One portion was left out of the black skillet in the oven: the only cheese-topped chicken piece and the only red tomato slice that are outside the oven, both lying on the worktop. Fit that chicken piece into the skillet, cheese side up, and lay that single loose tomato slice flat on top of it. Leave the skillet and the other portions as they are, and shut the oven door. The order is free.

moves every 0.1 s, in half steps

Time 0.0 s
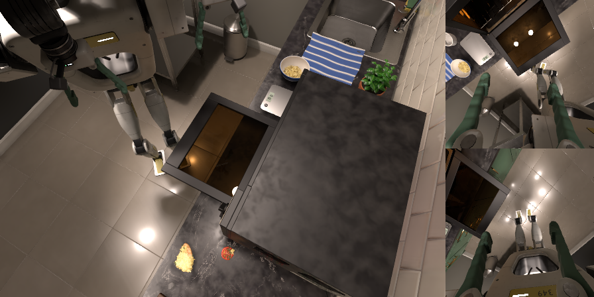C567 R409639349500600500405500470124e336560343 L496627389500600500405500470124e497556463

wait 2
L503500500
L506502501498500501500
L510502503496498501500
L512502506496498501500
L515504507494498502500
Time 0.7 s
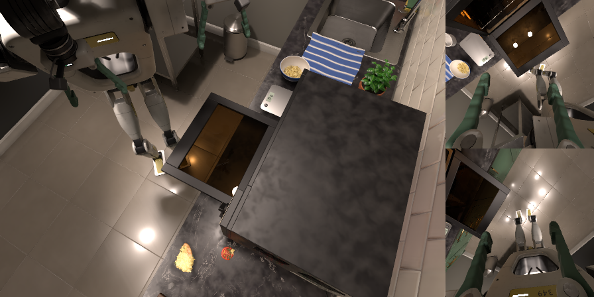C567 R409639349500600500405500470124e335560343 L498628390499600498405499469124e498558465

L519506506492498503500e512516524
L522506507492498503500e512518528
L523508508492498503500e515522528
L526512509490496503500e520528532
L527514508488496504500e523532535
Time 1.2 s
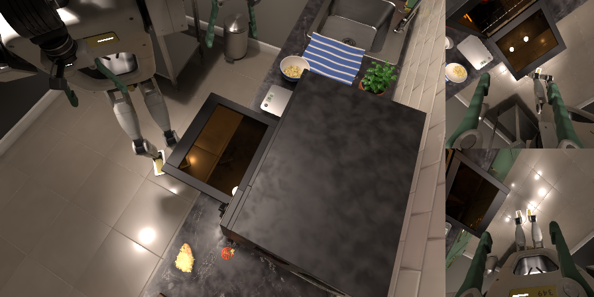C567 R409639349500600500405500470124e335561343 L504630392497599490406493467124e503564473

L527516508488498504500e524536534
L526520506489498505500e526542533
L527522503487498506500e528546532
L526524501486500505500e530550532
L524528500486500505500e532554531
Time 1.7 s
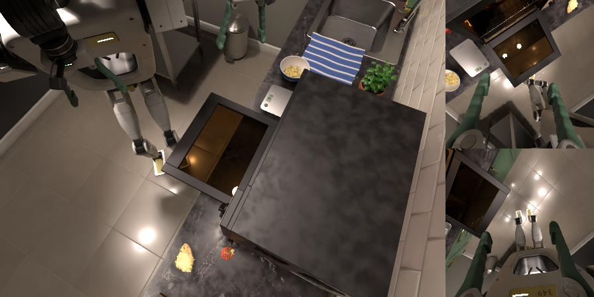C567 R409638349500600500405500470124e335560343 L511635393491597478407484467124e510576482

L522530497486500505500e532558528
L519534492485500506500e533560523
L517536486486502508500
L512536479486504508500
L507538475485506506500
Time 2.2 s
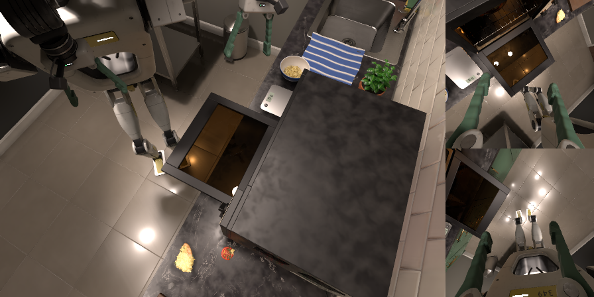C567 R409639349500600500405500470124e335560343 L516645390484592465408473471124e520593488

L501538470485506506500
L496536466485508506500
L491534460485510503500e534568486
L485532454485510503500e535568477
L479530449485510503500e534564471
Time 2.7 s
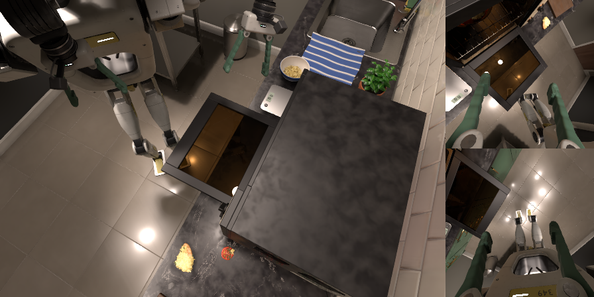C567 R409639349500600500405500470124e335561343 L514655380476585454408465484124e530612486

L473526445485512503500e533560467
L468524444487514502500e533558457
L464518442486516500500e529552455
L458516441486516500500e526548450
L453510440486516498500e525536448
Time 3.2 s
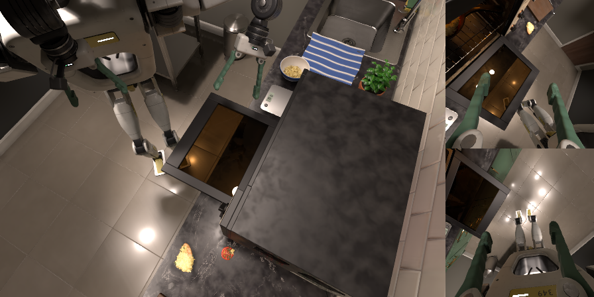C567 R409639349500600500405500470124e336560343 L505661364468578447407462501124e538627473

L451506441486516498500e520528442
L448504444488516496500
L446500445487516495500
L444498449488516494500e516510440
L444496452488516494500e510502441
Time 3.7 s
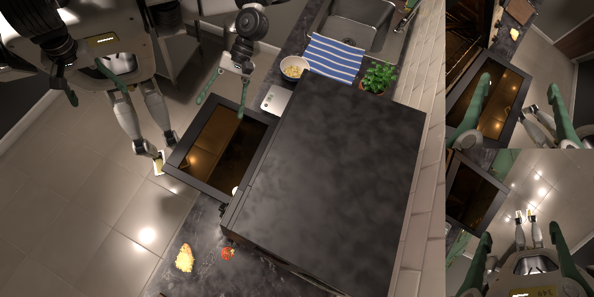C567 R409639349500600500405500470124e336560343 L491662349462573444407467519124e543633456

L440492454487518492500e507498441
L442494460489518491500e506496437
L447492464490516490500e503490442
L450490467490514490500e501484446
L450490471490512490500e499482450
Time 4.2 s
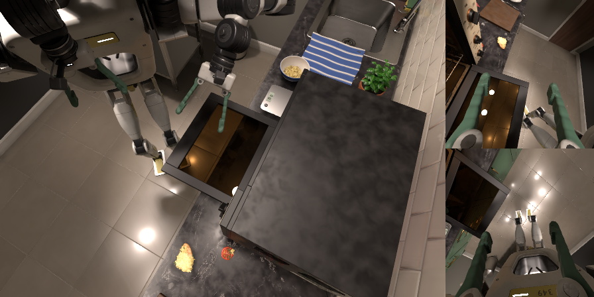C567 R409639349500600500405500470124e336561343 L476659338460571443409479537124e545631439

L453492475490512490500e496484453
L458492478491512491500e495482459
L462494481491510491500e495480462
L464496484493510490500e494480467
L468494486494508492500e493478466
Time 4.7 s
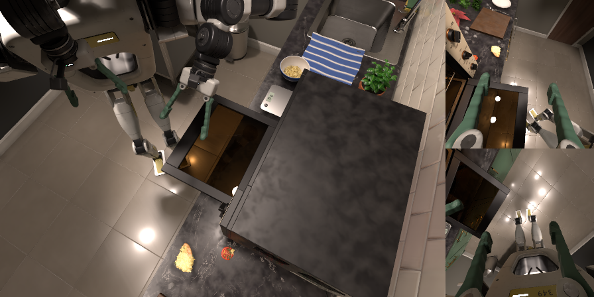C567 R409639349500600500405500470124e336561343 L465658332460571441412490547124e543626428

L472492488494508492500e493480473
L477496492495506493500e494484475
L481498494495506493500e495486479
L485496493497504495500e495484486
L487498495498504497500
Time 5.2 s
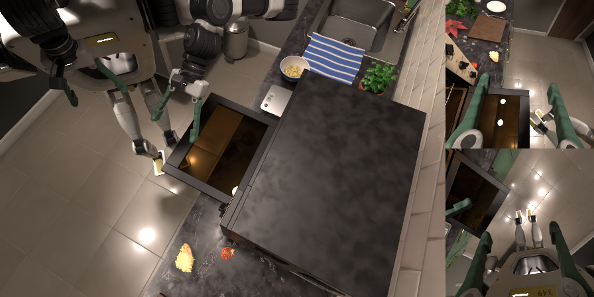C567 R409638349500600500405500470124e336560343 L459656330462571441415498552124e542621422

L490500497498502497500
L493496497498502497500
hold
hold
L500502497500500500466
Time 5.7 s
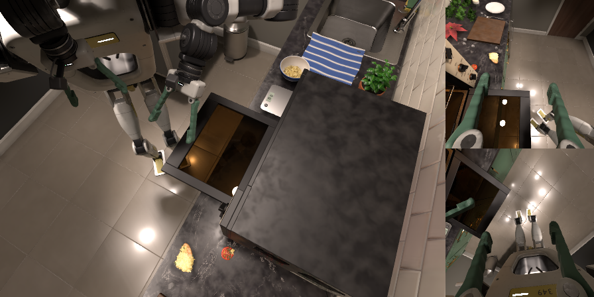C567 R409638349500600500405500470124e336561343 L457656329462571440416500554124e541620420

L502514482
L502526462503498500500
L504542436507494500500
L504556419508492497500e480506433
L504562412508490497500
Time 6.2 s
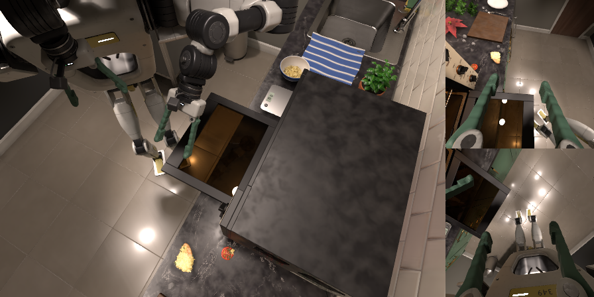C567 R409639349500600500405500470124e336560343 L458665317464574443414498551090e538622409

L502564413508488497500
L501570416508488497500
L501566416505488497500
L500568417507488495500
L500568417507488495500e460520433
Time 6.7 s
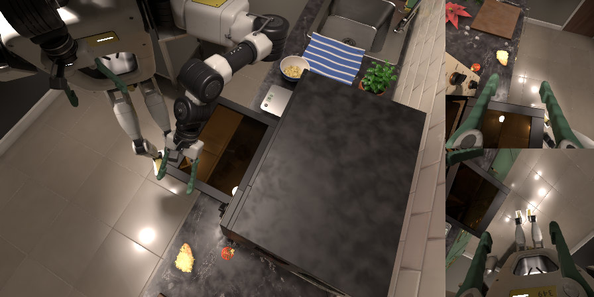C567 R409639349500600500405500470124e336560343 L458683293472579446409497542090e529628389

L499568415504490495500e457518435
L499568415504490495500e453522438
L500566417504490495500e447524439
L500568417504490495500e444526442
L501568416502492496500e442526443
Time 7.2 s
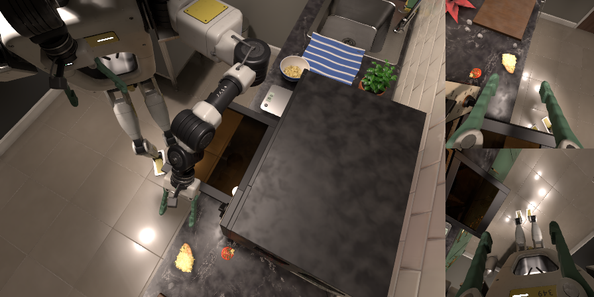C567 R409638349500600500405500470124e336560343 L458701271480583448406499535090e515634371

L501570416503492498500e437528446
L504566416500492497500
L505566418500492497500
L505570428500494497500
L505564438499494498500
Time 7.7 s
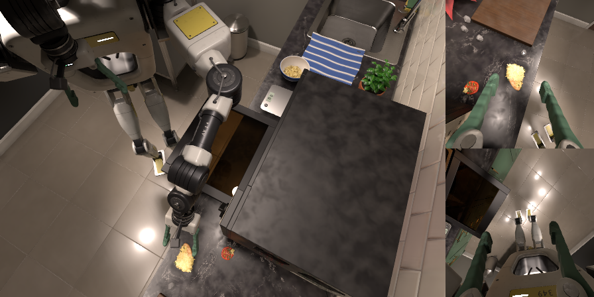C567 R409639349500600500405500470124e336560343 L459720249484585450404499529090e496642357

L502554457
L500538476499496498500
L502518489
hold
L500500500
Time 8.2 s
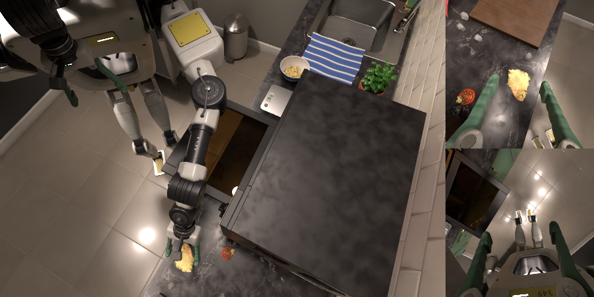C567 R409638349500600500405500470124e336560343 L459729243486585449404500527090e486647353

hold
hold
hold
L497516495
L493536490
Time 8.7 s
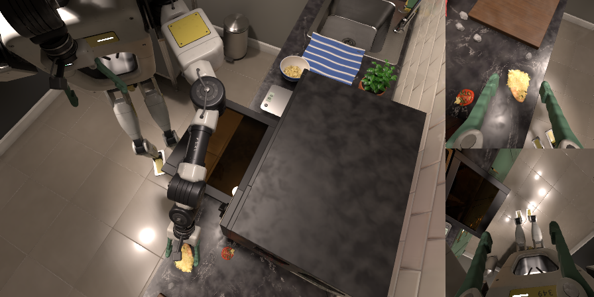C567 R409638349500600500405500470124e335560343 L459731242486585449404500527090e486648352

L490556485
L490562483
L492556486
L496544488
L498532494
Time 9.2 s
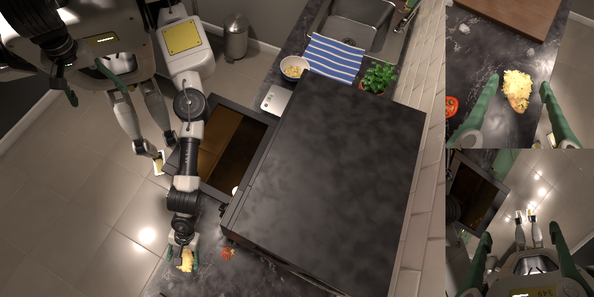C567 R409638349500600500405500470124e336560343 L457746238486585450404500527090e472656349

L499522498
L502512499
L502504499
hold
L500500500500500500460
L500500500500500500460
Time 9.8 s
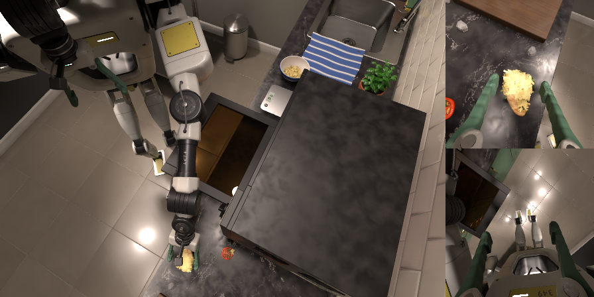C567 R409639349500600500405500470124e336560343 L457748238486585449404500527090e469658349

L500500500500502500460
hold
L500500500500500500466
hold
hold
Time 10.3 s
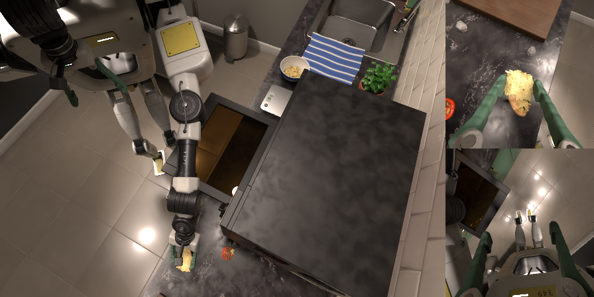C567 R409639349500600500405500470124e336560343 L457748238486585449404500527056e469658349

hold
hold
hold
L500484500
L498468501500500500490
L501450509498496501500
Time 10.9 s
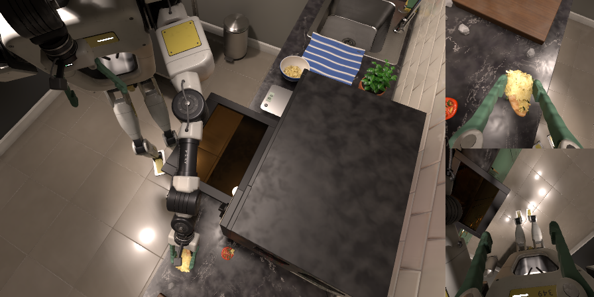C567 R409638349500600500405500470124e336560343 L457744238486585449404500527055e472656349

L503438518495494503500
L506438523492492503500e589492532
L506456533491486504500e582516540
L507474541491482504500e580534547
L510476542488482504500e570540551
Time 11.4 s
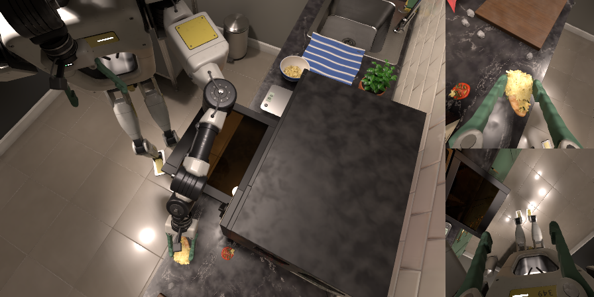C567 R409639349500600500405500470124e335561343 L458731246490581442401500516054e495657359

L513478542488484504500e557544550
L516476547485480503500e554540552
L521482561482474503500
L525480570480470502500
L533480582478466501500
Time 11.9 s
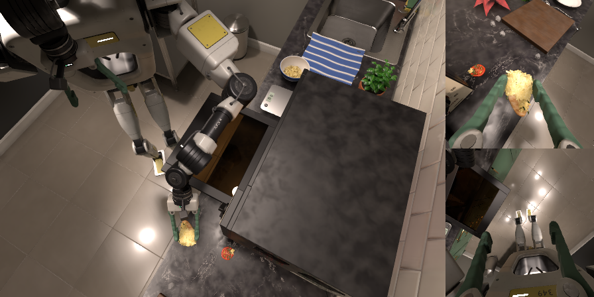C567 R409639349500600500405500470124e335560343 L463725261503570429400498494054e511668374

L545480595476460497500
L557480602475458496500e545526566
L566480600475458493500e538520561
L574480597478460493500
L577478595483464493500
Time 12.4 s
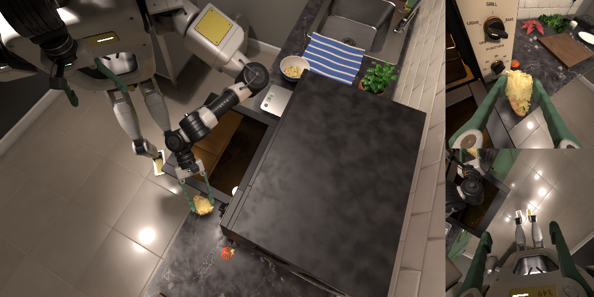C567 R409638349500600500405500470124e335560343 L479719288533553422409496459054e523674392

L578476592487466492500
L579472591491468491500
L576470590495470493500
L569466586498474497500e512532582
L560464585500476497500e510524576
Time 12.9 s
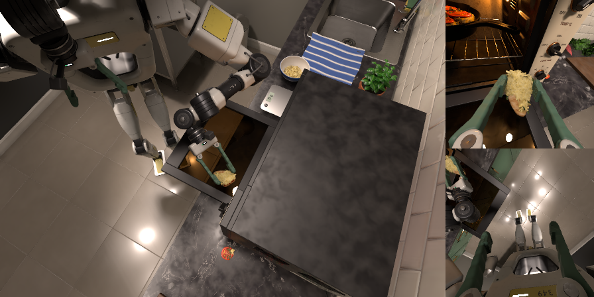C567 R409639349500600500405500470124e335560343 L499711313556545431423496436054e527687416

L558458589504474499500e505522573
L560454592506472501500e500522569
L564450587507472503500e499512554
L564454570508476501500
L559468534507484503500
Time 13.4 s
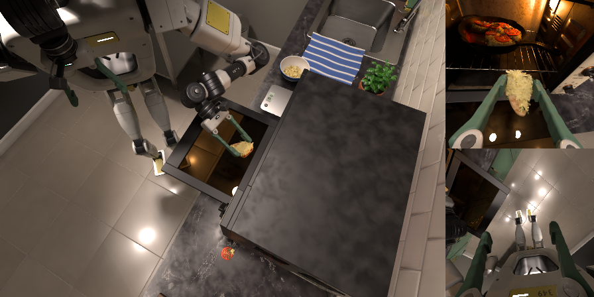C567 R409638349500600500405500470124e335560343 L516698336568551447440499420054e527691434

L548480505503490500500
L527492496502494499500
hold
L502500499
hold
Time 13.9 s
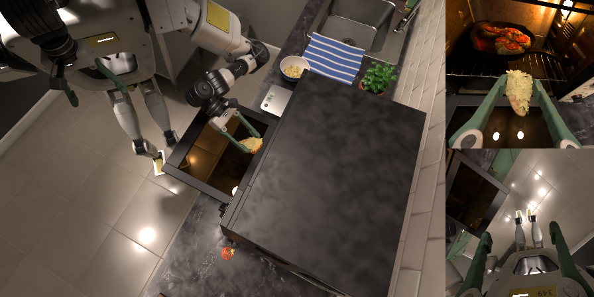C567 R409639349500600500405500470124e336560343 L522696337571551452444500417054e528691435

L507498500
L527494496
L547490494499498498500
L563488495498494497500
L573484500497492495500
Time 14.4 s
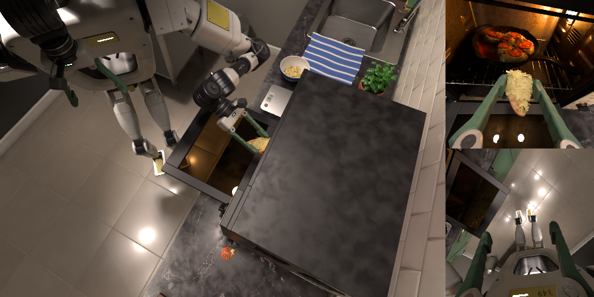C567 R409639349500600500405500470124e335560343 L531694336572551453445500416054e528690438

L575482506498490497500
L574482511498488497500
L574480514498486497500
L573478517498484494500
L570476519497484492500
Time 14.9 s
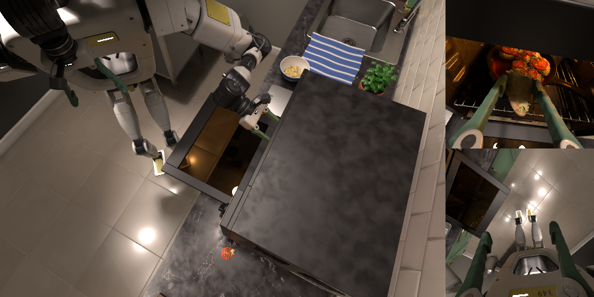C567 R409639349500600500405500470124e335560343 L552689338579548461455500410054e530687443

L571472521495484486500
L567472519492484481500
L560474512491484477500
L546486499493490480500
L532500487494498485500
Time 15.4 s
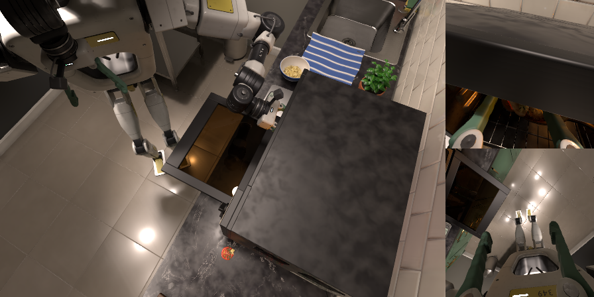C567 R409639349500600500405500470124e336560343 L570683342591529470469501405054e541663444

L527508486495502489500
L532524490494502502500
L531548488494500516500
L522550489498502521500
L514534492498504518500
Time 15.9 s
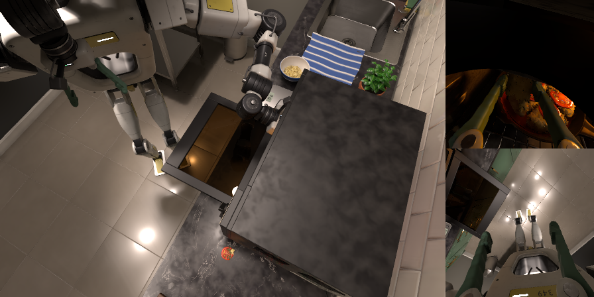C567 R409639349500600500405500470124e335560343 L577690339589533468468495405054e540667446

L509524496499504516500
L510520500499504516500
L512520499498504514500
L513524501498504511500
L512516499497504507500
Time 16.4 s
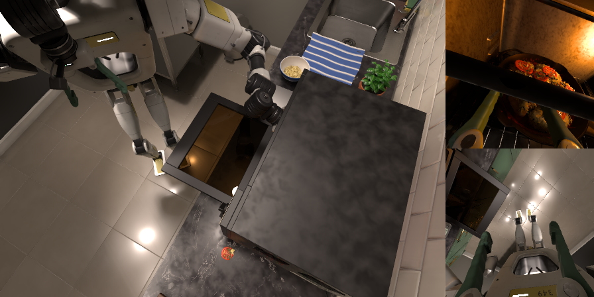C567 R409638349500600500405500470124e335560343 L580697338581545464465489407054e526693447

L507514500499504506510
L503508500500500503506
hold
hold
hold
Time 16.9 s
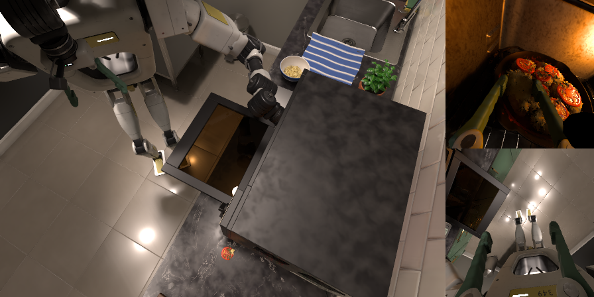C567 R409638349500600500405500470124e336560343 L581699338580547463464488407054e525694447

hold
hold
hold
hold
hold
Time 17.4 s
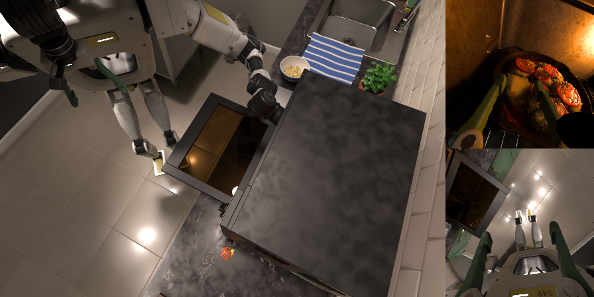C567 R409639349500600500405500470124e336560343 L581699338580547463464488407060e525694447

L495488503502504496500
L487476506505506494500
L470468516513504491500
L450470523516502488500
L430476523513504494500
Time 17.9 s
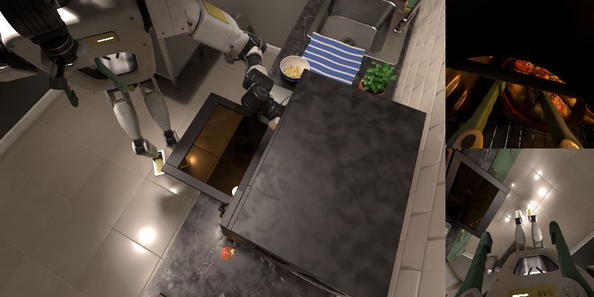C567 R409639349500600500405500470124e336560343 L574692341582544464461498408060e527692449

L414488517506508501500e481526501
L407498504503510505500
L405502491505512507500
L405508484506514508500
L404510482504514509506
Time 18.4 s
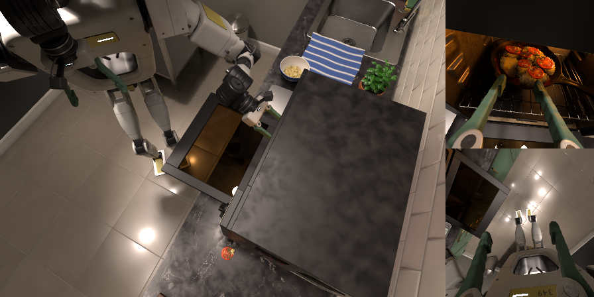C567 R409639349500600500405500470124e336560343 L547692341575550457450500413060e517704443

L405512487503512508500
L405512494502510503500
L405512504501508502500
L403508508501508502500
L403502488500516500500
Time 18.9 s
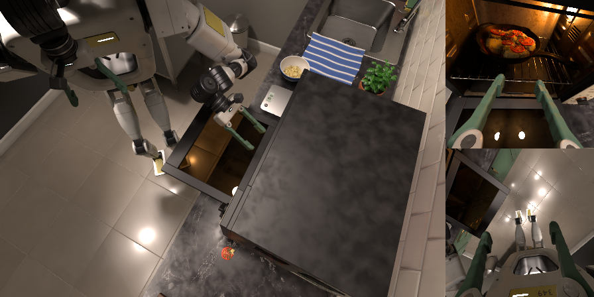C567 R409638349500600500405500470124e336560343 L524694340570552451443500418066e516705438

L406498461499524498500
L419498435496532498500
L434498417494536499500
L446496406493538497500
L449494401493538497500
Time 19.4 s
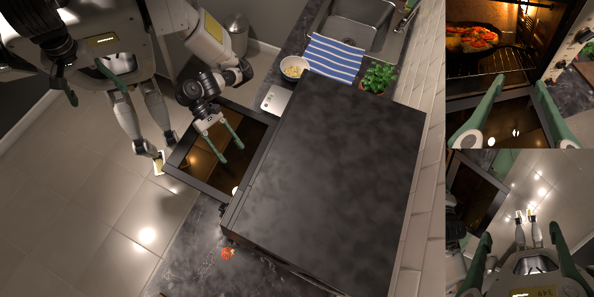C567 R409638349500600500405500470124e336560343 L502693320553547430420500439066e512708426

L453494399493538497500
L453490399493536497500
L453482399490530497500
L453476403488524496500
L466474428489514495500
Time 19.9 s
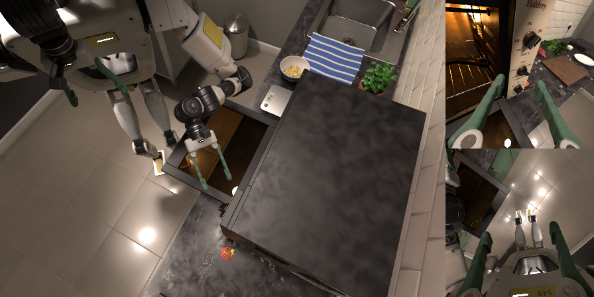C567 R409638349500600500405500470124e336560343 L490689296535541416408499461066e513703414

L476478456492504496500
L478480469493498497500
L482478471493496497500
L481478469493496497500
L479470473492488496500e496436432
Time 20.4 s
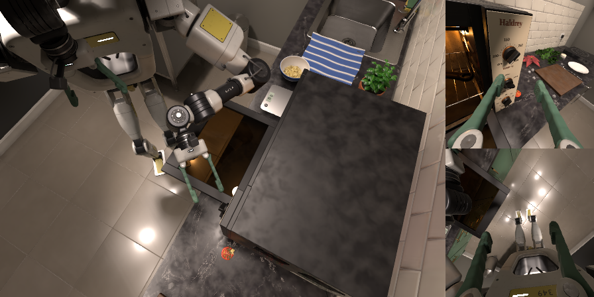C567 R409639349500600500405500470124e336560343 L484682286539533414409500459066e525678399

L475462476490480497500
L475460476491482494500
L478472476494488495500
L487482485
L497494495
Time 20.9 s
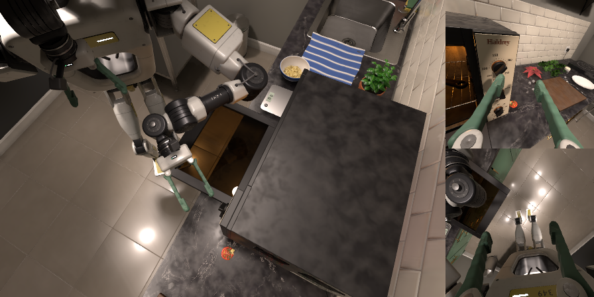C567 R409639349500600500405500470124e336560343 L479674280550525417415500448066e519667383

hold
hold
hold
R499506498 L500508500
R500518497e502520489 L500524500e504518495
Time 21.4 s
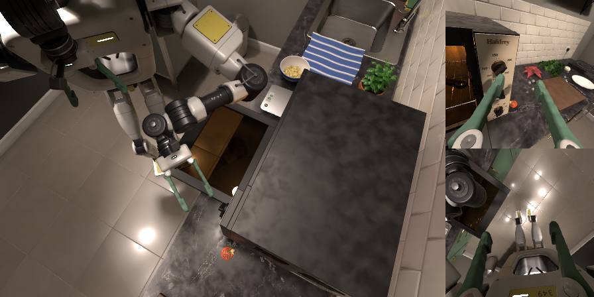C567 R409639349500600500405500470124e336561343 L479675280550526417415500448066e519668383

R502532496503500500500e504538482 L502538499503500500500e503542490
R500544497e505550479 L502550499e505558489
R502548499e505550479 L500548497e506550488
R500550500e506552481 L497550500e505548489
R498546501e504548485 L498542501e505546489
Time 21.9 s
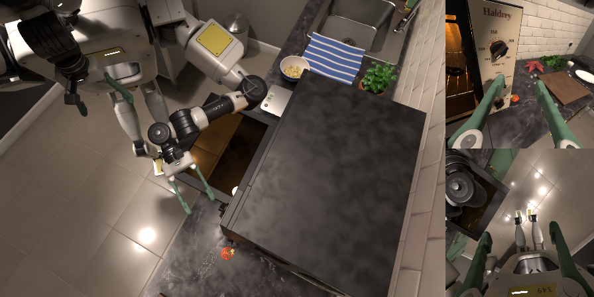C567 R409651348500600501405500470124e337573337 L479688280550527418415500448066e520681380

R500542503e502544489 L501540502e503550490
R501540502e501542492 L500538500e501550492
R500538500e503540493 L500534500e501548492
R499542498503500500500e502544489 L500536500e500548493
R500548497e503548483 L500536500e501546494
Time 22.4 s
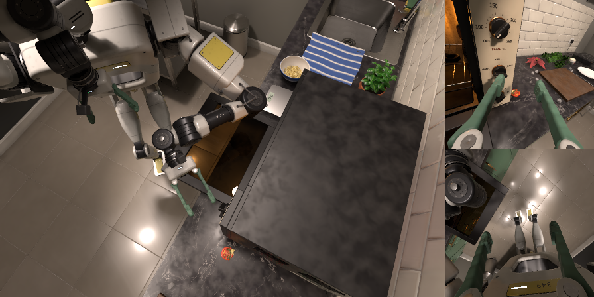C567 R409663349500600502405500470124e337585334 L479699280550527418415500448066e521694379

R501550494504500502500e507550483 L500536500e500542493
R503548493504500502500e507548483 L500534500e501540494
R504546495506500501500e504546485 L500534500e501540494
R502546496e502546486 L500534500497500500500e500542493
R501546494503500500500e504548485 L500536500e500544493
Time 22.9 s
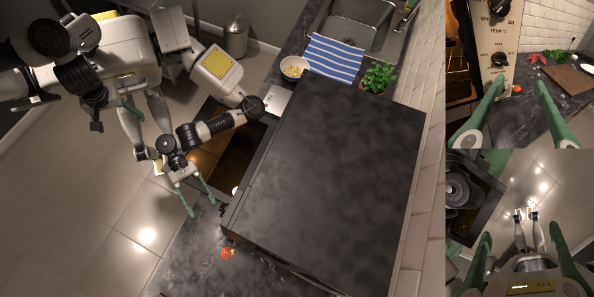C567 R410676347499600506405500470124e339599329 L479709280550526418415500448066e521706377

R501544494504500502500e505546487 L500534500e498546494
R502538496e504540492 L500528500e497546495
R500524497e500528497 L500516500e497536495
Le498518497
hold
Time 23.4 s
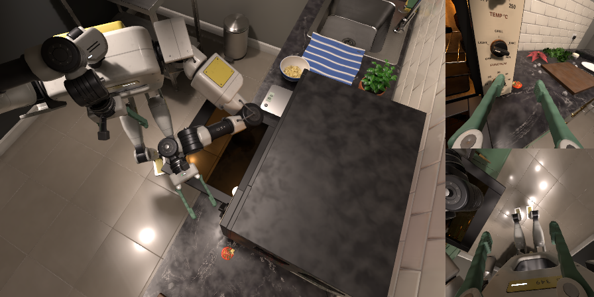C567 R410683346498600507405500470124e340607328 L479714280550526417415500448066e521716376

hold
hold
L502502499
L499496496
L494484487498496501500
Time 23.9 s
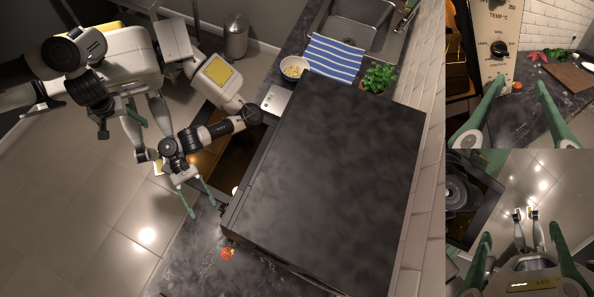C567 R410684346498600507405500470124e340607328 L479714280550526417415500448066e521716376

L485482469497492502500
L474500432501484509500
L470518406508478514500
R499502498502500499500 L475524400512476516500
L488522403513476515500
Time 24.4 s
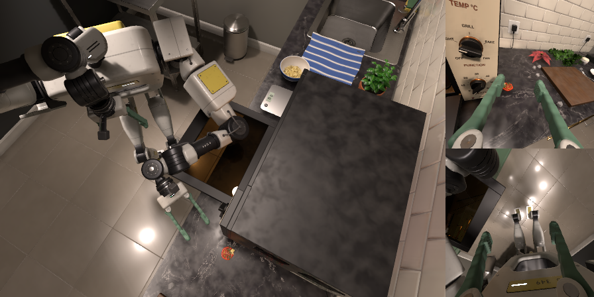C567 R410684346498600508405500470124e340607327 L474714261560534428424495435066e503716359

L505524418516476516500
R501500502 L519524433516472516500
L528526446516470516500
L541530464513464515500
L554536483513458515500
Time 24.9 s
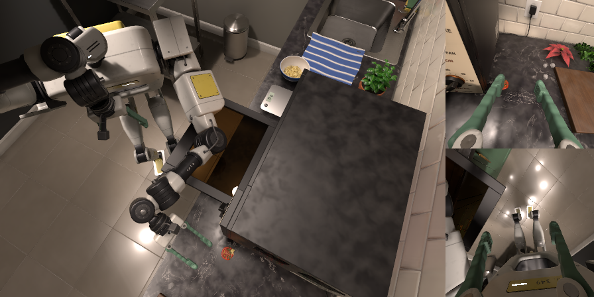C567 R410684346498600508405500470124e340607327 L479721244571552453447497415066e481710345

L563542499512458516500
L563546509509460513500
L553546512506470508500
L535540507503484505500
L518526504
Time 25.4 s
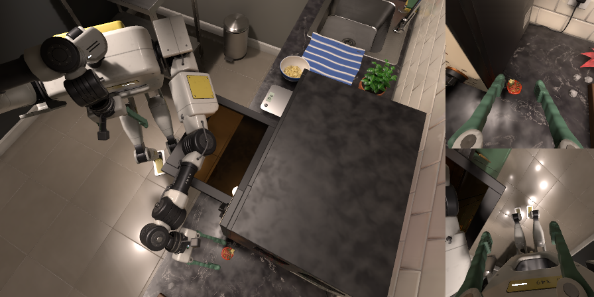C567 R410684346498600508405500470124e339607327 L493733245576563481475500403066e472705341

L507510503498498501500
R500500500
L500500500500500500500
L500502500500500500497
L507514500
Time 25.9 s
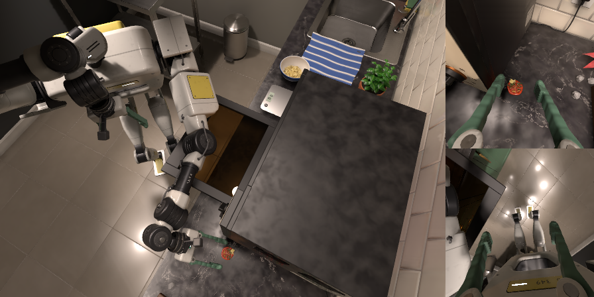C567 R410684346498600508405500470124e339607327 L494734245576563481476499403065e473705341

L517532500
L524546500
L527554496
L524550495
L516540498
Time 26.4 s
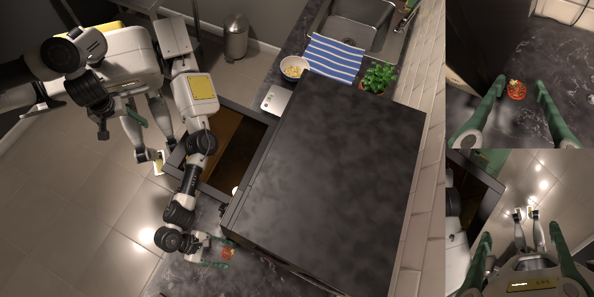C567 R410684346498600508405500470124e339607327 L500747245576563482477500403063e474709343

L507528500
L503518498
L502510499
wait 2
L500506500500500500473
hold
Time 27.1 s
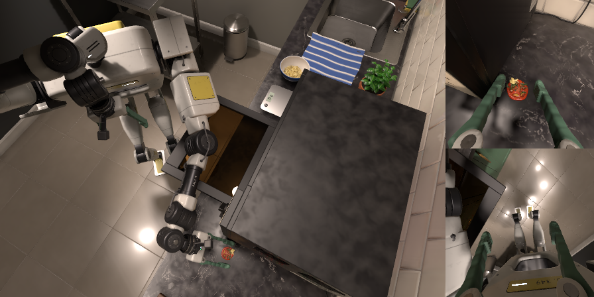C567 R410684346498600508405500470124e339607327 L501750245576563481476500403063e473710343

hold
hold
hold
hold
hold
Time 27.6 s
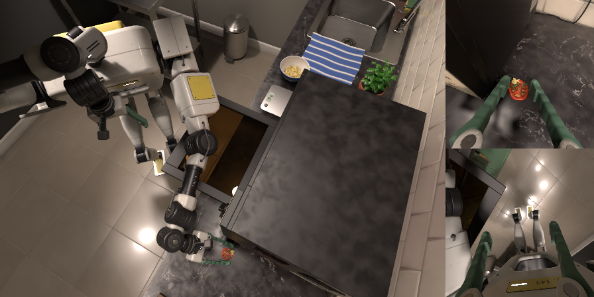C567 R410684346498600508405500470124e339607327 L501750245576562482476500403042e473710343

hold
hold
hold
L500502497
L500488497
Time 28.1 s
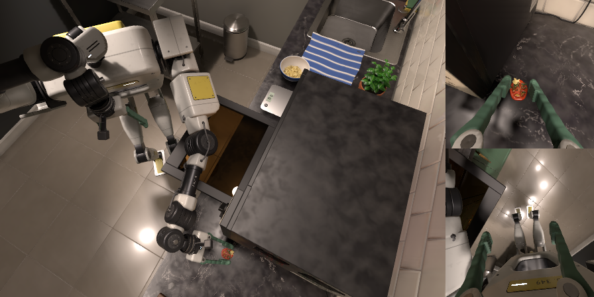C567 R410684346498600508405500470124e339607327 L501750245576563482476500403038e473710343

L499468498
L493438505500502500500
L479418512499504498500
L457418518495512493500
L437430522494520487500
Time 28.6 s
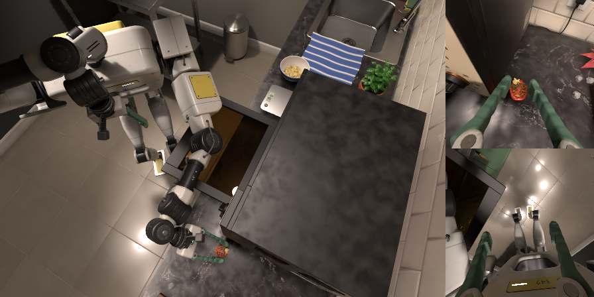C567 R410684346498600508405501470124e339607327 L492730248576558472467498406038e480710345

L435448519491526484500
L441464510488528484500
L451478503487530485500
L461488501485530486500
L470492506485532486500
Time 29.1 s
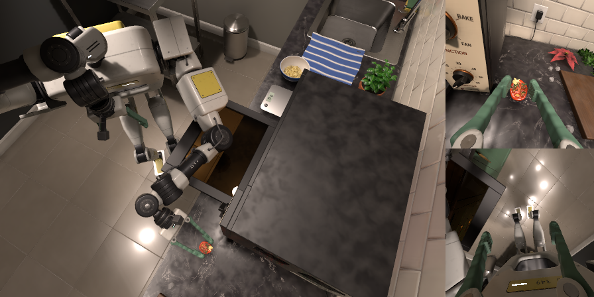C567 R410684346498600508405501470124e339607327 L480724250573544447444493417038e488713349

L476492515485532486500
L483488539488532486500
L489486564491530487500
L498482587495524489500
L508480597499516491500
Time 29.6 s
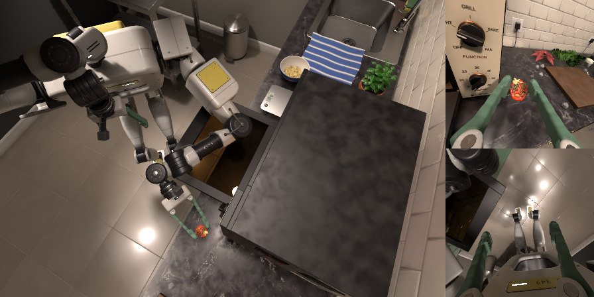C567 R410684346498600508405501470124e339607327 L477719269559530425423495437038e512712365

L517482596503510490500
L523486584503508490500
L530492560503506493500
L529496534499504496500
L518502514
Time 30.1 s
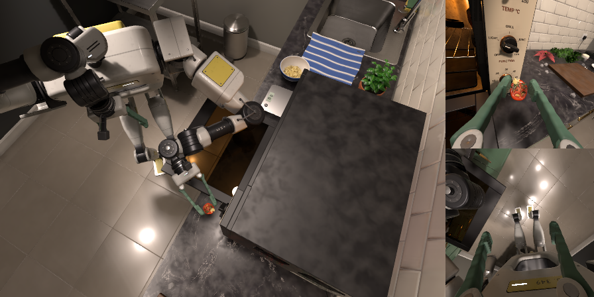C567 R410684346498600508405501470124e339607327 L483717283556527422419500442038e522713376

hold
L502500499
hold
hold
hold
R500498500 L500496500
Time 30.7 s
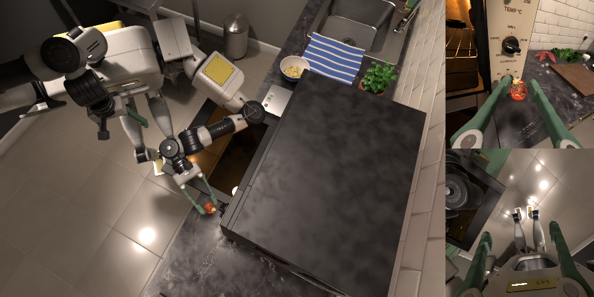C567 R410684346498600508405500470124e339607327 L483717283556527422419500441038e523713377

R500490500e501488504 L500488500e497498502
R498478501e500476507 L500478500e495488503
R498466501e499466508 L500466500e495474503
R498458501e500460510 L498456501e495470503
R500450500e499454516 L500448500e493468505
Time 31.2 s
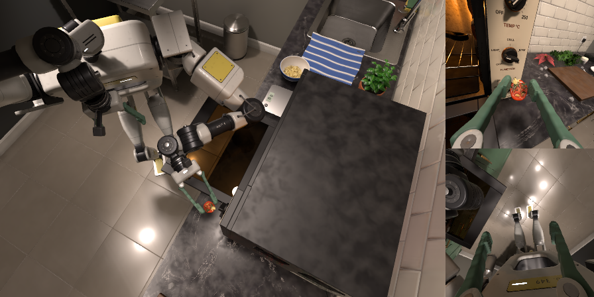C567 R410676346498600508405500470124e339600329 L483709283556527422419500441038e522708377

R500450500e500454517 L500448500e493468505
R500458500497500500500e501458512 L500456500499500498500e496464505
R500462500e500460507 L500460500e496460505
R500460500e499458508 L500458500e497456507
R500456500e500456510 L500456500e497456507
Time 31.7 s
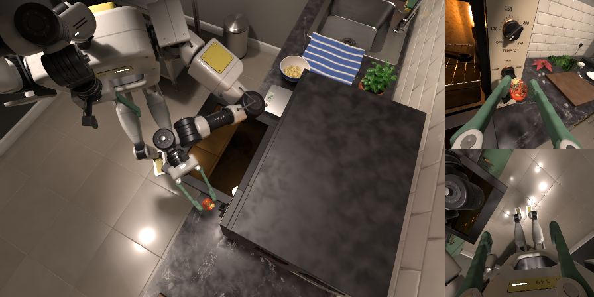C567 R410664346498600507405500470124e338588332 L483696283556526422419500441038e520698379

R501456502e501456512 L500456500e497456507
R501458502e498456511 L500456500e497454507
R500458500e498456511 L500456500498500501500e497454507
R498458501e498456511 L500458500e497452510
R498458501e498454511 L500458500e497450510
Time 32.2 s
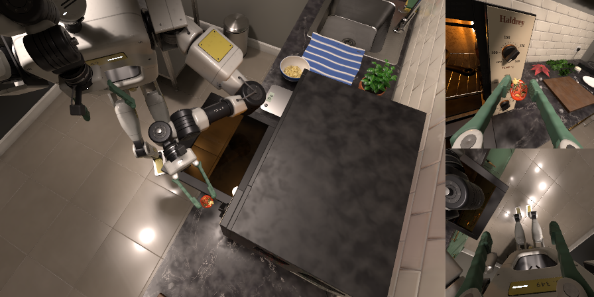C567 R410652347498600507405500470124e338576336 L483684283556526422419499441038e519685380

R500456500e498452514 L500456500e497446510
R500456500e497452517 L498454501e495446511
R500458500e495450521 L498456501e496446512
R500460503e493448525 L500462500e495446513
R500460503e492442533 L501462502e494444516
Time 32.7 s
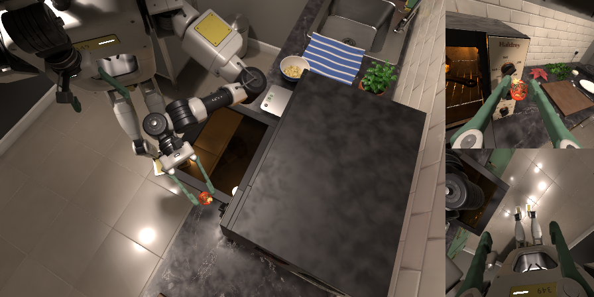C567 R410641347498600507405500470124e337563341 L483672283557526422419499441038e518670383

R500458500e491436543 L500458500e493442517
R502460499e492436547 L500464500e491442519
R500470497e494444543 L500474500e492440520
R500482497e495456535 L500486500503502500500e492446520
R501494494502500499500e498476518 L500500500e494472516
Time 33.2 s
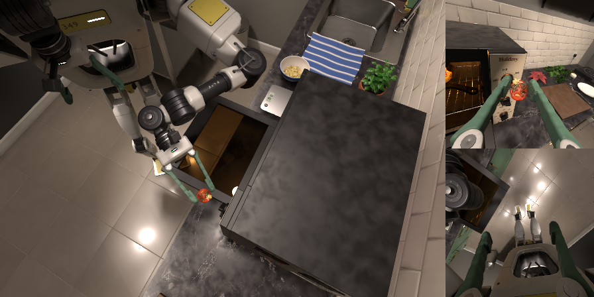C567 R410632347498600507405500470124e336547353 L483664283556526422419499442038e516654388

R501500494 L500510500504500502500e497498507
L499510498e500510500
R500496500500500500500 Le502504499
hold
R500496503
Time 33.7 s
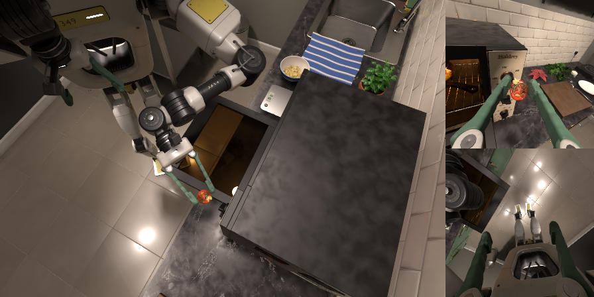C567 R410632346497600508405500470124e336547353 L483666282556528422419500441038e516654389

L503498508
L509506520500498500500
L519516538504494502500
L530528557506490505500
L541536572507488507500e518540553
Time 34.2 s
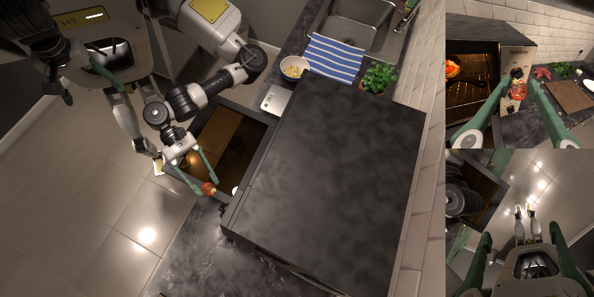C567 R410632346498600508405500470124e336547353 L488670292559532426422500438038e520660398

L548538579507488507500e524536561
L550540577507488507500e526528568
L552542576507488507500e527524569
L552538573506488508500e525518570
L553544575507488507500
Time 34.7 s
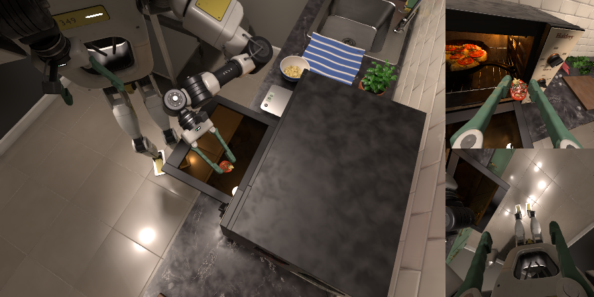C567 R410632346498600508405500470124e336547353 L501681311563541434428499431038e526665413

L552538576507486507500
L549538580509486509500
L545538584510486510500
L543536585509484509500
R500500500 L543532582509480509500
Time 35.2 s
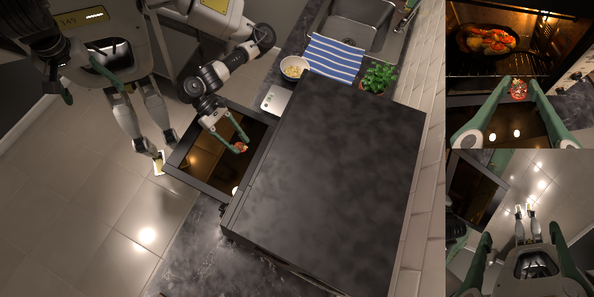C567 R410632346498600508405500470124e336546353 L513691334567551446437499422038e531667434

L550524577509478509500
L554518559507482507500
L553506526504488502500
L543498502503494500500
L523498494
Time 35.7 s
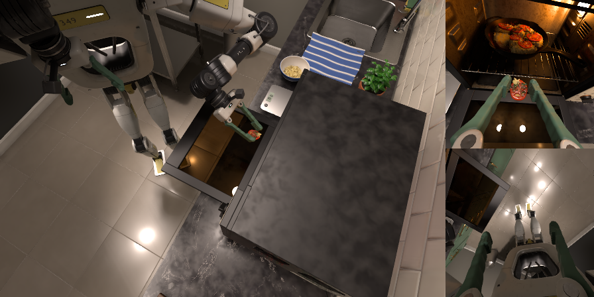C567 R410632346498600508405500470124e336546353 L527695346570557457448500415038e532667445

L506500498500498500500
L500498500
hold
L508498497499500498500
L530494491
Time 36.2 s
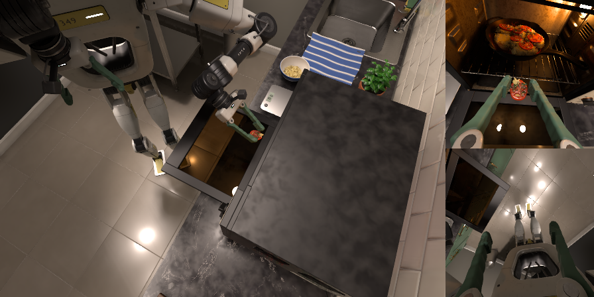C567 R410632346498600508405500470124e336546353 L528695345570557458449500414038e532667445

L555490488498502497500
L575488488497502495500
L590484492494500492500
L594486497494498492500
L596488501495496489500
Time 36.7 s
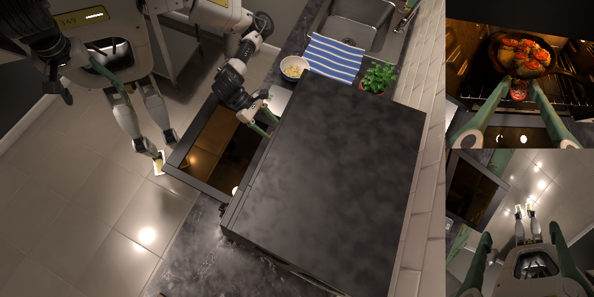C567 R410632346498600508405500470124e336546353 L548692343572553456448499414038e529672451

L597494505494494487500
L594496502492492489500
L589502491491494491500
L584506480491496494500
L572516474488498501500e427574466
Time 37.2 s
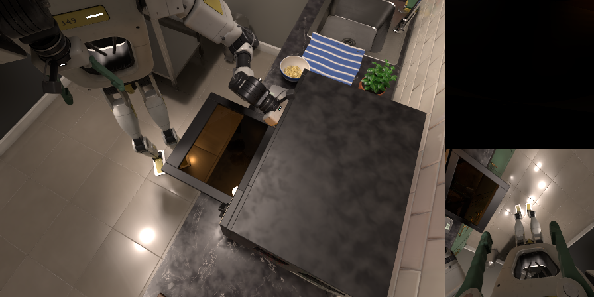C567 R410632346498600508405500470124e336546353 L573692342578545457453498412038e515691451

L561522472486498508500e427564456
L541526478487500509500e441548458
L524526485491502509500e460530472
L513518491495502506500e476516480
L508510494498500504508e485508486
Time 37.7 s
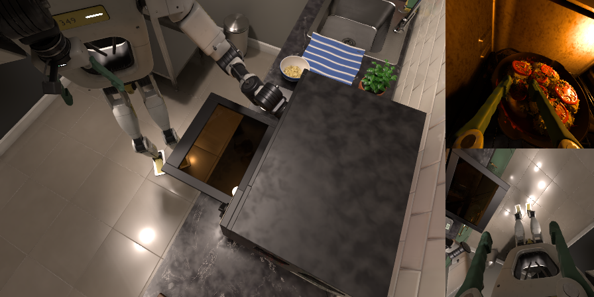C567 R410632346498600508405500470124e336546353 L583698337575547453453486413038e501702442

L502508496e493506493
Le499502498
hold
hold
hold
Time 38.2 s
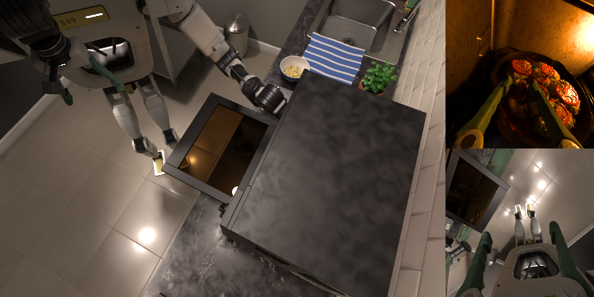C567 R410632346498600508405500470124e336546353 L583699336574547453454486413039e501702441

hold
hold
hold
hold
R498508504499510496460 L497490502499502498500
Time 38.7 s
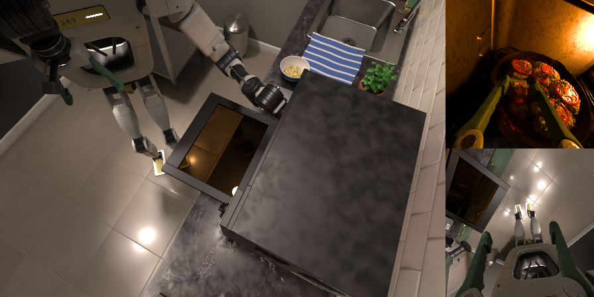C567 R410632346498600508405500470124e336546353 L583699336574547453454486413046e501702441

R496518508497520490460 L490480507501504494500
R493540507497532482460 L473470514507502490500
R494560509498544477500 L457466523511500485500
R497570507503550473460 L440472533515500490500
R502570503505550472460 L430482543513502498500
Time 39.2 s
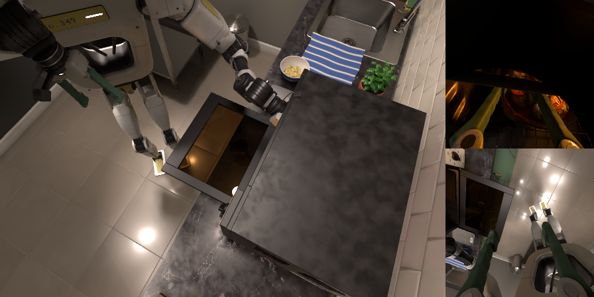C567 R409644348516599504401516502088e322557336 L574692341578544455451496413046e511694451

R504572499508550473460 L424492549513502508500
R505572497510550473466 L422500553514502517500
R507570493514550471500e457566450 L423506554516504526500
R506570488516550471500 L424514556519504531500
R506568488519548472500 L422518553517502527500
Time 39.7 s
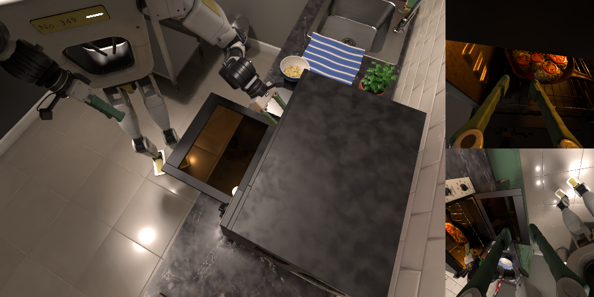C567 R411664347542591500421537549040e311575320 L554692355567562459448499415046e509696457

R510568486522546472500 L424516552512500521500e494502516
R512566486524544471500 L430522560510500515500
R511564487526542471500 L441530566508498511500
R511564487529542472500 L489542571506494513500
R510564486532540472500e451616479 L540552577503492515500
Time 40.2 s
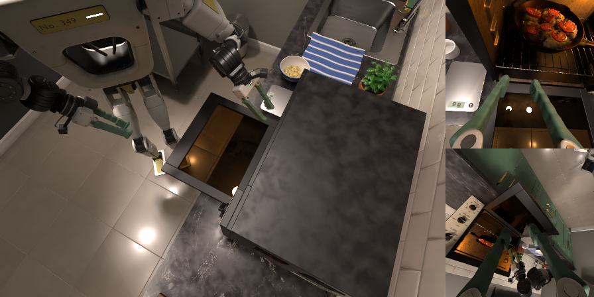C567 R414681344564577498459536584040e301602310 L539699372558573464448499414046e505697468

R511562485534538471500e442622487 L566552586502490513500
R511560485535536470500 L569542593501486509500
R511560487536534472500 L561532604502484506500
R511560487539532472500 L553522612502484506500
R510560490541530471500 L544518618502486503500
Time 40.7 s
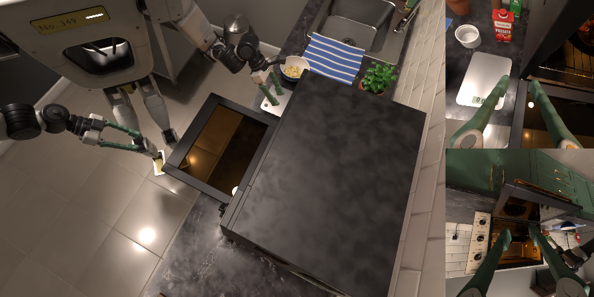C567 R417698340580560498497508600040e286636311 L554709397553579469457493410046e481711469

R510558490541528471500 L537516618504488502500
R510558493542528473500e458606547 L531514616507490500500e469506519
R510558493544526472500e469598549 L526512606509494499500e479502519
R510558497545524470500e475594552 L520512587509496499500
R509560499545522470500 L513512560509498499500
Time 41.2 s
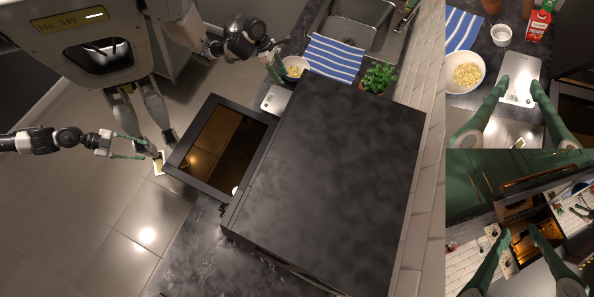C567 R419715338592540496519465592040e275664323 L562712425554580475462496408046e472714469

R510558500545520470500 L508506531
R510560503547518469500 L504502512
R510562507547516469500 L501502504503500500500
R509564513547516469500
R509564516548514471500 L500500500
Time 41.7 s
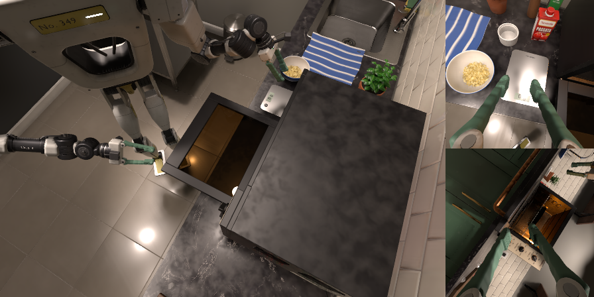C567 R421731340598516493517424563040e276687338 L562713429555581477462500408046e472714470

R510566517548512471500
R514568520547512469500
R517570524547512469500
R529570526546510468500
R539564527542508470500
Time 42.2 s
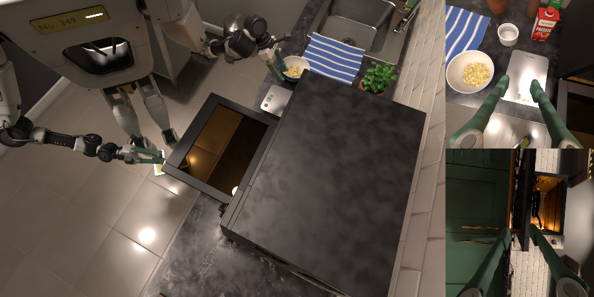C567 R426750345599492486495403522040e289708361 L562713429555581477462500407046e472714470

R546546519529506479500e579548584
R546522506515504490500e563526551
R529508499
R510502497503502500500
hold
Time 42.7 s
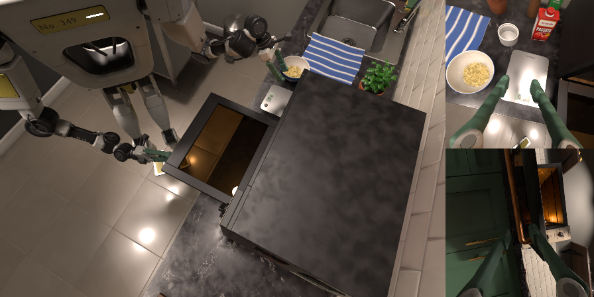C567 R434756348597484481485401508040e303715374 L563713429555581477462500407046e472714470

hold
R524498495
R549496490
R557492487
R551492489
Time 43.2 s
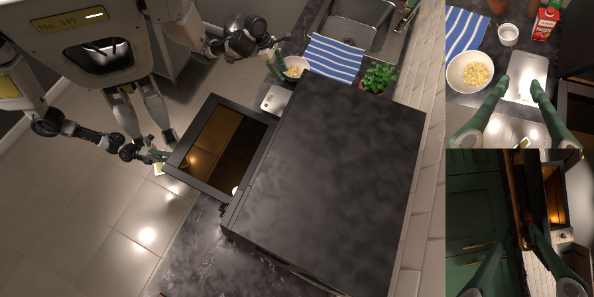C567 R442755346597484481485401508040e310715374 L562713429555581477462500407046e472714470

R540492491
R528496495
R513498498
hold
hold
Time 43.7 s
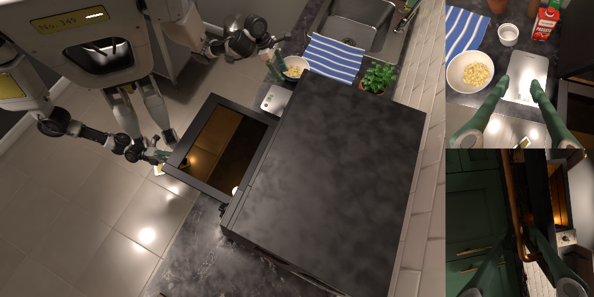C567 R449754345597484481485401508040e316714373 L562713429555581477462500407046e472714470

R500500500500500500467
hold
hold
hold
hold
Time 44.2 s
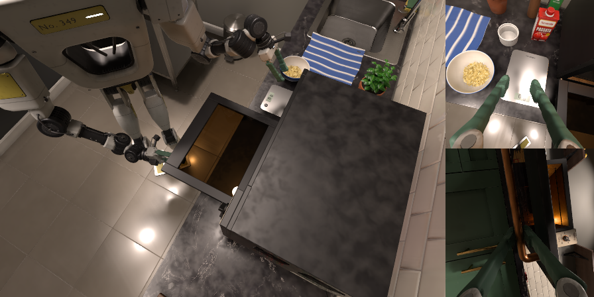C567 R449754345597484481485401508010e316714373 L562713429555581477462500407046e472714470

hold
hold
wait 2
R497500500500500500497
hold
hold
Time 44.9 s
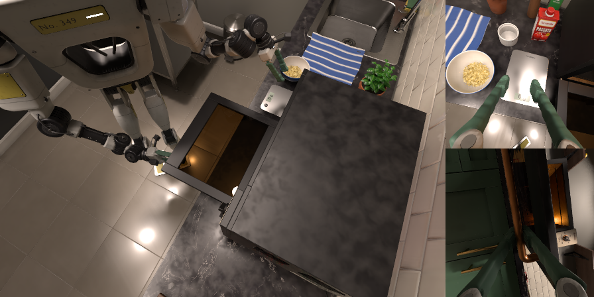C567 R449754345597484481485401508009e316714373 L562713429555581477462500407046e472714470

hold
hold
R496482501
R496458501501498504500
R496432501503498508500
R497414500505500507500
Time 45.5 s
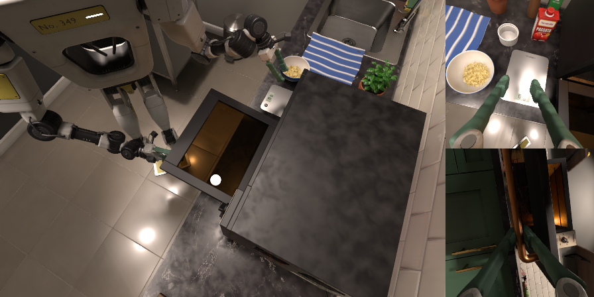C567 R449744345598489481490401506008e309713368 L562713429555580477462500407046e472714470

R503404498506500508500
R507398495506498508500
R514396492505498507500e479472446
R517400490505498507500
R524402488505498507500
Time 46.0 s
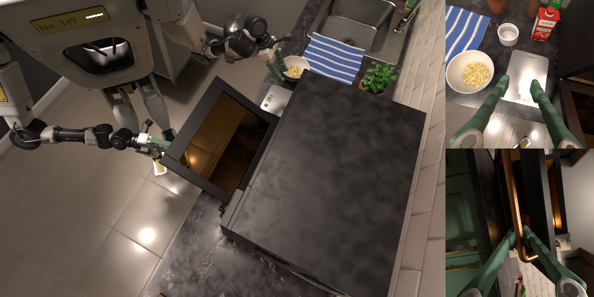C567 R453719343598500481500400501008e301707356 L562713429555581477462500407046e472714470

R528404485505498507500
R534406483506498508500
R539408479506498508500
R544410476505498507500
R549414475505498507500
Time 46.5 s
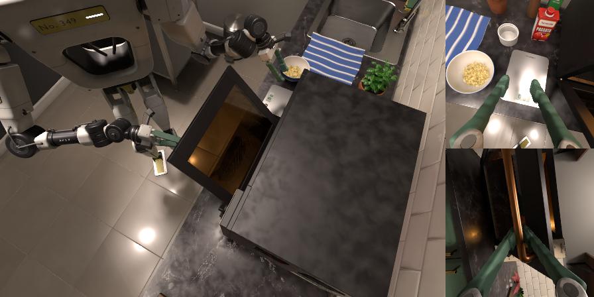C567 R464696337598510481510401496007e311698343 L562713429555581477462500407046e472714470

R552418473505498507500e559448451
R555422471505498507500e564444452
R561426469506498505500e570444460
R565430467506500505500
R568434464505500507500
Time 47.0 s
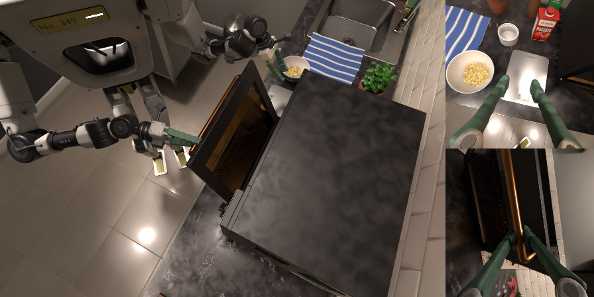C567 R481678329597519482518402491007e329684332 L562713429555581477462500407046e472714470

R572438464505498507500
R575446461505498507500
R577452460505500507500
R577458460505500507500
R574464462505500507500
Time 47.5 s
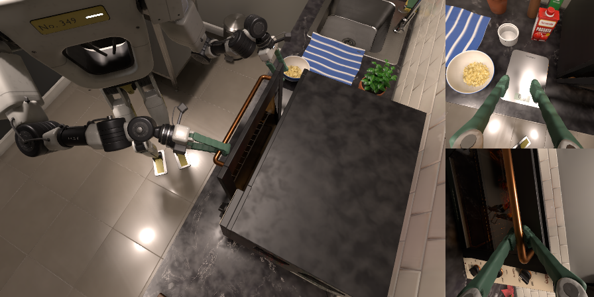C567 R503666318595528485526404488006e352666330 L563713429555581477462500407046e472714470

R561472469505500504500
R545480478504502502500
R528484485501502502500
R519486492501500502530
R509488496
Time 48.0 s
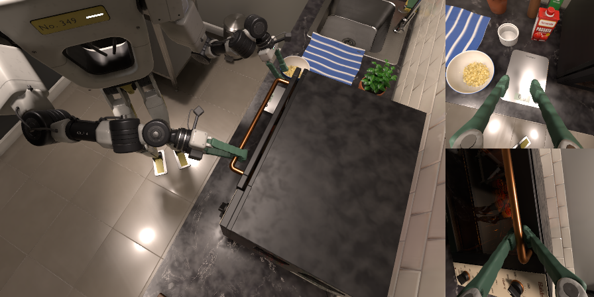C567 R513663312594532485530406485012e365654333 L563713429555581477462500407046e472714470

hold
hold
hold
hold
hold
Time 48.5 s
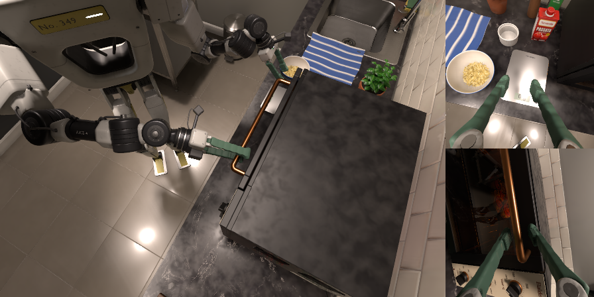C567 R513663312594532485530406485036e366653333 L562713429555581477462500407046e472714470

hold
hold
R482494503
R463488507
R443482509
R434476510
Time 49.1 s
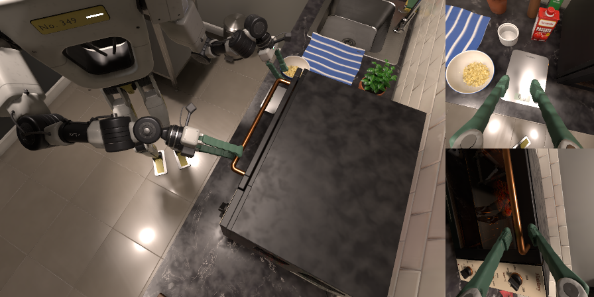C567 R506661314594532485530406485036e359656330 L563713429555581477462500407046e472714470

R438478510
R453484509
R476490505
R494496502
hold
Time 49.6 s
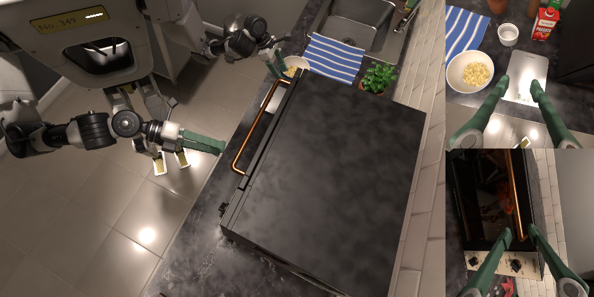C567 R495657315594532485530406485036e351659326 L562713429555581477462500407046e472714470

hold
hold
R500500500
hold
hold
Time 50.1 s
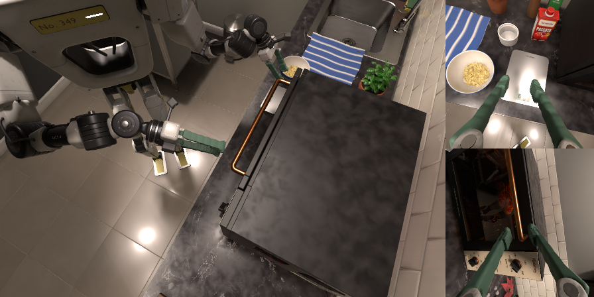C567 R495657315594532485530406485036e351659326 L562713429555581477462500407046e472714470

hold
hold
hold
hold
hold
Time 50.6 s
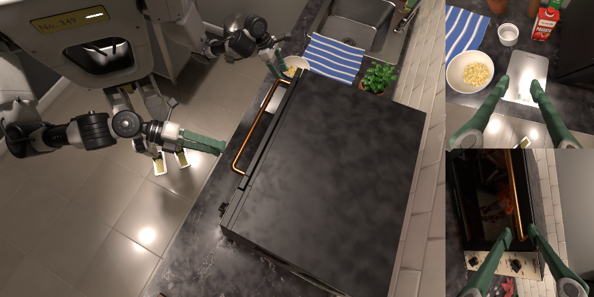C567 R495657315594532485530406485036e351659326 L562713429555581477462500407046e472714470

done
